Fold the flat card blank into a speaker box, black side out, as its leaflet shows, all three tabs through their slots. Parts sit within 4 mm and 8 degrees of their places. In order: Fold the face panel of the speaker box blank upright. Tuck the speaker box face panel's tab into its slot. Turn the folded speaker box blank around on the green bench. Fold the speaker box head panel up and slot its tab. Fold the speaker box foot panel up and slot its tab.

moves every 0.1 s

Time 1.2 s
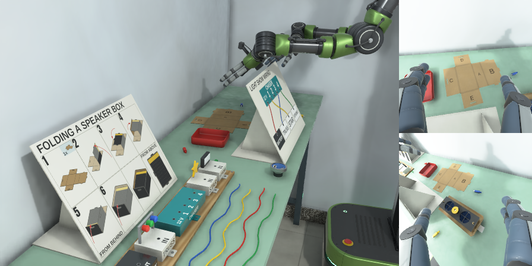C522 R589605723433565464469519593126t500425646i512574647m488574647e697563718 L533602645441570540555499584126t500575645i512426647m488426647e642556605

R501499500 L501499500
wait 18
R501497500 L501496500
R501490500e499491501 L501490500e499490500
R501482500e499482501 L501482500e499482500
R501478500e499476501 L501478500e499476500
R502481499e499479501 L502481500e498479500
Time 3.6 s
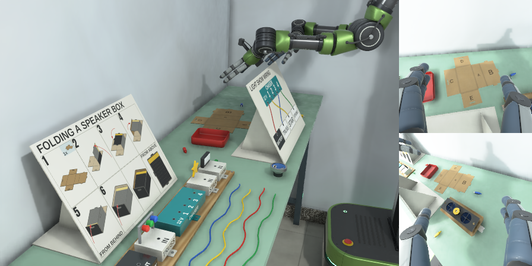C522 R589601723433565464469519593126t500425646i512574647m488574647e697559718 L532598645441570540555499584126t500575645i512426647m488426647e642552605

hold
hold
hold
R500499500
hold
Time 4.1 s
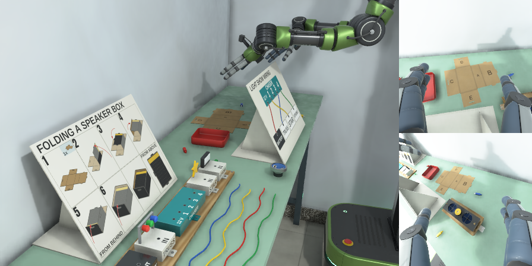C522 R589599723433565464469519593126t500425646i512574647m488574647e697556718 L533595645441570540555499584126t500575645i512426647m488426647e642549605

hold
R501493500504499502500t500502500i500498500m500498500 L503493501498502503500t500497500i500503500m500503500
R500486500508497505500t500511500i500489500m500489500 L505486503495505507500t500489500i500511500m500511500
R498479500513494508500t500512500i500488500m500488500 L507478506492509511500t500488500i500512500m500512500
R497474500516493510500t500511499i500489499m500489499 L509473508489511514500t500489500i500511500m500511500
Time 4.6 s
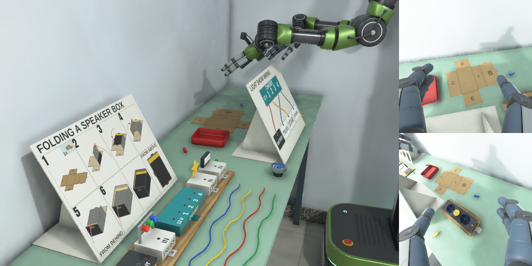C522 R589595723431564466466512593112t500434646i512564647m488564647e698556718 L533592646439568539558505581113t500566646i512436647m488436647e644550606

R497473500518491512500t500510499i500490499m500490499 L510471510488513516500t500489500i500511500m500511500
R497474500519491512500t500511500i500489500m500489500 L511472511487514517500t500489500i500511500m500511500
R497477499519490512500t500512500i500488500m500488500 L512475511487514517500t500489500i500511500m500511500
R497480499520490512500t500512499i500488498m500488498 L512477511487514516500t500499500i500501500m500501500
R498482499519489512500t500512494i500488493m500488493 L513480511487515516500t500489500i500508500m500508500
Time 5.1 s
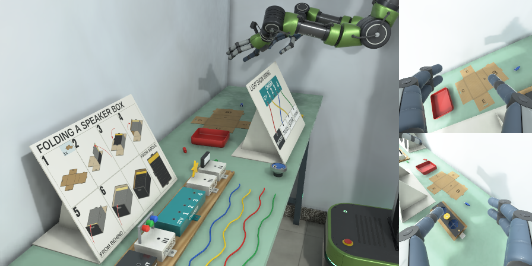C522 R587586724425561474454482587078t500451645i512547646m488547646e699556716 L537582650431561540568533566084t500551646i512450647m488450647e649552607

R498483499519489512500t500513488i500487487m500487487 L514482511487515516500t500499500i500500499m500500499
R498485498519488511500t500513486i500488487m500488487 L514483511487515516500t500489500i500509500m500509500
R499486498520488511500t500511490i500489491m500489491 L515485511487515516500t500500499i500501500m500501500
R499488498520488511500t500511495i500490496m500490496 L516486510486516516500t500492499i500507500m500507500
R500489497519487510500t500509498i500491499m500491499 L517487510486516515500t500503500i500499500m500499500
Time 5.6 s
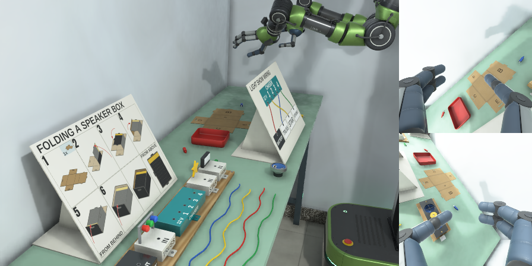C522 R586580723420555477447452570040t500471630i512528631m488528631e700556715 L542575655428553545569558543071t500544645i512456647m488456647e654553608

R500490497519487510500t500512499i500487499m500487499 L518488510486516515500
R501491497519487509500t500503499i500498499m500498499 L518489509487516514500
R502492497519486509500t500508496i500494497m500494497 L518491510487517514500
R502493497519486509500t500503500i500498500m500498500 L519492509487517514500
R502494497519486509500t500507498i500494499m500494499 L520493509486517514500
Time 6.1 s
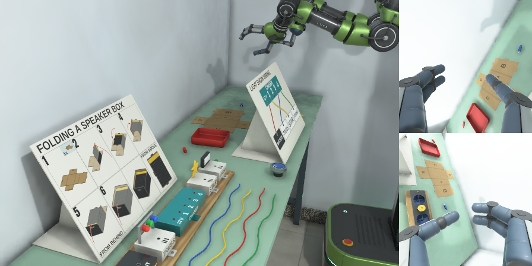C522 R586577722418551476444432547020t500481628i512519629m488519629e701557714 L549571658429548551563575518075t500547646i512455647m488455647e659555609

R503495496519486508500t500500502i500499501m500499501 L521493508486517514500
R504496496519486508500t500503499i500498499m500498499 L522495507486516513500
R504497496519485507500t500508496i500494498m500494498 L522495506486517513500
R504498497520485507500t500501500i500499500m500499500 L522497506486517513500
R504498497520485506500t500504499i500497500m500497500 L522498505485517513500
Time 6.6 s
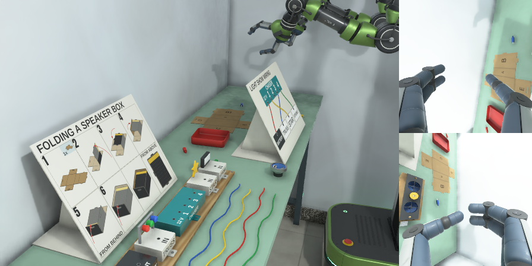C522 R587575721417549472446417515007t500488626i512513629m488513629e702557713 L557569661433545559548587489075t500547646i512455647m488455647e665556608

R505499497520485506500t500495503i500502502m500502502 L523498504485517512500
R506500497519485505500 L524499503485517512500
R506501498519485505500 L524500502485517511500
R507501498520485505500t500498501 L524501502485517511500
R507502499520485504500 L524501500484517511500
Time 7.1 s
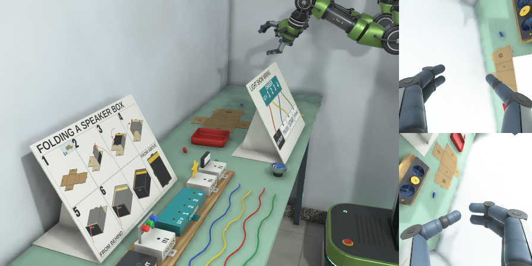C522 R588575720420551468454414478013t500484629i512514630m488514630e705557712 L567569663441547565525588459075t500547646i512455647m488455647e672557607

R507502499520485504500 L524502499484517511500
R508502500520485503500 L524502497484516511500
R509503500520485502500i500501500 L525502496484516510500
R509503501520485502500 L525502495483516510500
R509504501520485502500 L525503494482516510500
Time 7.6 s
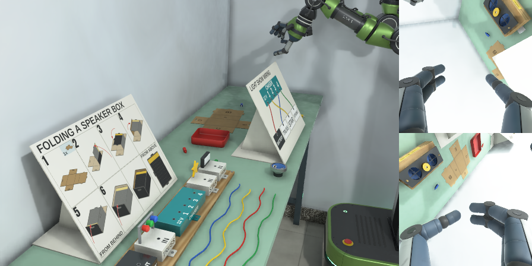C522 R591577720425557466465423447014t500484629i512515630m488514630e707557711 L576570662448554566501578437075t500547646i512455647m488455647e679557605

R509503502520485501500 L524503492482516510500
R510504504521486500500 L524503491482516509500
R511503505521486500500 L524503489482516509500
R511503505521486500500 L524503488482516508500
R511503506521486499500 L524502486481515508500
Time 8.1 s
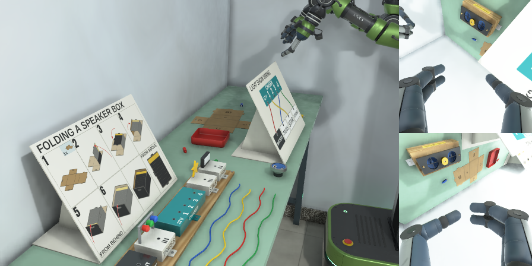C522 R595579721432566469479442421014t500484629i512515630m488514630e711557710 L586572659455564562476559423075t500547646i512455647m488455647e687557601

R511502506521487499500 L523502485481515508500
R511502507520488498500 L522501484481513507500
R510502506518490498500 L520501484483512506500
R508501505514492499500 L516500487486509505500
R506501503509494499500 L511500490490507504500
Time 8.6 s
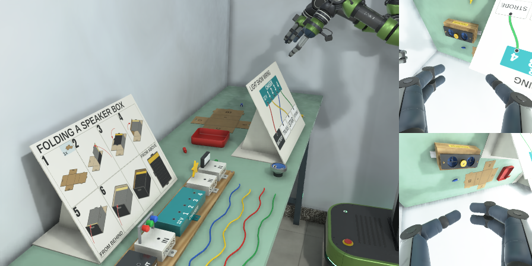C522 R599580724438575477492465407014t500484629i512515630m488514630e714557710 L594573652459574553457536417075t500547646i512455647m488455647e693556597

R504500502505497500500
hold
R501499500501500500500
hold
hold
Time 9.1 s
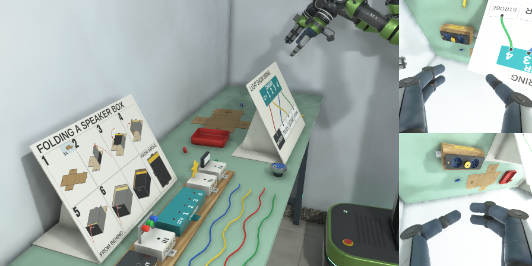C522 R600580725439576479495469405014t500484629i512515630m488514630e715557710 L595573651460576551453530417075t500547646i512455647m488455647e695556596

hold
hold
hold
R502499500 L503499500
hold
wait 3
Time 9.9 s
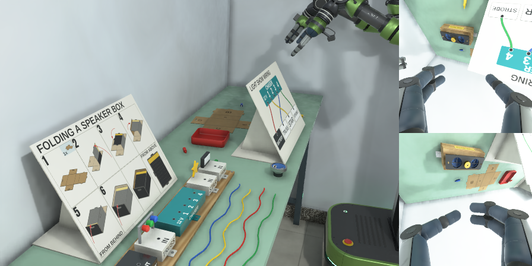C522 R600580725439576479495469405014t500484629i512515630m488514630e715557710 L596573651459576551453531417075t500547646i512455647m488455647e695556595

B501502499
B504507496
R501500499 B508514491
B513521485
B518529480
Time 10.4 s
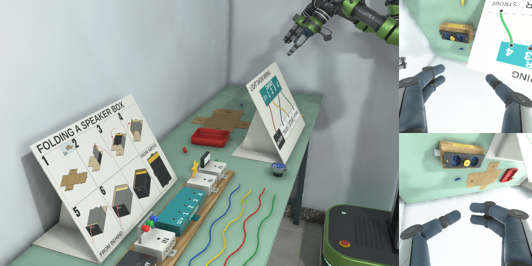C522 R598580724438576481492469405014t500484629i512515630m488514630e712557706 L591572650461576552451530418075t500547646i512455647m488455647e689556592

B522536476
B526542472
B529547468
B533552465
B535556462
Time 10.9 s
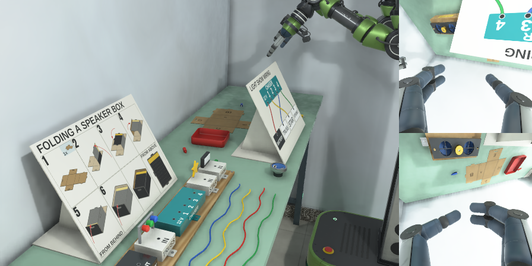C522 R586580718436576487482469406014t500484629i512515630m488514630e698557689 L572573646466576555443530424075t500547646i512455647m488455647e663556578

B537558460
B539560458
B540562458
B540563457
B539562458
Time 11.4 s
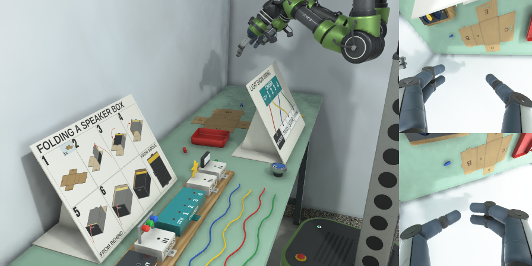C522 R568580713435576497469469410014t500484629i512515630m488514630e675557667 L544573644475576560432531433075t500547646i512455647m488455647e624556563

B538560459
B536558461
L502499500 B535555463
B532550465
B529545469
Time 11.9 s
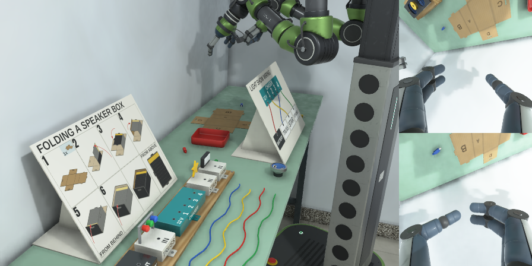C522 R551580711435576506456469415014t500484629i512515630m488514630e651557651 L517573646484576563424531443075t500547646i512455647m488455647e586556555

B524540473
B521534477
B516527481
B512520487
B507512492
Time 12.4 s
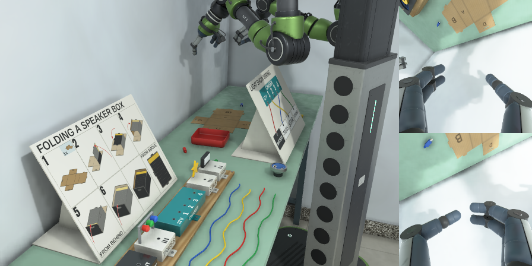C522 R541580711436576511450469419014t500484629i512515630m488514630e637557643 L502573648489576564419531449075t500547646i512455647m488455647e564556552

hold
hold
hold
hold
hold
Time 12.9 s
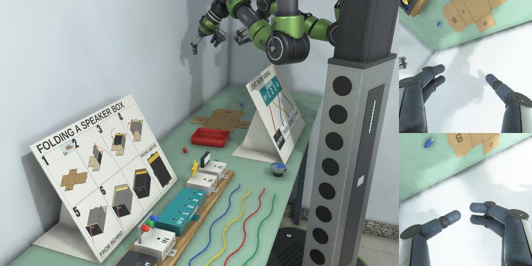C522 R542580711436576511450469419014t500484629i512515630m488514630e636557643 L503573649489576564419530450075t500547646i512455647m488455647e563556552

hold
R497508499499498498500 L501509503499498498500
R497518500498496496500 L504520509499496496500
R496531502496493492500 L509535517497494493500
R495541503494491490500 L512546523496492490500
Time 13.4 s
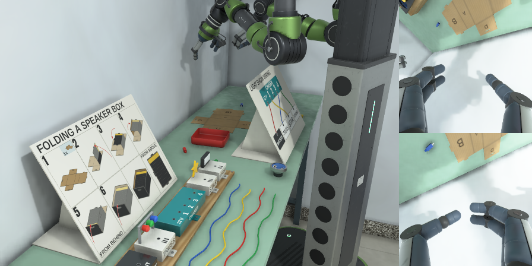C522 R540586711440580506452470418014t500484629i512515630m488514630e634557644 L504580652490578562423533446075t500547646i512455647m488455647e562556554

R494548503493490488500 L514555525494490489500
R494552502492489488500 L516559524493488489500
R495553501491488487500 L517561521492487490500
R498553500491487487500 L519562518491486491500
R500551499490487488500 L522563515490485492500
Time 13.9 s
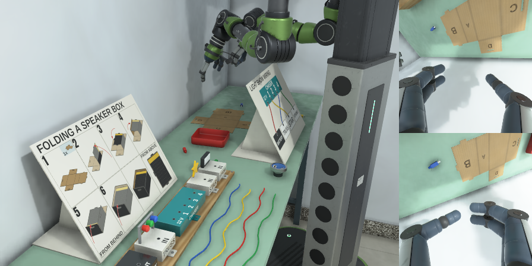C522 R538605712453588489459468415014t500484629i512515630m488514630e626557650 L509601661492584554437537432075t500547646i512455647m488455647e556557563

R502550498490487488500 L524563512488485494500
R504548496489487489500 L525562507487484496500
R506547495489487489500 L526561503486483499500
R508544494489487490500 L526559497485483501500
R510541494489488490500 L526555493485484504500
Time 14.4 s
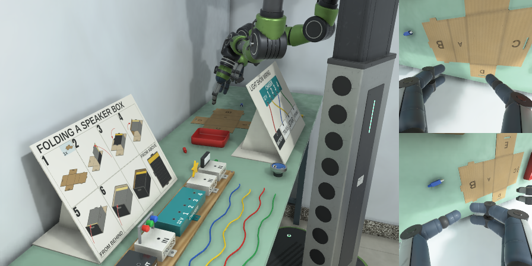C522 R540627710473590467470459414014t500484629i512515630m488514630e617555658 L520629663484593533458524412075t500547646i512455647m488455647e553557575

R511536493489488491500 L524548488485485506500
R511530492490490492500 L522540485486487507500
R510523493492491494500 L517530486489490506500
R508516494494494496500 L512520488492493505500
R505509497 L507511492495496503500
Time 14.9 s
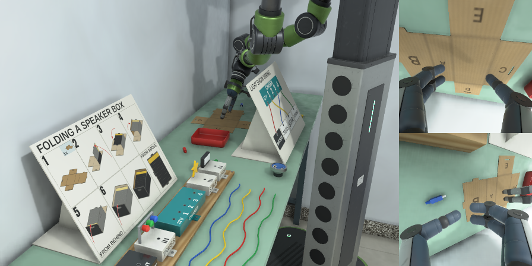C522 R544637708486587453477451416014t500484629i512515630m488514630e610552665 L526643658473595515471507405075t500547646i512455647m488455647e553555587

hold
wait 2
R500499499500500500500
hold
L500503500
L499510501
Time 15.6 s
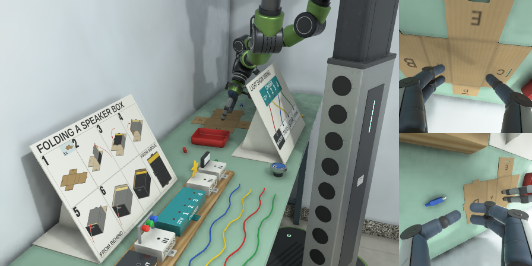C522 R545639707487587452477450416014t500484629i512515630m488514630e609552665 L527645657471595512472504404075t500547646i512455647m488455647e553555589

L499515502
L498516502
L499514501
L500511500
L500508499
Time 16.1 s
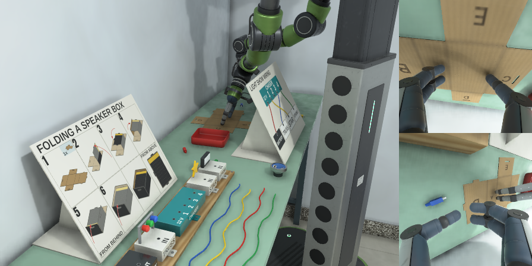C522 R545639707487587452477450416014t500484629i512515630m488514630e609552665 L526651658471595512472504404075t500547646i512455647m488455647e553553593

L500506499
L500505499500499500500
L500505501i500499500
L500505504500497499500
L500505508501495499500
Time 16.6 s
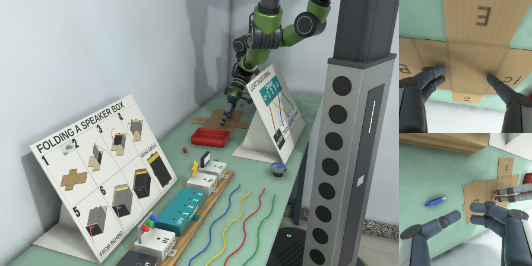C522 R545638707487587452477450416014t500484629i512515630m488514630e609552666 L526651659471595512473504404076t500549646i512456646m488455647e553553596

L500505513501493500500t500498500i500497501
L500505518501492500500
L500505522501491500500t500497500i500496501
L500505522501491500500t500494500i500498501m500503500
R500500500 L500504519501492500500t500489500i500499501m500506499
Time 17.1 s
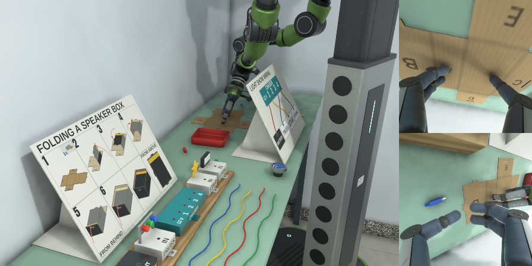C522 R545638707487587452477450416014t500484629i512515630m488514630e609552666 L526651666470595509484504401076t500553645i512464645m488456647e551548607

L500503514500494500500t500487501i500499502m500507500
L499500509i500495502m500504500
L499494504501498500500t500493501i500492502m500499500
L500490501t500496500i500489502m500497500
L500488498t500501500i500492501m500496500
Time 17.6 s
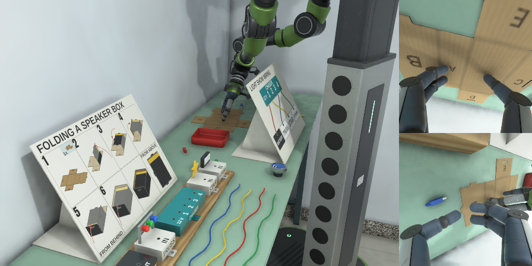C522 R545639708487587452477450416014t500484629i512515630m488514630e609552665 L526650669470595507488504401065t500542646i512461647m488459646e551545613

L501489494502500499500t500501500
L503491489504501497500t500502500i500498500
L504494482506501495500t500499500i500500499m500501500
L505495476509502493500t500491499i500507499m500507499
L505496471510502491500t500496493i500504493m500504493
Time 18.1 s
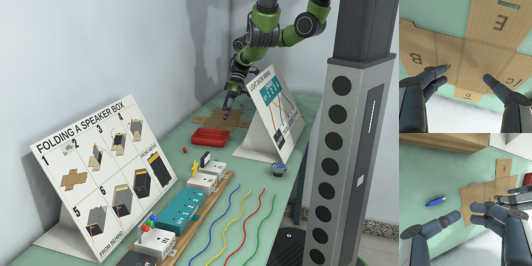C522 R545639707487587452477450416014t500484629i512515630m488514630e609552665 L528646664476596514487511401061t500539645i512461646m488461646e551552599

L506496468512503490500
L505496467512503489500t500499491i500500493m500501493
L505497467511503489500t500498493i500502493m500503493
L504498470509502489500t500496493i500504493m500504493
L503499475507502489500t500496494i500504493m500504493
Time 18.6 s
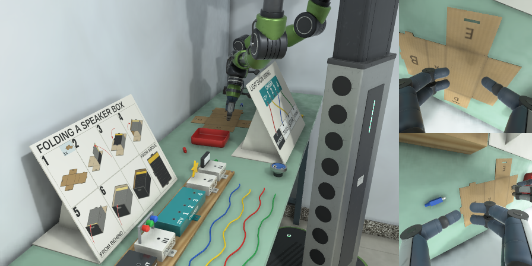C522 R545638707487587452477450416014t500484629i512515630m488514630e609552665 L530645652491595529487527405052t500535633i512466634m488466634e553557575

L501500479506501489500t500495496i500505496m500504496
L500500482504501489500t500495498i500505498m500504498
L499501483503500489500t500496499i500505499m500504499
L499501485502500489500t500495500i500505500m500505500
R498503501501498500500 L499502485502500488500t500495500i500505500m500505500
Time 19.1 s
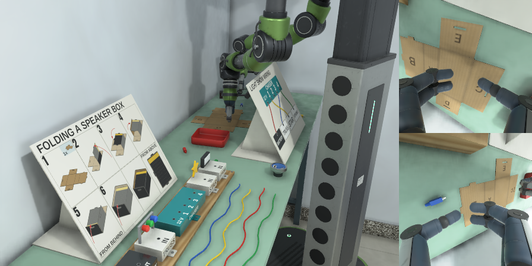C522 R545639707487587452477450416014t500484629i512515630m488514630e609552665 L530646645506594534491534406038t500528630i512473631m488473631e555557567

R494509503504496499500 L499502486501500488500t500495500i500505500m500505500
R487516506507493498500 L499503487501500487500t500495500i500505500m500505500
R481521507511490497500 L498504489500500487500t500495500i500505500m500505500
R479521507511489498500 L497504491499500487500t500495500i500505500m500505500
R482518505510490499500 L498504493499500489500t500495500i500505500m500505500
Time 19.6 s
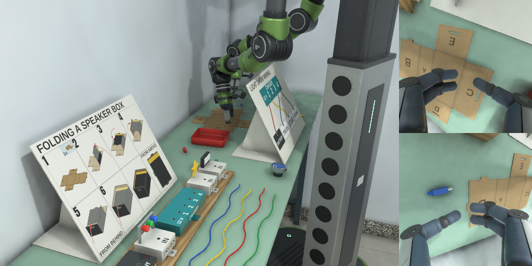C522 R539646710494592460486460410014t500484629i512515630m488514630e602549669 L529647641523591534497535407023t500520630i512480631m488480631e554557567

R488512503507493499500 L499503494499500492500t500495500i500505500m500505500
R494506501504496500500 L500501496499500495500t500498499i500501499m500501499
R498501500 Lt500493497i500505498m500505498
Lt500498499i500502499m500502499
Lt500495498i500505499m500504499
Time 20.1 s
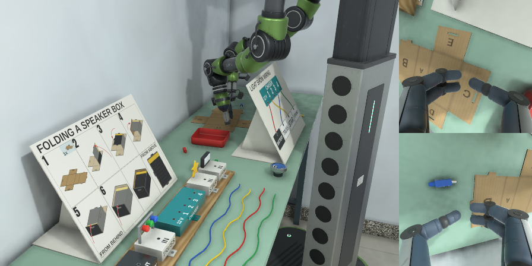C522 R537648711496593464490464407014t500484629i512515630m488514630e598547670 L529648640528590533499535406012t500514628i512485629m488485629e553557569

Lt500502502i500500501m500500501
hold
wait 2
L501501500
hold
hold
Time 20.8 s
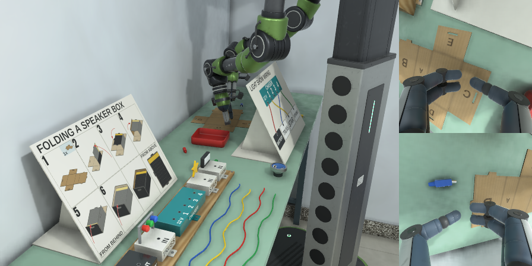C522 R537648711496593464490464407014t500484629i512515630m488514630e598547670 L529648640528590533499535406013t500516630i512486630m488485630e553557569

L500500499
hold
hold
L500497505498500505500t500504500i500495500m500496500
L500494512497501509500t500513500i500487500m500488500
L500492517496502513500t500520505i500480505m500480505
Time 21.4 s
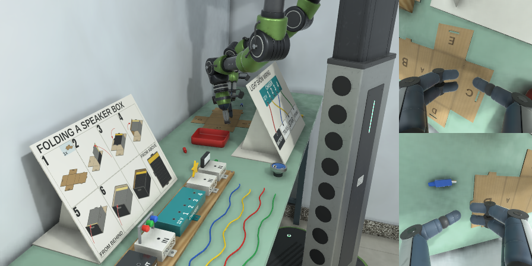C522 R537648711496593464490464407014t500484629i512515630m488514630e598547670 L529647641525592532498533406022t500520630i512481630m488481630e553557570

L499493519495503514500t500524515i500475516m500475516
L499494518495503514500i500480515m500480515
L499495519495503514500
L500496518495503515500t500505503m500496502
L500497518495503516500m500499501
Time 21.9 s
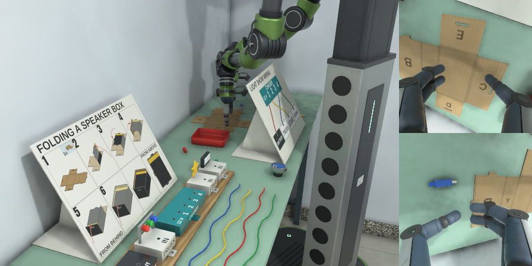C522 R537648711496593464490464407014t500484629i512515630m488514630e598547670 L528645650506597524487524404074t500546645i512454647m488455646e552557575

L499499519494503517500
L499500519493503518500
L499501520493503519500
L500501520493504519500
L500501518494504517500
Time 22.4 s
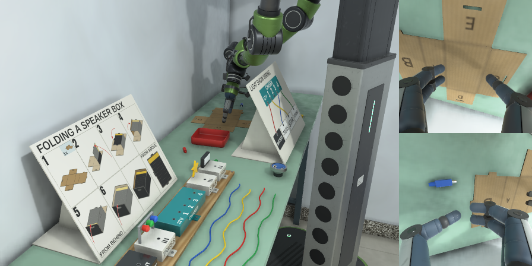C522 R537648711496593464490464407014t500484629i512515630m488514630e598547670 L527646656484598516479512403076t500547645i512454647m488454647e552555586

L500501515495503515500
L500502509497502510500
L500504505498501506500
L500508502
L501511500
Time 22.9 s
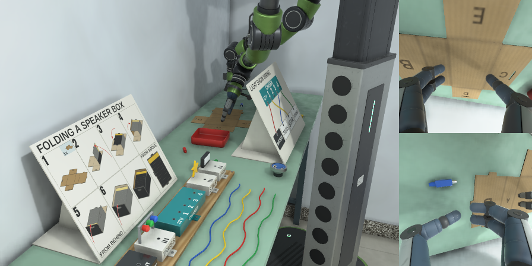C522 R537648711496593464490464407014t500484629i512515630m488514630e598547670 L526648661471595511475504403076t500547645i512454647m488454647e553553595

L501512499
L501510499
L500509499
L500507499
L500507499i500499500
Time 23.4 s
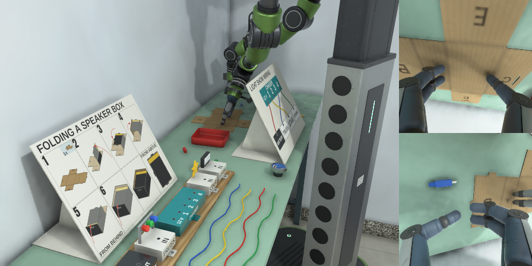C522 R537648711496593464490464407014t500484629i512515630m488514630e598547670 L526651661471595512475504403076t500548645i512455646m488454647e552552598

hold
L500507498
L500507498t500499501i500498501
hold
hold
L500504497t500498501i500497502
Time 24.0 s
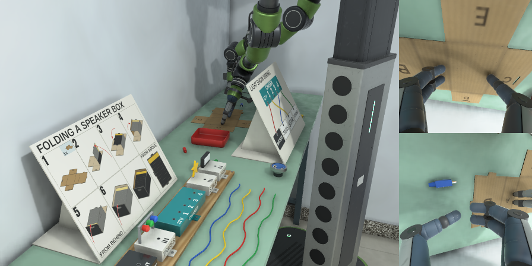C522 R537648711496593464490464407014t500484629i512515630m488514630e598547670 L526651661471595511475504403076t500548645i512456646m488454647e552552599

L500502497
L500501499501499500500t500497501i500496502
L500502503i500496501
L500502508500496501500
L500502513500494500500t500498500i500496500
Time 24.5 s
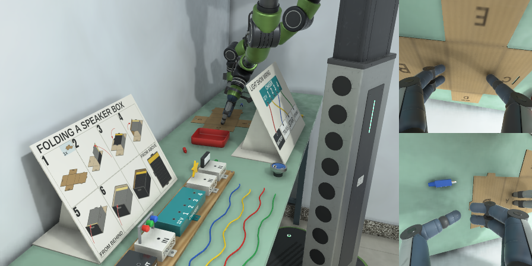C522 R537648711496593464490464407014t500484629i512515630m488514630e598547670 L526651662470595511477504403076t500548646i512455647m488454647e552552599

L500502517500493500500t500499500i500498500
L500502518500492500500t500496500i500502500m500503500
L501502516500493500500t500492500i500505500m500506500
L501502512500494500500i500504500
L500501507t500494500i500500501m500502500
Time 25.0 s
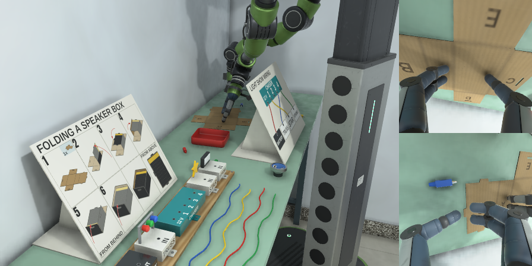C522 R537648711496593464490464407014t500484629i512515630m488514630e598547670 L527651668470595508486504401066t500544646i512463646m488459647e551546611

Lt500498500i500495501m500499500
Lm500498500
Lt500502500i500493501m500497500
hold
Lm500498500
L500502500500499500500t500503500i500493500
L500502503500498500500
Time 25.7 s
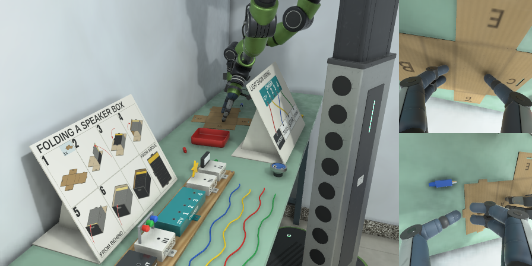C522 R537648711496593464490464407014t500484629i512515630m488514630e598547670 L526651669470595508487504401067t500543646i512462646m488456647e551545613

L500502506500497500500m500499500
L501501507500496500500
L501500507
L501497504
L500493502t500491499i500504498m500507498
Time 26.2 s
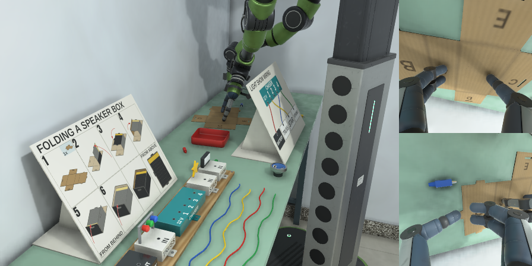C522 R537648711496593464490464407014t500484629i512515630m488514630e598547670 L526651672469595506491504401074t500548645i512458646m488455647e550540621

L500488500501499500500t500482498i500512497m500514497
L500485497t500474495i500520495m500521496
L501487494502500499500t500503497i500498496m500499496
L502491489503501498500t500502486i500501487m500500486
L502494483505502495500t500503487i500500489m500500488
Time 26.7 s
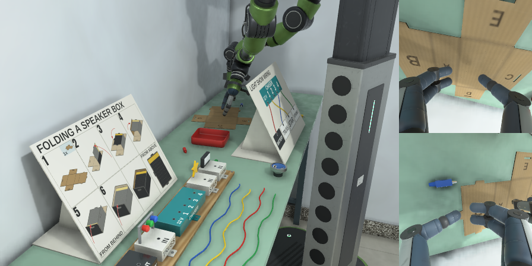C522 R537648711496593464490464407014t500484629i512515630m488514630e598547670 L527647672470595507491505401046t500532642i512469641m488469642e551546612

L503496475507504492500t500495490i500506492m500505491
L504496468509505490500t500492496i500508497m500508497
L504496466510505490500t500489499i500513499m500513499
L503497475t500488500m500512500
L502498486504501496500t500493497i500504498m500504498
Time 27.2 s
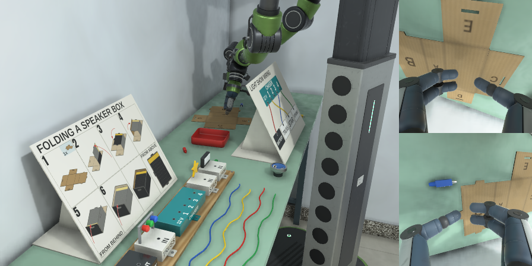C522 R537648711496593464490464407014t500484629i512515630m488514630e598547670 L528645662482597518487516402026t500523630i512480631m488479631e552555588

Lt500498500i500502500m500502500
Lt500497498i500503499m500503499
Lt500491496i500507498m500508498
Lt500499500i500501500m500501500
Lt500495498i500504499m500504499
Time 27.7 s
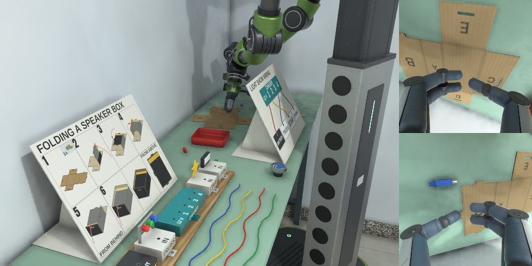C522 R537648711496593464490464407014t500484629i512515630m488514630e598547670 L528645660484597520487518403009t500513626i512487629m488487629e552555586

L500500497t500503503i500498502m500498502
R501498498 L499502492500500496500
R502498498500501500500 L497504486500501492500
R503498498 L495506477501501486500
R503499497500502500500 L494507469502502482500
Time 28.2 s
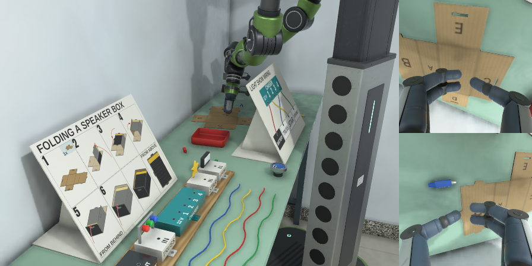C522 R537648711496593464490464407014t500484629i512515630m488514630e599547670 L528646658489597520488519403013t500516629i512485630m488486631e551556584

R503498497 L495507463504502479500
R503498497501502500500 L497505462505502478500
R503498497501502500500 L500502464507502478500
R504499496 L502499468508502480500
R504498497500502500500 L503497475508501485500
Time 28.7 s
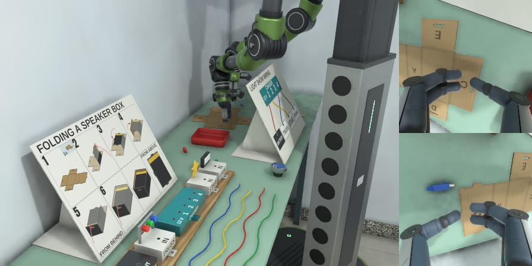C522 R538647710495594465487465407014t500484629i512515630m488514630e600548668 L527648643520594527493529405013t500516629i512485630m488485631e552557573

R503498497 L503497482506501490500
hold
L502499495502500497500
L501499498501500499500
hold
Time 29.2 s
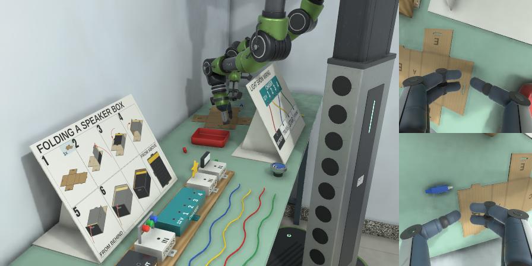C522 R539647709495593465486464408014t500484629i512515630m488514630e601549667 L528647639529590532495535406013t500516629i512485630m488485631e553557569

hold
R501507499 L500508500499500500500
R501514499 L501515500
R501519499 L501519501
R501518499 L501518501
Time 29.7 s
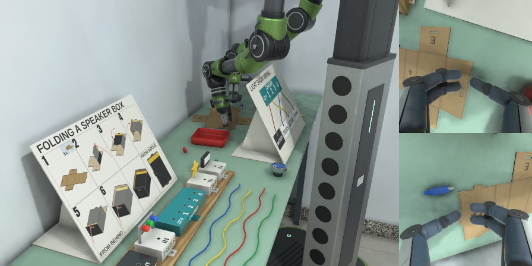C522 R538650709495593465486464408014t500484629i512515630m488514630e599548669 L528651639530590531495534406013t500516629i512485630m488485631e552557570

R501514498 L501514501
R501510497 L501510502
R501505495 L501506502
R500502495500500501500 L501503503
R500500493 L502502504t500501501
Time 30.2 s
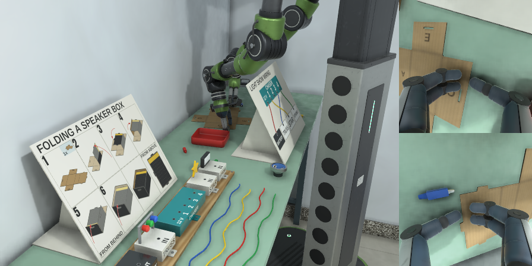C522 R538655708495593465486464408013t500484629i512515630m488514630e596546670 L528655640529590531495534406012t500515628i512485630m488485631e551557573

R500500493 L502501506
L502500508t500502502
Rt500499501 L502500509t500503503
hold
hold
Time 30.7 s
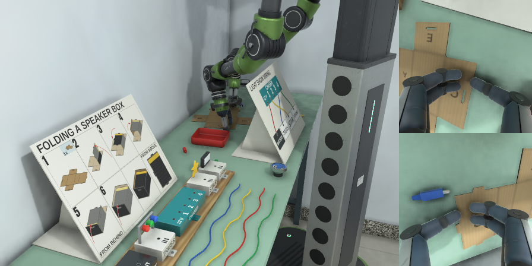C522 R538654707494593465486464408014t500484629i512515630m488514630e597547669 L528654642529590531495534406014t500516629i512485630m488485631e550557575

Rt500500501
hold
Lt500501502
Rt500501501
L501501503t500500503
L501498503
L501495503
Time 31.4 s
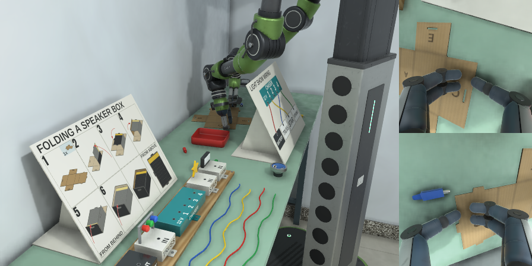C522 R538654707494593465486464408014t500484630i512515630m488514630e597547669 L528654642529591531495534406015t500518631i512485630m488485631e550557575

L502492503
L502488504t500498500
L502484505t500496499
L501481508t500495497
L501481510t500494497
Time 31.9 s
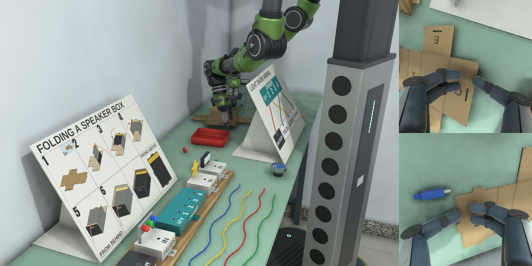C522 R538654707494593465486464408014t500484630i512515630m488514630e597547669 L529650643529591531495534406018t500520633i512485630m488485631e551557573

L502481513t500493496
L502482516t500492496
L503485518t500492496
Rt500502500 L503489521t500493496
L503494521503499500500t500494497
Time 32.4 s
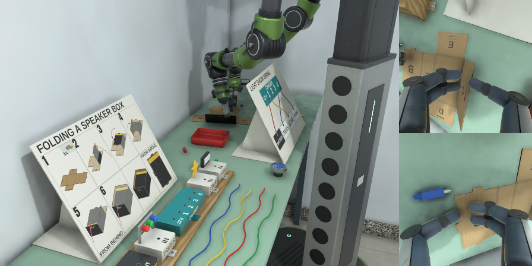C522 R538654707494593465486465408014t500483630i512515630m488514630e597547669 L530643649529590531495534406010t500513627i512485630m488485631e550557575

L503497521505499499500t500497499
L503500521508498499500t500500502
L503500523511497498500t500502503
L504500523514496498500t500503502
L504503523516496498500t500503502
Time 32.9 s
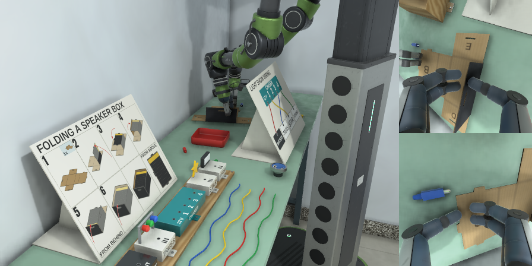C522 R538654707494593465486464408012t500485630i512515630m488514630e597547669 L531642658530585543499546411011t500513629i512485631m488485631e550557577

L503508519516496498500t500503501
Rt500499500 L502514515516496498500
L501519508512496498500t500502501
L501522501
L500522496
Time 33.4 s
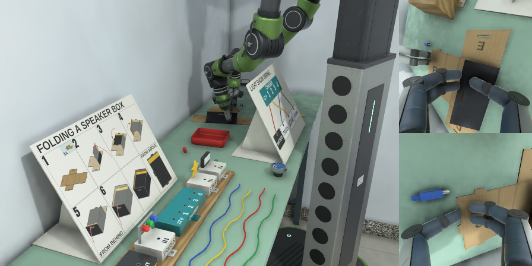C522 R538655707494593465486464408013t500485629i512515630m488514630e597547669 L531649663529576558505560420014t500515629i512485631m488484631e550557576

L500519493501500500500t500502501m500501499
R501500497t500498501 L500513495
R500500495 L500507496
R500501494 Lt500503501
R500502493 Lt500504502
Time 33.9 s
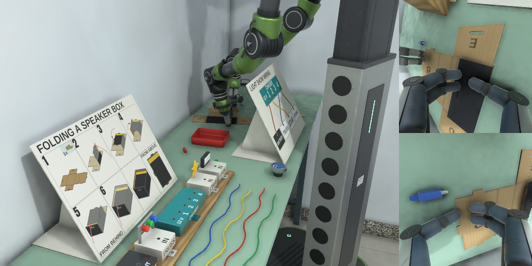C522 R538654706494593465486464408014t500483629i512515630m488514630e598547669 L531652662529576559504560420011t500513628i512485631m488485631e549557577

R500501494 Lt500505503
R500498494 Lt500506503
R500496495
R501493496t500502501 Lt500507504
R500489497
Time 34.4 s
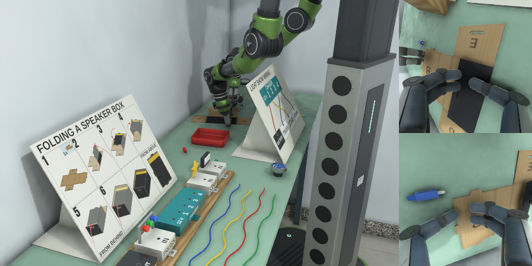C522 R538653705494593465486464408017t500480631i512515630m488514630e599548668 L531652662529576558504560420012t500514628i512485631m488485631e549557577

R500484497t500505499
R500479494 Lt500508505
R499474490t500506497 L501502499501500500500
R498471485t500506497 Lt500508505
R497470480t500507497 Lt500508505
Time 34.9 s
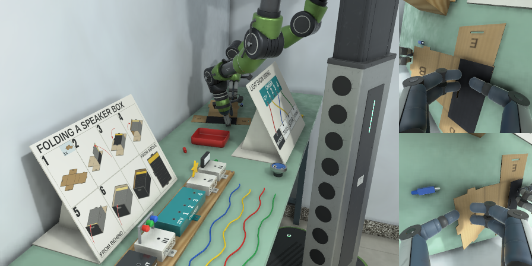C522 R538644703494594465486465407016t500482630i512515630m488514630e604551663 L531652662529576558504560420012t500515628i512485631m488485631e549557577

R497472475t500507497 Lt500509505
R496474469
R495479465 L501503500t500509505
R495484462
R494491461496500500500t500500501 Lt500510506
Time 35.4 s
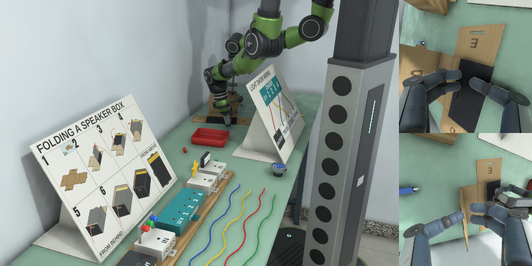C522 R536635691494594465486465407009t500489627i512515630m488514630e610554656 L531652662529576559504560420013t500515629i512485631m488485631e549557577

R494497461491500501500t500498502
R494503462486500502500t500496502
R495509465482500502500t500496502
R496512471481500503500 Lt500510505
R497514477481500503500t500497501
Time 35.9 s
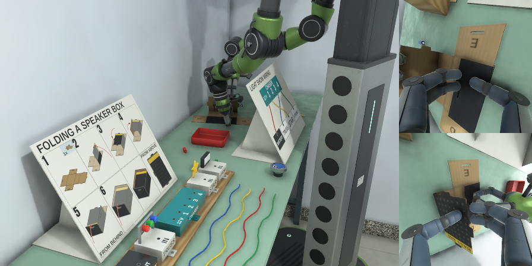C522 R534637677492585447487447416013t500485629i512515630m488514630e610554655 L531652662529576559504560420013t500515629i512485631m488485631e549557577

R498512484484500503500t500498501
R499509490489500502500 Lt500511505
R500505496497500500500t500499501
R501500502508500499500
R501496508517500498500
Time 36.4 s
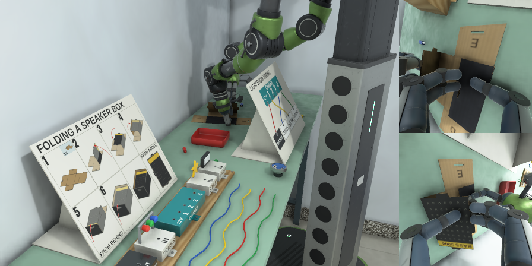C522 R533640674491581442488441420014t500483630i512515630m488514630e608553657 L531652662529576558504560420014t500516629i512485631m488485631e549557577

R502493512522500497500
R503494515524500497500
R503494517525500496500
R503498520525500496500t500501499i500495500m500495500 Lt500511506
R503500524525500496500
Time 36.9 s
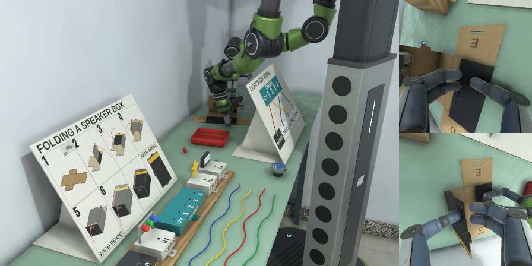C522 R535638681496596471486471405012t500483630i512513630m488512631e612555652 L531652662529576559504560420014t500516629i512485631m488485631e549557577

R503503523521500497500i500495500m500495500
R503503517515500498500i500495500m500495500
R502502509509500499500i500495500m500495500
Ri500495500m500495500
Rt500503499i500498499m500498499
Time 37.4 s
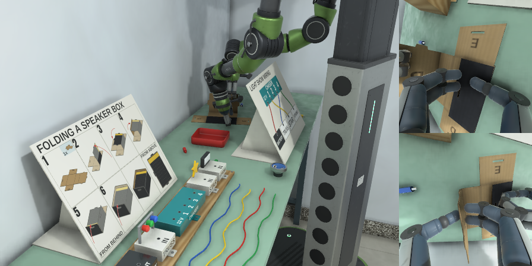C522 R535639687498599488485488402005t500484629i512506631m488505631e612555651 L531652662529576558504560420014t500516630i512485631m488485631e549557577

Rt500510494i500495496m500495496
Rt500505500i500498500m500499500
Rt500499501i500501501m500500501
Rt500503498i500497499m500496498
Rt500510492i500492495m500491494 Lt500511505
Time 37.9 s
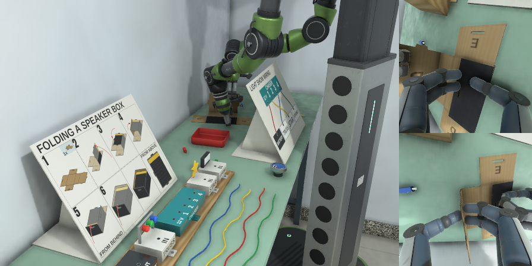C522 R535639687498599488485488402000t500488628i512504629m488504630e612555651 L531652662529576559504560420014t500516630i512485631m488485631e549557577

Rt500514490i500490493m500489492
Rt500512492m500490494
R500500501i500491495m500489494
Rt500512493
hold
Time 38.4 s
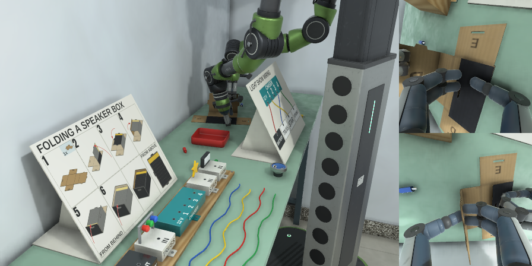C522 R535639687498599488485488402000t500489627i512503629m488503629e612555651 L531652662529576559504560420014t500516629i512485631m488485631e549557577

Rm500489493
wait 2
R499495497501499500500t500510494i500492495m500490494
R497491493t500508495i500493496m500491495
R496487489502498500500t500507496i500494497m500492496
R496486487t500506497i500495498m500493496
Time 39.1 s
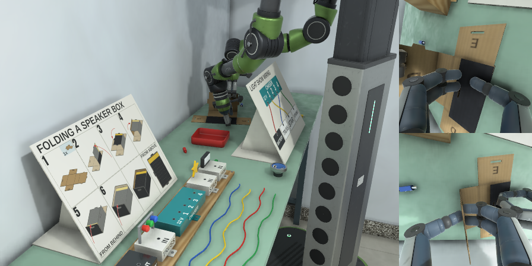C522 R535637686498599489486489402000t500489627i512503629m488503629e612555651 L531652662529576559504560420014t500516629i512485631m488485631e549557577

R496484485
R497483483t500506497i500496497m500494496
R497483481t500505497
R497485479i500496497
R497487478
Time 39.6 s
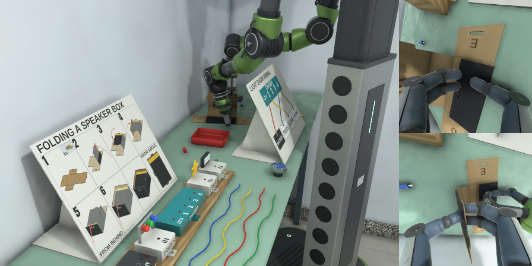C522 R534631680498599490487490401000t500489628i512503630m488503630e614555649 L531652662529576559504560420014t500516629i512485631m488485631e549557577

R497490478
R497493479
R497495482t500504498i500497498m500495497 Lt500512505
R498496488498500500500t500501499i500499499m500498499
R499496496496500501500t500499500i500501500m500501500
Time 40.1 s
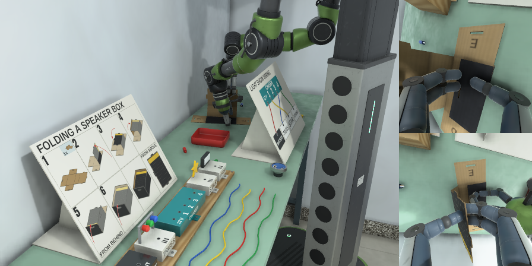C522 R533629673498599490487490401000t500489628i512503630m488503630e615556647 L531652662529576559504560420014t500516629i512485631m488485631e549557577

R499496503494500501500t500498500i500502500m500502500
R500495508491500501500t500500499i500500499m500500499
R502495511489500501500t500499499i500501499m500501499 Lt500511505
R503495515487500502500t500496500i500504500m500504499 L502503499
R504494521484500502500t500489501i500514500m500514499 L502498499500499500500
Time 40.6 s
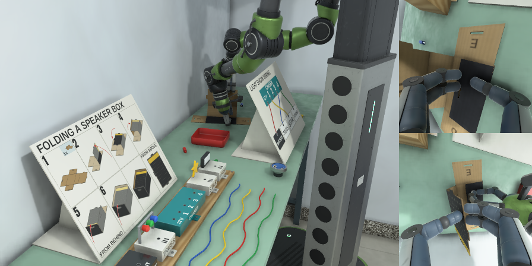C522 R533627675497597478487478403004t500485627i512506630m488506630e615556649 L531652662529576559504560420014t500516630i512485631m488485631e549557577

R504494527481500502500t500494502i500509501m500509501 L502492500500498500500
R505495532480500502500t500491502i500512501m500512501 L502484499499498500500
R505496533481500503500t500495501 L502477497497499500500t500507503
R505499533484500503500t500495500i500509500m500508500 L501474492496500500500t500502501
R505501532486500502500t500498500 L500475485494501500500t500497499
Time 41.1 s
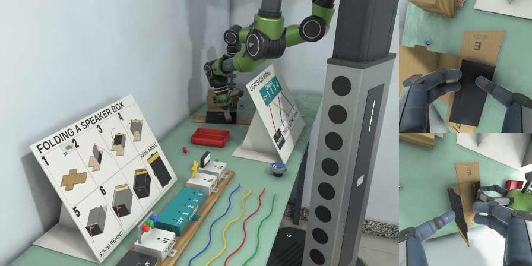C522 R534625686494588454489453412030t500474629i512521631m488521631e611554656 L531646662528577557505558419024t500526634i512485631m488485631e551557574

R505504528490500501500i500505500m500505500 L496477481495502501500t500492496
R504504523493500501500 L490479479t500492496
R503503514 L481481485t500494497
L472483493501500501500
L465488502502499505500t500498499
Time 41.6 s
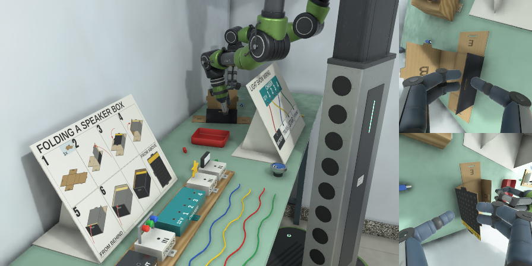C522 R535627694493583445489444418036t500473629i512526631m488526631e607552662 L526637655528580553504555416015t500517630i512485631m488485631e553557570

R500499500500500500500 L461493509503499510500
L458497513504499516500
L456499516505500521500
L458500516505500522500
R501500499 L462502516505500522500
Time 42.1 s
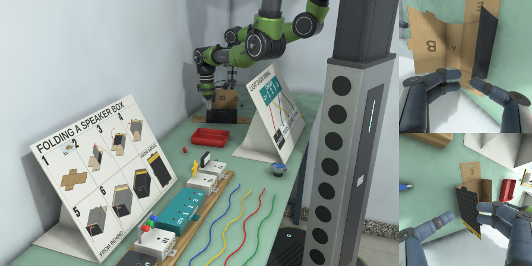C522 R535627695493583445489444418036t500473629i512526631m488526631e607552663 L510636660514581557494558419014t500516629i512485631m488485631e550557573

L468507515503500517500
L475515514501500513500
L482528513500499508500
L488539511499499506500
L493539508
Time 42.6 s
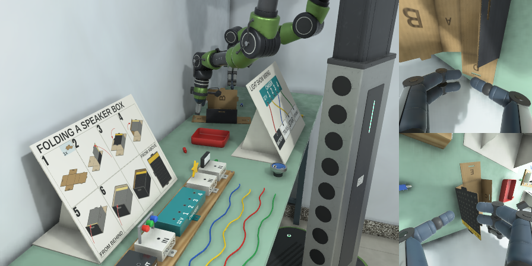C522 R535627694493583445489444418036t500473629i512526631m488526631e607552663 L498644666498580560483558421014t500516629i512485631m488485631e546556580

L497532504
L499522501
L501515499
L501508499
L501504499
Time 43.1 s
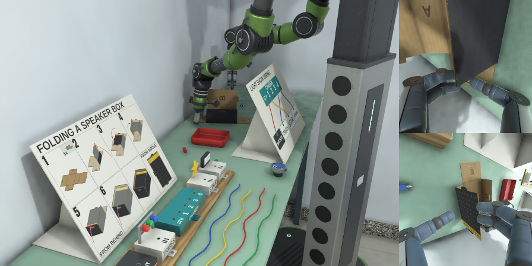C522 R535627694493583445489444418036t500473629i512526631m488526631e607552662 L497653668496580559482558420012t500514628i512485631m488485631e543555585

hold
Lt500503502
Lt500504503
hold
Lt500505503
Lt500505504
R498506502500499500500t500496500i500503500m500503500 Lt500506504
R494518507499497500500
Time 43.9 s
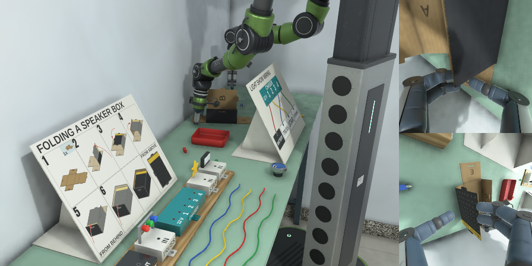C522 R535627695493583445489444418037t500473629i512527631m488527631e607552663 L497653667496581559482557420012t500514628i512485631m488485631e542555586

R492528510498496500500t500495500i500504500m500504500 Lt500506504
R492531509497496501500i500503500 Lt500507504
R494528500496497501500
R497522487495499501500 Lt500508505
R498518475495500501500
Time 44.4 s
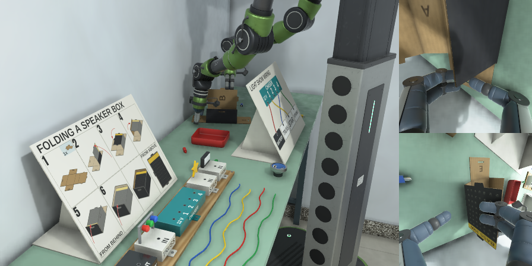C522 R532638696495580440494440420046t500468629i512531631m488531631e598547669 L497653668496581559482557420012t500514628i512485631m488485631e543555586

R498515469496500500500 Lt500508505
R498515468496500500500 Lt500508505
R498515472 Lt500509505
R499514477500500500500
R499512480505500500500
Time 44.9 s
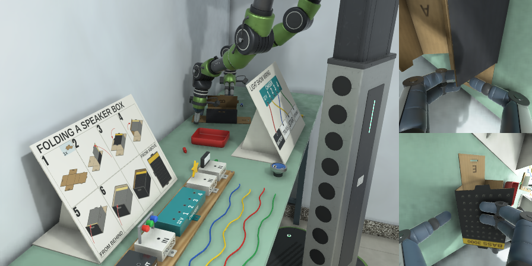C522 R531644685495577437494436423046t500468629i512531631m488531631e597548667 L497653668496581559482557420013t500515629i512485631m488485631e543555586

R499508482510500500500
R499504483514500500500 Lt500509505
R500500483515500499500 Lt500510505
R500497483515500499500
R499496485513500499500
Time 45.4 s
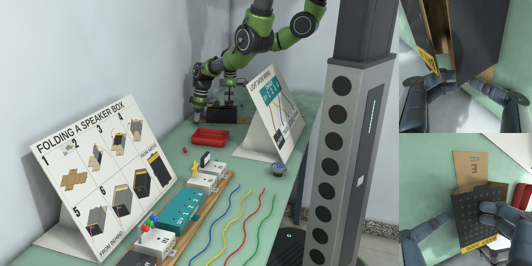C522 R531646678496587450493450414046t500468629i512531631m488531631e603551658 L497653668496581559482557420013t500515629i512485631m488485631e543555586

hold
R500499495 Lt500510505
hold
Rt500501500
Lt500511505
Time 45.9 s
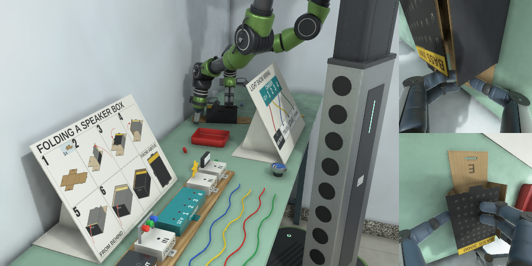C522 R531645676496590457493456410046t500468629i512531631m488531631e605553655 L497653668496581559482557420014t500516629i512485631m488485631e542555586

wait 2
R500499497502500500500
R500498495505500500500
R500498494506500500500
R500498493506500500500
R500498493506500500500
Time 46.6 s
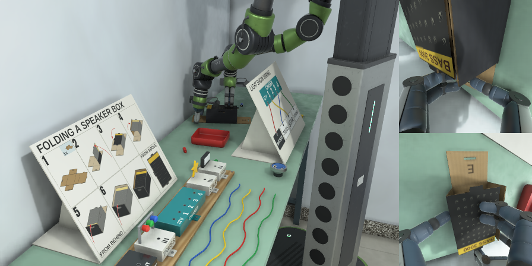C522 R531645675496592461493461408046t500468630i512531631m488531631e607553654 L497653668496581559482557420014t500516629i512485631m488485631e542555586

R500498493505500499500
R500499494505500499500
R500499495504500499500
R500499496504500500500
R500500496504500500500
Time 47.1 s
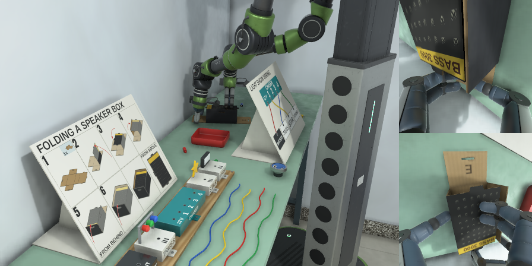C522 R531645673497595468493467406046t500468630i512531631m488531631e608554652 L497653668496581559482557420014t500516629i512485631m488485631e542555586

R500500496504500500500
R500500497504500500500
R500500497504500500500
R500500497504500500500
R500500497
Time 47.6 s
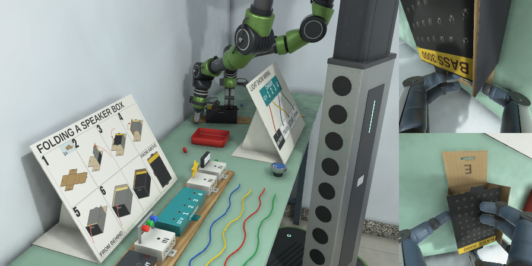C522 R531645672497596473493473404046t500468630i512531631m488531631e608554651 L497653668496581559482557420014t500516629i512485631m488485631e542555586

R500500497503500500500t500501499 Lt500511505
R500500497503500499500
R500500497504500499500
R500501497505500499500
R500501498505500500500t500502500
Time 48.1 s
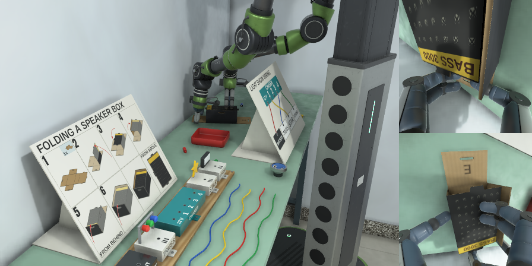C522 R531645671498597477492477403046t500468629i512531630m488531630e608554650 L497653668496581559482557420014t500516629i512485631m488485631e542555586

R500502499505500500500
R500502500504500500500
hold
Rm500500501
R500503499
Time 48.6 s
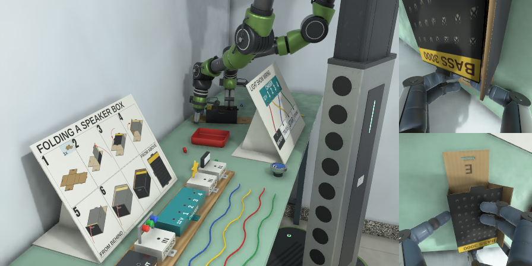C522 R531645671498598481493481402046t500468630i512531630m488531630e609554649 L497653668496581559482557420014t500516629i512485631m488485631e542555586

Lt500510505
hold
Ri500499502
L501500498501499500500t500513505i500497500m500497500
Rm500500502 L502492497503498500500t500514505
L503485496504497499500t500517504i500495500m500495500
L503481495505497499500t500515502
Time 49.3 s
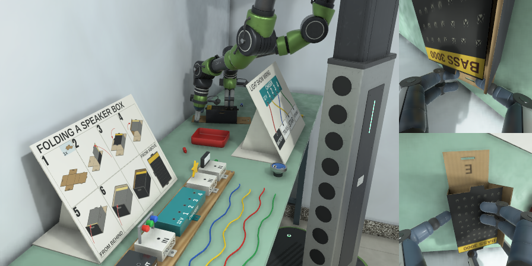C522 R531644671498598481493481402046t500468630i512531630m488531630e609554649 L497651668495580560483559421026t500525633i512482631m488482631e544555584

L503480493505497499500t500512500i500495500m500495500
L502481489506499499500t500499498i500496500
L503484483506500499500t500501500i500496499m500496499
L503486477506501498500t500498497i500496500m500496500
Ri500499502 L505487477507501498500t500497497i500494500m500494500
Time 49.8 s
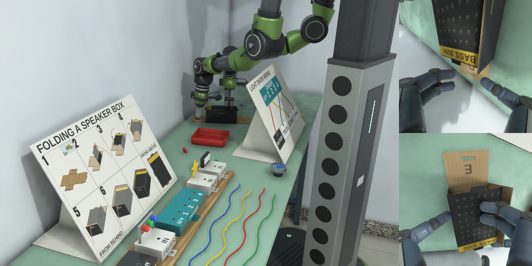C522 R530644671498598481493481402046t500468630i512531630m488531630e609554649 L498643662495575566485565426040t500533631i512475630m488475630e549557574

L508489481507501498500
L512490486507500497500t500501499i500494500m500494500
L517492490507500496500
L520493492507500494500t500505504i500494504m500494504
L522494493507501494500
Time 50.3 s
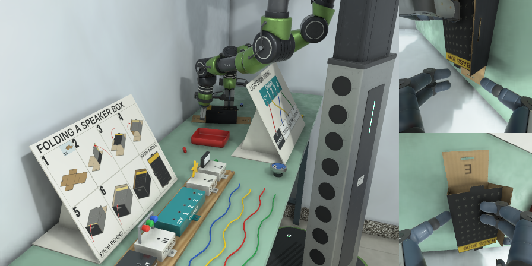C522 R530644671498598481493481402046t500468630i512531631m488531631e609554649 L504639657500568573489573432050t500534631i512467633m488467633e555557566

Rt500501499 L521493494506501494500t500506508i500495507m500495507
L520493494504501495500i500496506m500496506
L517492497502500496500t500507509i500493509m500493509
L516492499501500496500m500496506
L514492501t500506506i500494506m500494506
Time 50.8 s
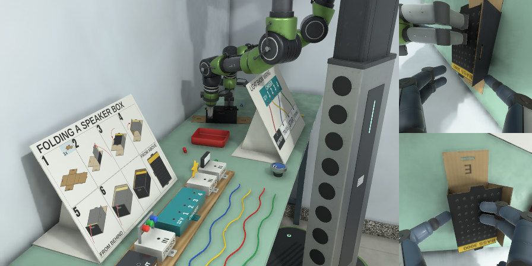C522 R530644671498598481493481402046t500468629i512531631m488531631e609554649 L511636655504565576494576436069t500543643i512457644m488458643e559557561

Rt500501500 L513493503500500497500
Rm500501501 L510494504t500503502i500497502m500497502
L507496506i500499501
L505498507
L503499508
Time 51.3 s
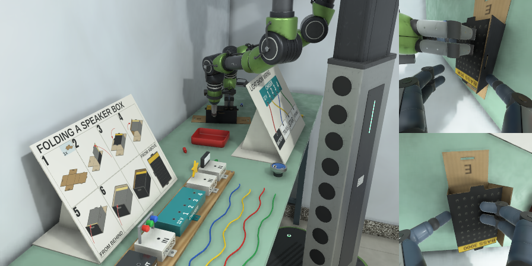C522 R530644671498598481493481402046t500468629i512531631m488531631e609554649 L514635657505565576495576435076t500547645i512454646m488454646e560557560

L502499508
L501499507
L501500506
R501503498t500501500 L500500505
R501503497 L501500505
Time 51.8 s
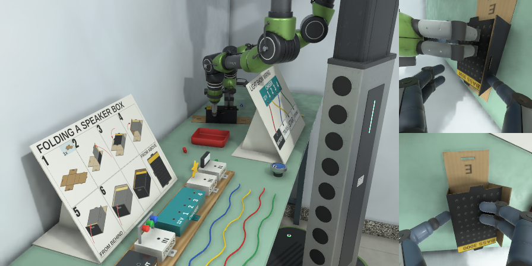C522 R530644671498598481493481402046t500468629i512530630m488530630e609554649 L515635660505565576495576435077t500548645i512454646m488454646e558557561

R501504496t500501500
R501504496 Lt500498500
hold
Rt500502500m500502502 Lt500497501
hold
Rt500503500i500502502
Rm500503502
R501503499500500500500t500502500i500500501m500501501 L500499502t500500501i500498500m500497500
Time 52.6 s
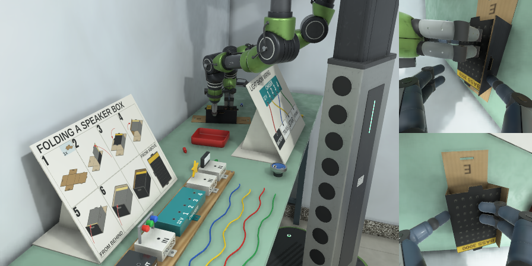C522 R530644670498598482493481402046t500466630i512529630m488530631e609554649 L515635660505565575495576435077t500548646i512454646m488454646e558557561

R502499504494501500500t500505498i500497499m500497499 L500498500
R503494511487501501500t500510496i500494498m500493498 L499497498t500502500i500496500m500496500
R503491518484500501500t500512495i500491497m500491497 L500497497500500500500t500503500i500496500m500496500
R502490523484500502500t500510496i500492498m500492498 L501498497498500500500t500505499i500495500m500496500
R503492525486500501500t500507498i500493499m500493499 L503499498496500500500t500505499i500495500m500495500
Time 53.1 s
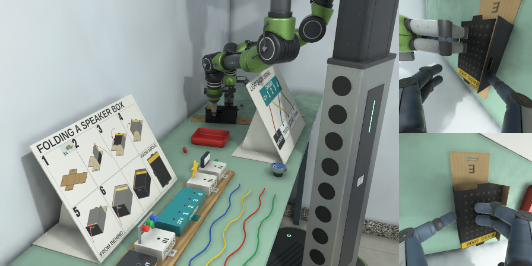C522 R531643673498595469492469405029t500477626i512523628m488523628e609554652 L514634660506565576495576435084t500551646i512450647m488450646e558557561

R503495526488500501500t500498504i500500502m500500502 L505499500493500500500t500504499
R503497527490500501500 L506500503490500501500t500504500i500496500m500495500
R503498529491500501500t500500502i500499501m500499501 L508501506487500501500i500497500
R503498531492500501500t500503501i500497501m500496501 L511503507485500501500t500504500i500496500m500496500
R503499531494500501500t500504501i500496501 L514505508483500501500t500503500
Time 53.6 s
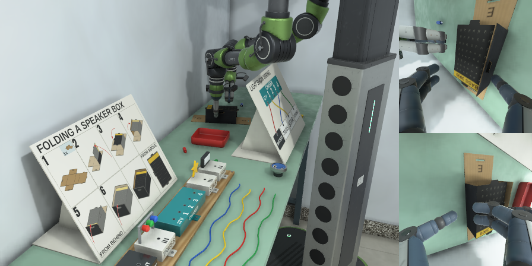C522 R532641685496588453493453412023t500479628i512519630m488519630e604552659 L517634661505575566495566425097t500557645i512444647m488443646e556557565

R503499528t500504501i500496501m500496501 L517507508481500501500t500503500i500497500m500497500
R503499522498500500500t500500501i500500501m500499500 L519508508479501502500
R502499514t500503498i500498499m500497499 L520510507479501502500m500499500
Rt500502500i500499500m500498500 L519511507479500502500
Rt500504498i500497499m500497499 L516514507478500501500
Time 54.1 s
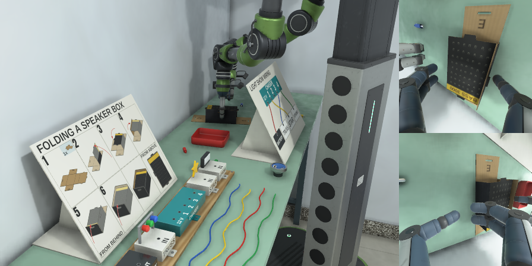C522 R532641693496586450493450414016t500483629i512516630m488515630e601550664 L524639663503590543493543410102t500560645i512441647m488441646e551557577

R501499500t500507497i500495498m500495498 L514515506478500501500
Rt500499500i500500501m500500501 L512515506480500501500
Rt500498502i500501501m500502501 L510513505483500501500t500495500i500504500m500505500
L507511504488500501500t500489500i500511500m500511500
L505508503t500495501i500504501m500504501
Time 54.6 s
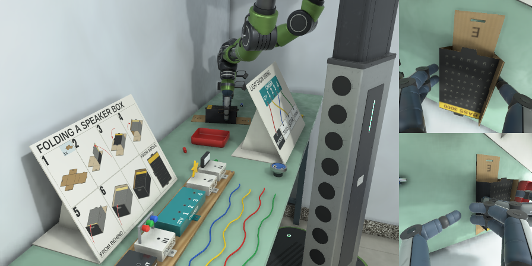C522 R532641694496587450493450414013t500484629i512514630m488514630e601550664 L528644665501598520493520402098t500558645i512443647m488443646e548553595

L503505501496500500500t500499500i500502500m500501500
Lt500495500i500503500m500504500
Lt500487500i500509500m500510500
Lt500481500i500514500m500515500
hold
Lt500481499i500515500m500516500
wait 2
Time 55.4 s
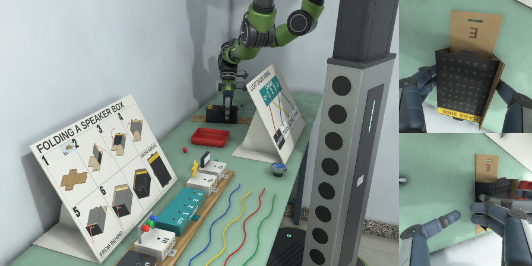C522 R532641694496587450493450414014t500484629i512515631m488515631e601550664 L529646666501599515493515401087t500552645i512448647m488447646e547551599

hold
L500493497
L499488496
L499486494500501500500
L498488493501502500500
L498492491500507500500
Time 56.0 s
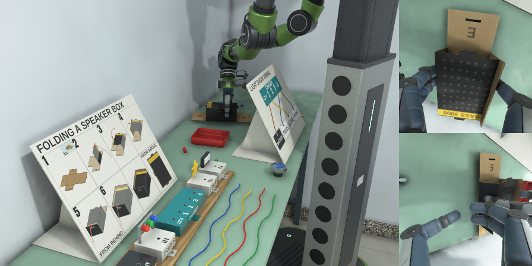C522 R532641694496587450493450414014t500484629i512515631m488515631e601550664 L528643665501599515492515401086t500551645i512448647m488448646e548553595

L497495489500512500500
L496497489500518500500
L496498488500522500500
L496499488500523501500
L496499489500524501500
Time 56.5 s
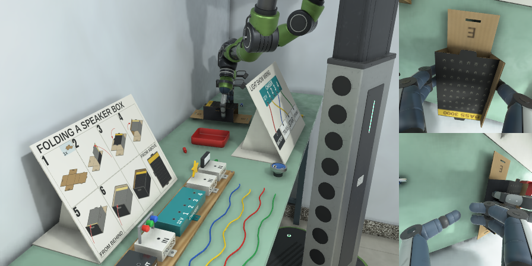C522 R532641694496587450493450414014t500484629i512515631m488515631e601550664 L527641660505599514469515406086t500551645i512448647m488448646e549554590

L497499489500524501500
L496499490500524500500
L496499490500525500500
L495500491500525500500
L495500492500526501500
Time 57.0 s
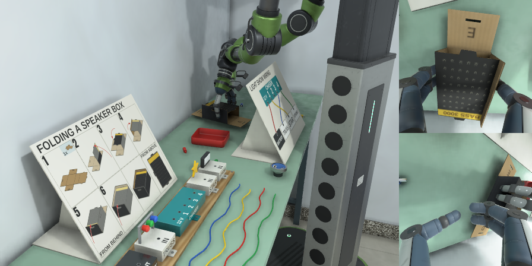C522 R532641694496587450493450414014t500484629i512515631m488515631e601550664 L525641657509599512440515422086t500551645i512448647m488448646e550556584

L496500493500525501500
L496499494500525500500
L496499495500525500500
L496499495500525500500
L496499496501526500500
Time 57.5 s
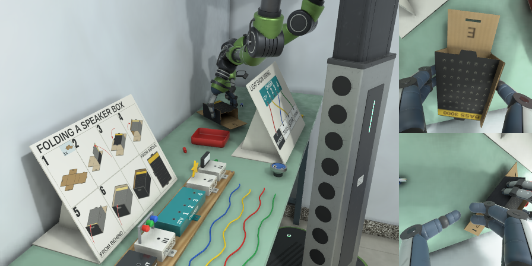C522 R532641694496587450493450414014t500484629i512515631m488515631e601550664 L523641654513599508416515447086t500551645i512448647m488448646e551556580

L495499497501525501500
L495500497501525501500
R502500497501502500500 L495500497500525501500
R504500495503505500500 L495499498500525500500
R507500491505510499500 L496499499500524500500
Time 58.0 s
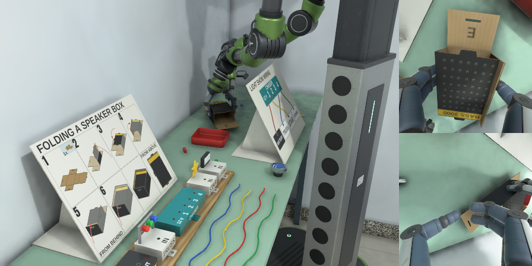C522 R533641693495587451492451413014t500484629i512515631m488515631e602550663 L521641653515599503403515479086t500551645i512448647m488448646e552557576

R509500488507514498500 L496499499500523500500
R511501485508516498500 L496500499501524500500
R511502485509517498500 L496500500501525500500
R510504486508515498500 L496500500501525500500
R508505489507513499500 L495501501500524501500
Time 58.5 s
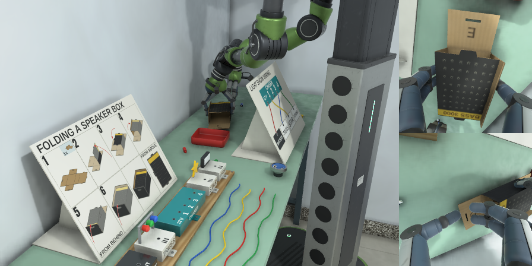C522 R536642688488592462472461412014t500484629i512515631m488515631e610554657 L519641653515599498402515513086t500551645i512448647m488448646e552557574

R505507493 L496502500500520501500
R503510496 L497503500500517500500
R502515498 L498504500500512500500
R501518499 L499506500500508500500
R501515499 L500509500
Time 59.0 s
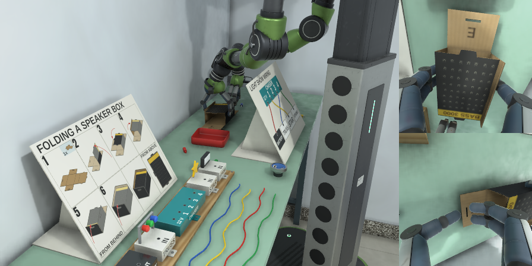C522 R537646687486593467466464413014t500484629i512515631m488515631e610554655 L518643654514599495407515534086t500551645i512448647m488448646e552557573

R501509499 L500512499501502500500
L501510499
hold
R500500500 L501503499500500500500
hold
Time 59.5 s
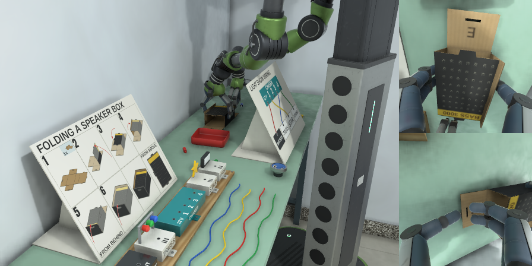C522 R537649687486593467466464413014t500484629i512515631m488515631e609554656 L518645654513599495408514536086t500551645i512448647m488447646e552557574

hold
R500500500500501499500
hold
hold
R501499499500500500500
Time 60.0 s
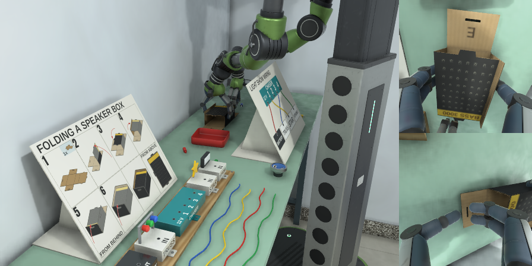C522 R537649687487593467465464413014t500484629i512515631m488515631e609554656 L517645654513599495408514536086t500551645i512448647m488447646e552557574

hold
hold
hold
R501506498 L502503499500500500500
R502513497500501500500 L502503499500500501500
R502516496 L503503498501500502500
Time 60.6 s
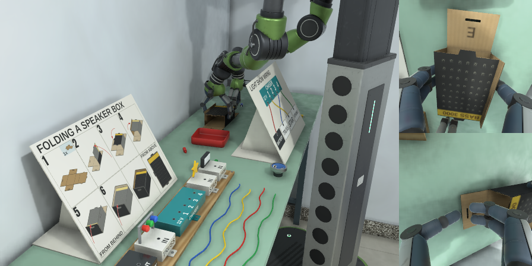C522 R537650687487593467465464413014t500484629i512515631m488515631e608553656 L517646654513599495408514536086t500551645i512448647m488447646e552557573

R502514496 L503503498501500503500
R500510496
R500507496 L502503498501500502500
R499504494
R498502493
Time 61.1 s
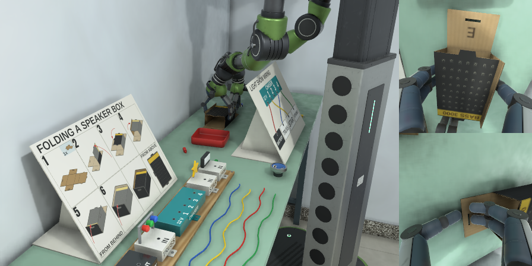C522 R537655685486593467465464414013t500485629i512515631m488515631e607553657 L518646654508600497407509537086t500551645i512448647m488447646e553557572

R498501491 L501502499
R498500492
R499499494t500498502
R499497495
R500493496
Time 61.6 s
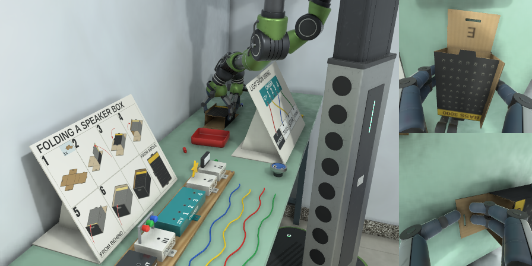C522 R537654683486593467465464414015t500483629i512515631m488515631e607553656 L518646654508600497407508537086t500551645i512448647m488447646e553557572

R500490496
R500486496t500502500
R499483495t500503499
R498483493497500501500t500504499
R497484492495500502500t500505498
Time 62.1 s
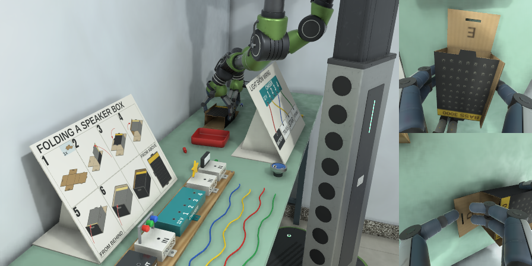C522 R536649682486593467465464414017t500481631i512515631m488515630e610554654 L518646653508600497407508537086t500551645i512448647m488447646e553557571

R496487489493500503500
R494489486492500504500t500506497
R493492482491500504500
R492494479491500504500t500506498
R492496477491500503500
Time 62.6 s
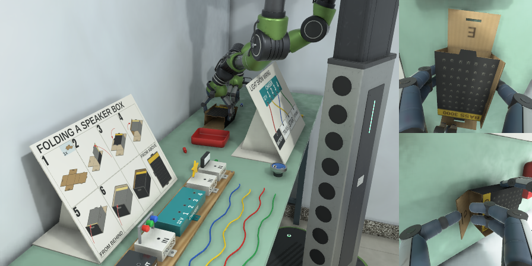C522 R534644678482589458466455418012t500486626i512515631m488515630e612554654 L518646653507600497407508537086t500551645i512448647m488448646e553557571

R492498476492499503500t500502502
R493500478t500497505
R494497484t500497504
R497496490498500501500t500497503
R499497492t500497502
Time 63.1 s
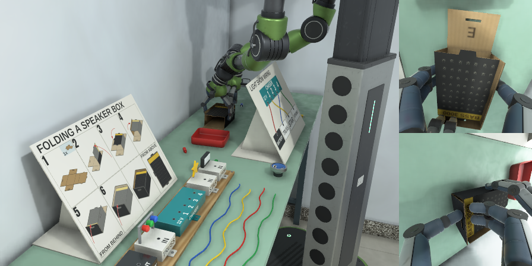C522 R531643670480586452468448421012t500486630i512515631m488515630e612555653 L518646653508600497407508537086t500551645i512448647m488448646e553557571

R499498495
Rt500498500
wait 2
Rt500500499
hold
R502499502 L503501503
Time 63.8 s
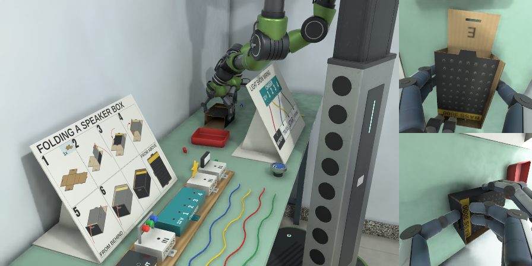C522 R531643669480585451468447421015t500483630i512515631m488515630e612555653 L518646653508600497407508537086t500551645i512448647m488448646e553557571

R504498507t500501499 L504500508
R506497514 L507499514
R508498519 L509499520
R511498525 L512499526
R513499530 L513499531
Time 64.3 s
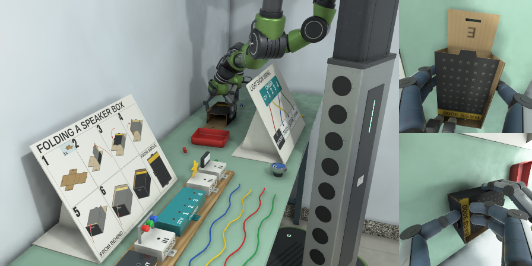C522 R533642675480585451468447421015t500483629i512515631m488515630e612555654 L520646659508600497407509537086t500551645i512448647m488448646e552557576

R514499532t500502500 L514500533
R513500530 L513501531
R511501525 L512501526
R509502519 L509502519
R506502513 L506502511t500492500i500508500m500507500
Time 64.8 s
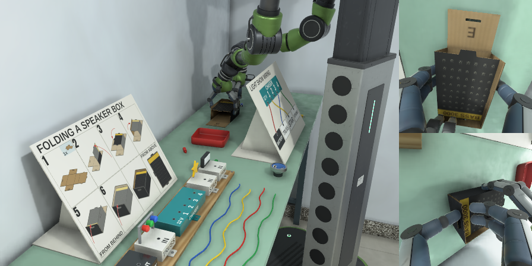C522 R538642687480585451468447422014t500484630i512515631m488515630e612554657 L525646671508600497407509537086t500551645i512448647m488448646e551555587

R504502508 Lt500499500i500500501m500500501
Rt500499499i500502500m500502500 L501502500t500501500i500498500m500498500
R501501500501500499500t500498500 Lt500502500i500497500m500497500
R500500498502500499500t500495500i500505500m500504500 Lt500501500i500499500m500499500
R499500496504500499500t500495500 Lt500502500i500499500m500498500
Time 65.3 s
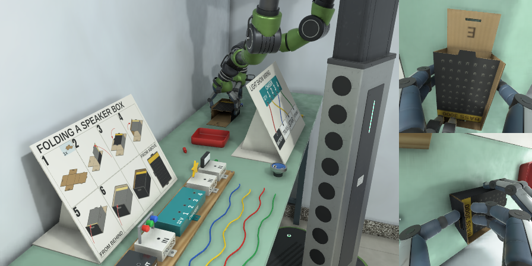C522 R539643688480586452468448421019t500481629i512518631m488518631e612554658 L525647672509600497407509537092t500554644i512445647m488445646e551555589

R499499495505500499500t500493500i500507500m500506500 L500491497t500507501i500496500m500496500
R499499494505500498500i500505500 L499476495t500506501i500497500m500497500
R499500494505500498500t500494500i500506500m500507500 L498465493
R498500494506500498500 L497462490
R498501495506500498500t500494500i500506500m500506500 L496468488499498499500t500496501i500501500m500502501
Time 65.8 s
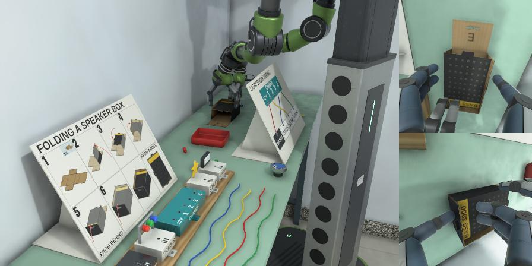C522 R538643687482589458466454418034t500474629i512525631m488525631e613555656 L525638670509600497407509537101t500560645i512443647m488442647e551556584

R498501495506500498500 L496479486500493499500t500491501i500505501m500506501
R499502495506500497500t500496500i500505500m500504500 L496488484500487498500t500499500i500499500m500501500
R499502496506500497500i500503500 L496494482501482497500t500495500i500504500m500504500
R500502496506500497500 L496496482501478496500t500498499i500501499m500501499
R500503498506500498500 L496498482502476496500i500503500m500504500
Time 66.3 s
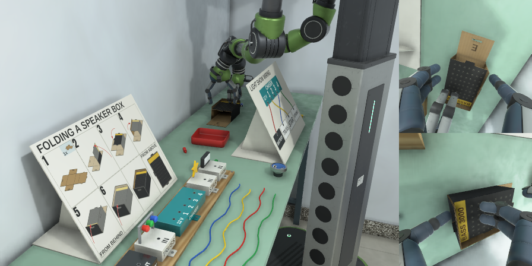C522 R538644685486593465465462414045t500468629i512531631m488530631e612555655 L523632664512599500403512520090t500553646i512446647m488446647e552557578

R500504498505500498500 L497500483502476496500t500497500i500504500m500504500
R500504498505500499500 L497502484502476496500i500504500m500504500
R500504499504500499500 L498504484501476496500t500495500i500504500m500504500
L498505485501476496500i500504500m500505500
R501503499 L498506486502475496500t500495500i500504500m500505500
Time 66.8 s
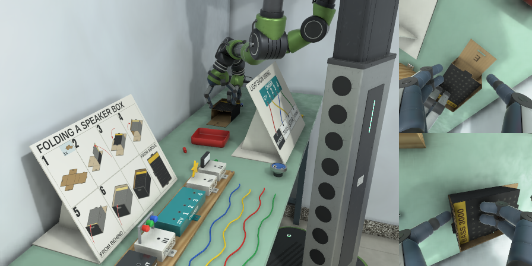C522 R537645685487595471464468412045t500468629i512531630m488531630e612554654 L522634657517598508403518484079t500548645i512452647m488453647e552557575

R501503499501500499500 L498507487502475495500t500496499i500504500m500505499
L498507487502475495500t500495496i500504499m500505497
L499507488502475495500t500496496i500505498m500505496
L499507488501475496500t500495493i500505495m500505493
Ri500499501 L499506489501475496500i500505493
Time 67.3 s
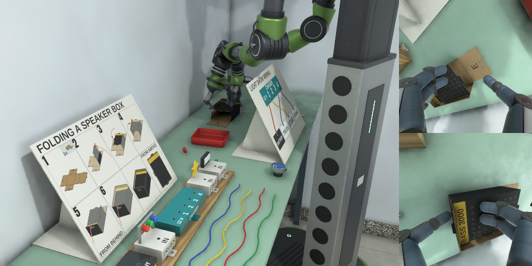C522 R537645685488595471464469412046t500468629i512531630m488531630e611554654 L521636653519597517414525456064t500541641i512458645m488461642e553557572

L500506490501475496500t500495493i500504493m500504493
Rm500501501 L500506491502475496500i500504493m500503495
Ri500499502 L500507491502476496500t500495493i500504493m500504493
Rm500501502 L501507491502476496500i500505493m500503495
L501508492502477496500t500497499i500502500m500502499
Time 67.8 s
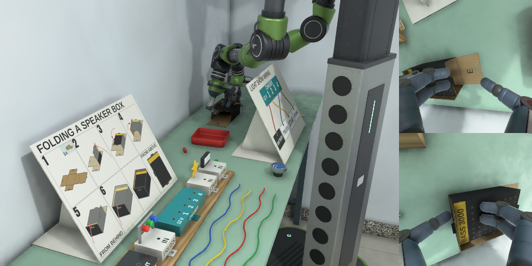C522 R537645685488595471464469412046t500468629i512531630m488531630e611554654 L521639649517595526438531428049t500533630i512467632m488467632e553557571

L503510492502477495500t500497499i500503498m500503499
Ri500499502 L503512493501478496500t500496499i500504498m500505499
L504513493501480496500m500504498
L503513494501484497500t500495499i500503499m500503499
L502513494501489498500t500495500i500505500m500505500
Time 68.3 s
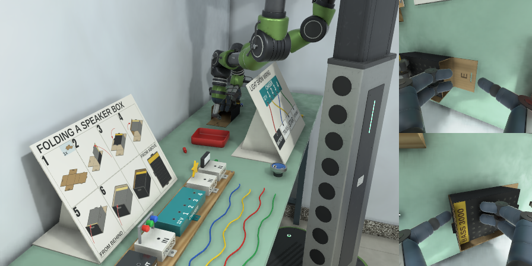C522 R537645685488595471464469412046t500468629i512531630m488531631e611554654 L522644647514594532462535415039t500528630i512471631m488472631e553557569

L500511495t500495500i500505500m500505500
L500511496t500495500i500505500m500505500
L500510496t500495500i500511500m500507500
L499509497t500495500i500505500m500505500
L499507497t500495500i500505500m500505500
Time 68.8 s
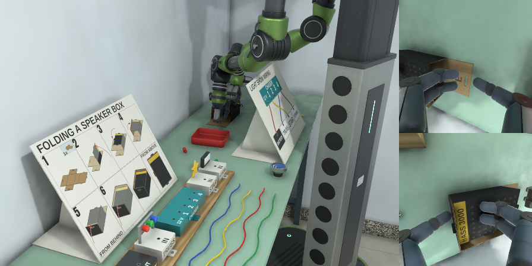C522 R537645685488595471464469412046t500468629i512531631m488531631e611554654 L521648645513594533465535413022t500520630i512481631m488480631e553557569

Lt500497500
Lt500497498i500504499m500503499
Lt500498500i500503500m500503500
Lt500497499i500502499m500502499
Lt500499501i500501500m500501500
Lt500497499i500503499m500502499
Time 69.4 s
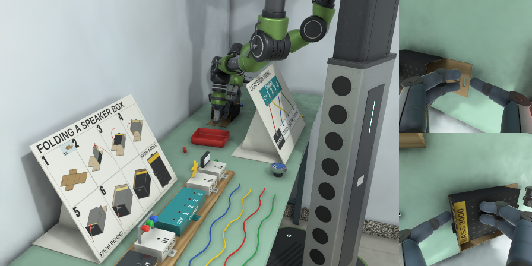C522 R537645685488595471464469412046t500468629i512531631m488531631e611554654 L521649645513594533465535413014t500516629i512485630m488484630e553557570

L501506500t500500501i500500501m500501501
L501512501
Rm500502501 L501515501
L501514502t500501500
L501511502
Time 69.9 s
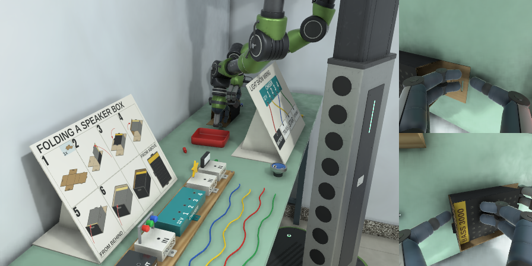C522 R537645685488595471464469412046t500468629i512531631m488531631e611554654 L522654646513594533465535413014t500516630i512485631m488485631e552557572

L502507503
L502504505
L503502506
Rm500501501 L504501507
Ri500498502 L504500507t500502502
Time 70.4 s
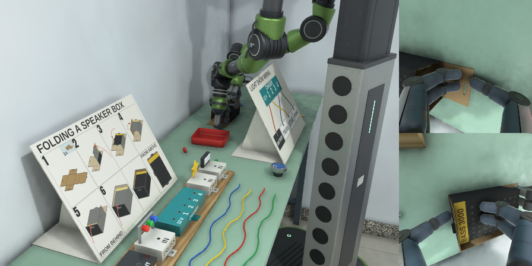C522 R537645685488595471464469412046t500468629i512531631m488531631e611554654 L522655647513594533464535413013t500515628i512485631m488485631e551557574

L503499506
L502497505
Ri500499502 L502494504t500500502
L502490503
L502486504
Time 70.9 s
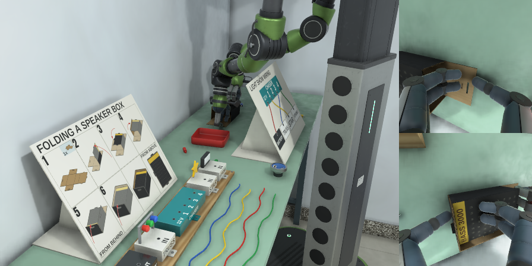C522 R537645685488595471464469412046t500468629i512530630m488532631e611554654 L523653648513594532465535413017t500520632i512485631m488485631e551557574

Ri500500501m500500501 L503483505501500499500t500496499
L503482506503500499500
Ri500501502m500499500 L504483508505500498500t500495498
L505486511507500497500t500494497
Ri500502502 L506488515509500497500t500493497
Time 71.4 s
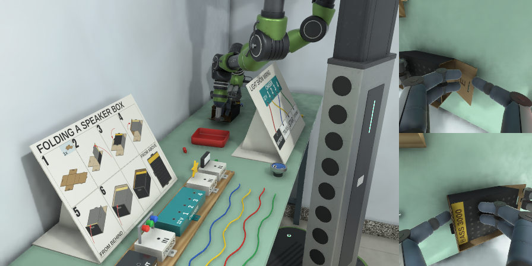C522 R537645685488595471464469412045t500467629i512528630m488530631e611554654 L524647651515592537466540415017t500519631i512485631m488485631e553557571

L507491518509500496500t500493497
Ri500504503m500501501 L508493521510500496500t500493497
Ri500505503 L509494522509500497500
L509496523508500497500
Rt500503500i500505503m500501500 L509498522t500502504
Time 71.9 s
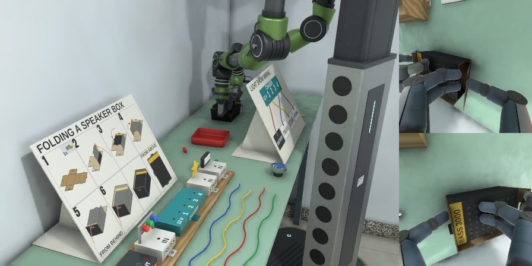C522 R537645686488595472464469412047t500466630i512530630m488531631e611554654 L526643657518587546467550420007t500510625i512485631m488485631e553557571

Rt500504500i500505502m500501500 L507499518504500498500t500504505
L506496513t500504504
Ri500504503 L504497508
Rm500499500 L503498504t500503501
Rm500498500
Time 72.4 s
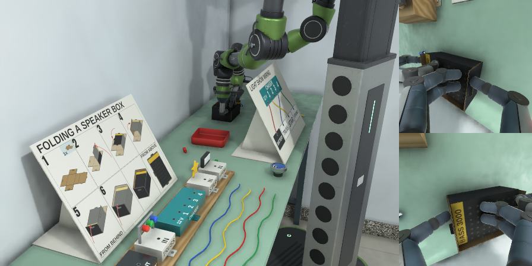C522 R537645686488595471464469412047t500468630i512531630m488532631e611554654 L528642663520585549468553421014t500516631i512485631m488485631e552557573

L501500501
hold
Rm500498500
hold
Lt500500499
Rt500503499m500498500
R502499498497500501500t500501500i500505503m500499500 L500499499498500501500t500501499i500498499m500498499
R503492501491500503500m500500501 L499498495495500502500i500498500m500498500
R504484505488500505500t500498504i500508506m500503504 L497496492493500503500t500503500i500497500m500496500
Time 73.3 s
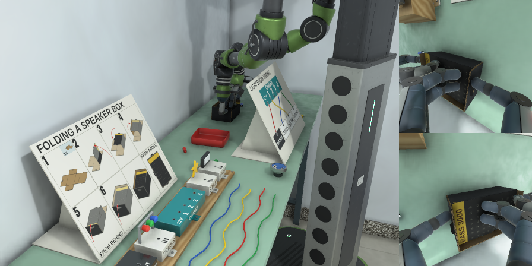C522 R538645685487594468465466413048t500468630i512534633m488531631e612555654 L528642662519586547468551420017t500518629i512484630m488484630e552557574

R505476509488500506500t500497504i500503503m500503503 L497495489493500503500t500503500
R507472512492500506500t500495506i500501504m500504505 L497490487496500503500t500504500i500496500m500496500
R508469514497500505500i500499501 L496484485498500504500
R510467516500500506500t500495506i500502505m500505506 L496477483501500506500t500504500i500495500m500495500
R511466517502500506500t500496504i500502504 L496471482502500507500
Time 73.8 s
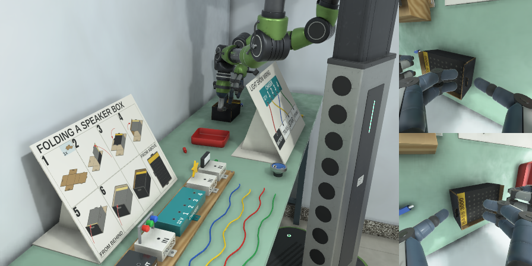C522 R540633691479589459468455417061t500461638i512539639m488539639e617556654 L526637657514589543465545418028t500523629i512478631m488478631e553557570

R511466515503500507500t500495506i500504506m500504506 L497469483503500507500t500505500i500494500m500494500
R509468511503500507500m500503504 L498469487503500507500i500496500m500496500
R508470508503500506500t500495505i500504505m500505505 L498470490503500507500t500505500i500494500m500495500
R507471505502500506500 L500472492503500506500
R507473503502500506500t500494502i500505502m500505502 L500473492502500506500t500506500i500494500m500494500
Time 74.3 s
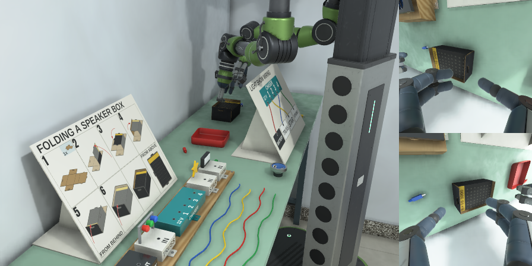C522 R543620695471588463472455415074t500454645i512545646m488546646e624557651 L525625652506588546461545420041t500530629i512471631m488472631e557557560

R506474502502500506500t500496501m500503501 L501474494502500506500i500496500
R506475501502500506500t500494500i500506500m500505500 L502474494502500506500t500506504i500494504m500494504
R505476501502500506500t500496500i500504500m500504500 L503474495503500506500
R505478500502500505500t500496500i500504500m500505500 L503477495502500505500t500504506i500496505m500496505
R504483500502500504500i500503500 L503481496502500504500
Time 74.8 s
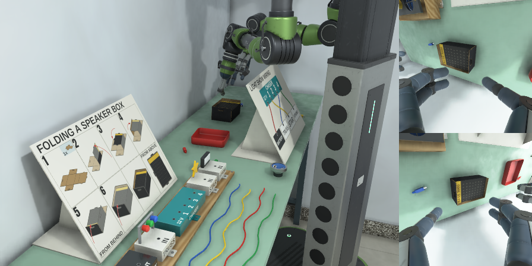C522 R545611696465587465475456414087t500447646i512551647m488552646e629557648 L525615650499587549457544421057t500537635i512464636m488464636e558557554

R503488499502500503500 L503487498501500503500i500499502
R501493499501500502500 L502492499501500502500
R501497499
hold
hold
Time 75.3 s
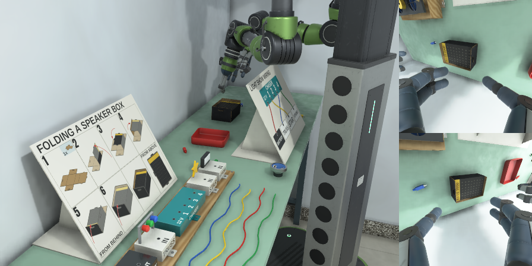C522 R546608696463586466476456413089t500446646i512553647m488553646e630557647 L526612650497587550456544421058t500538636i512463637m488463637e558556553

hold
hold
hold
hold
hold
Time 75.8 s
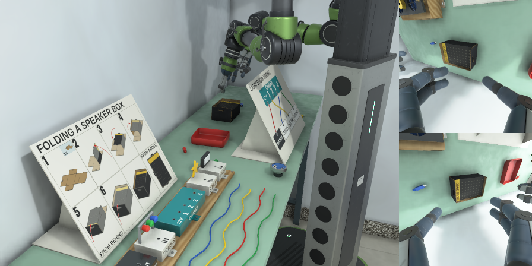C522 R546608696463586466476456413089t500446646i512553647m488553646e630557646 L526612650497587550456544421058t500538636i512463637m488463637e558556553

done
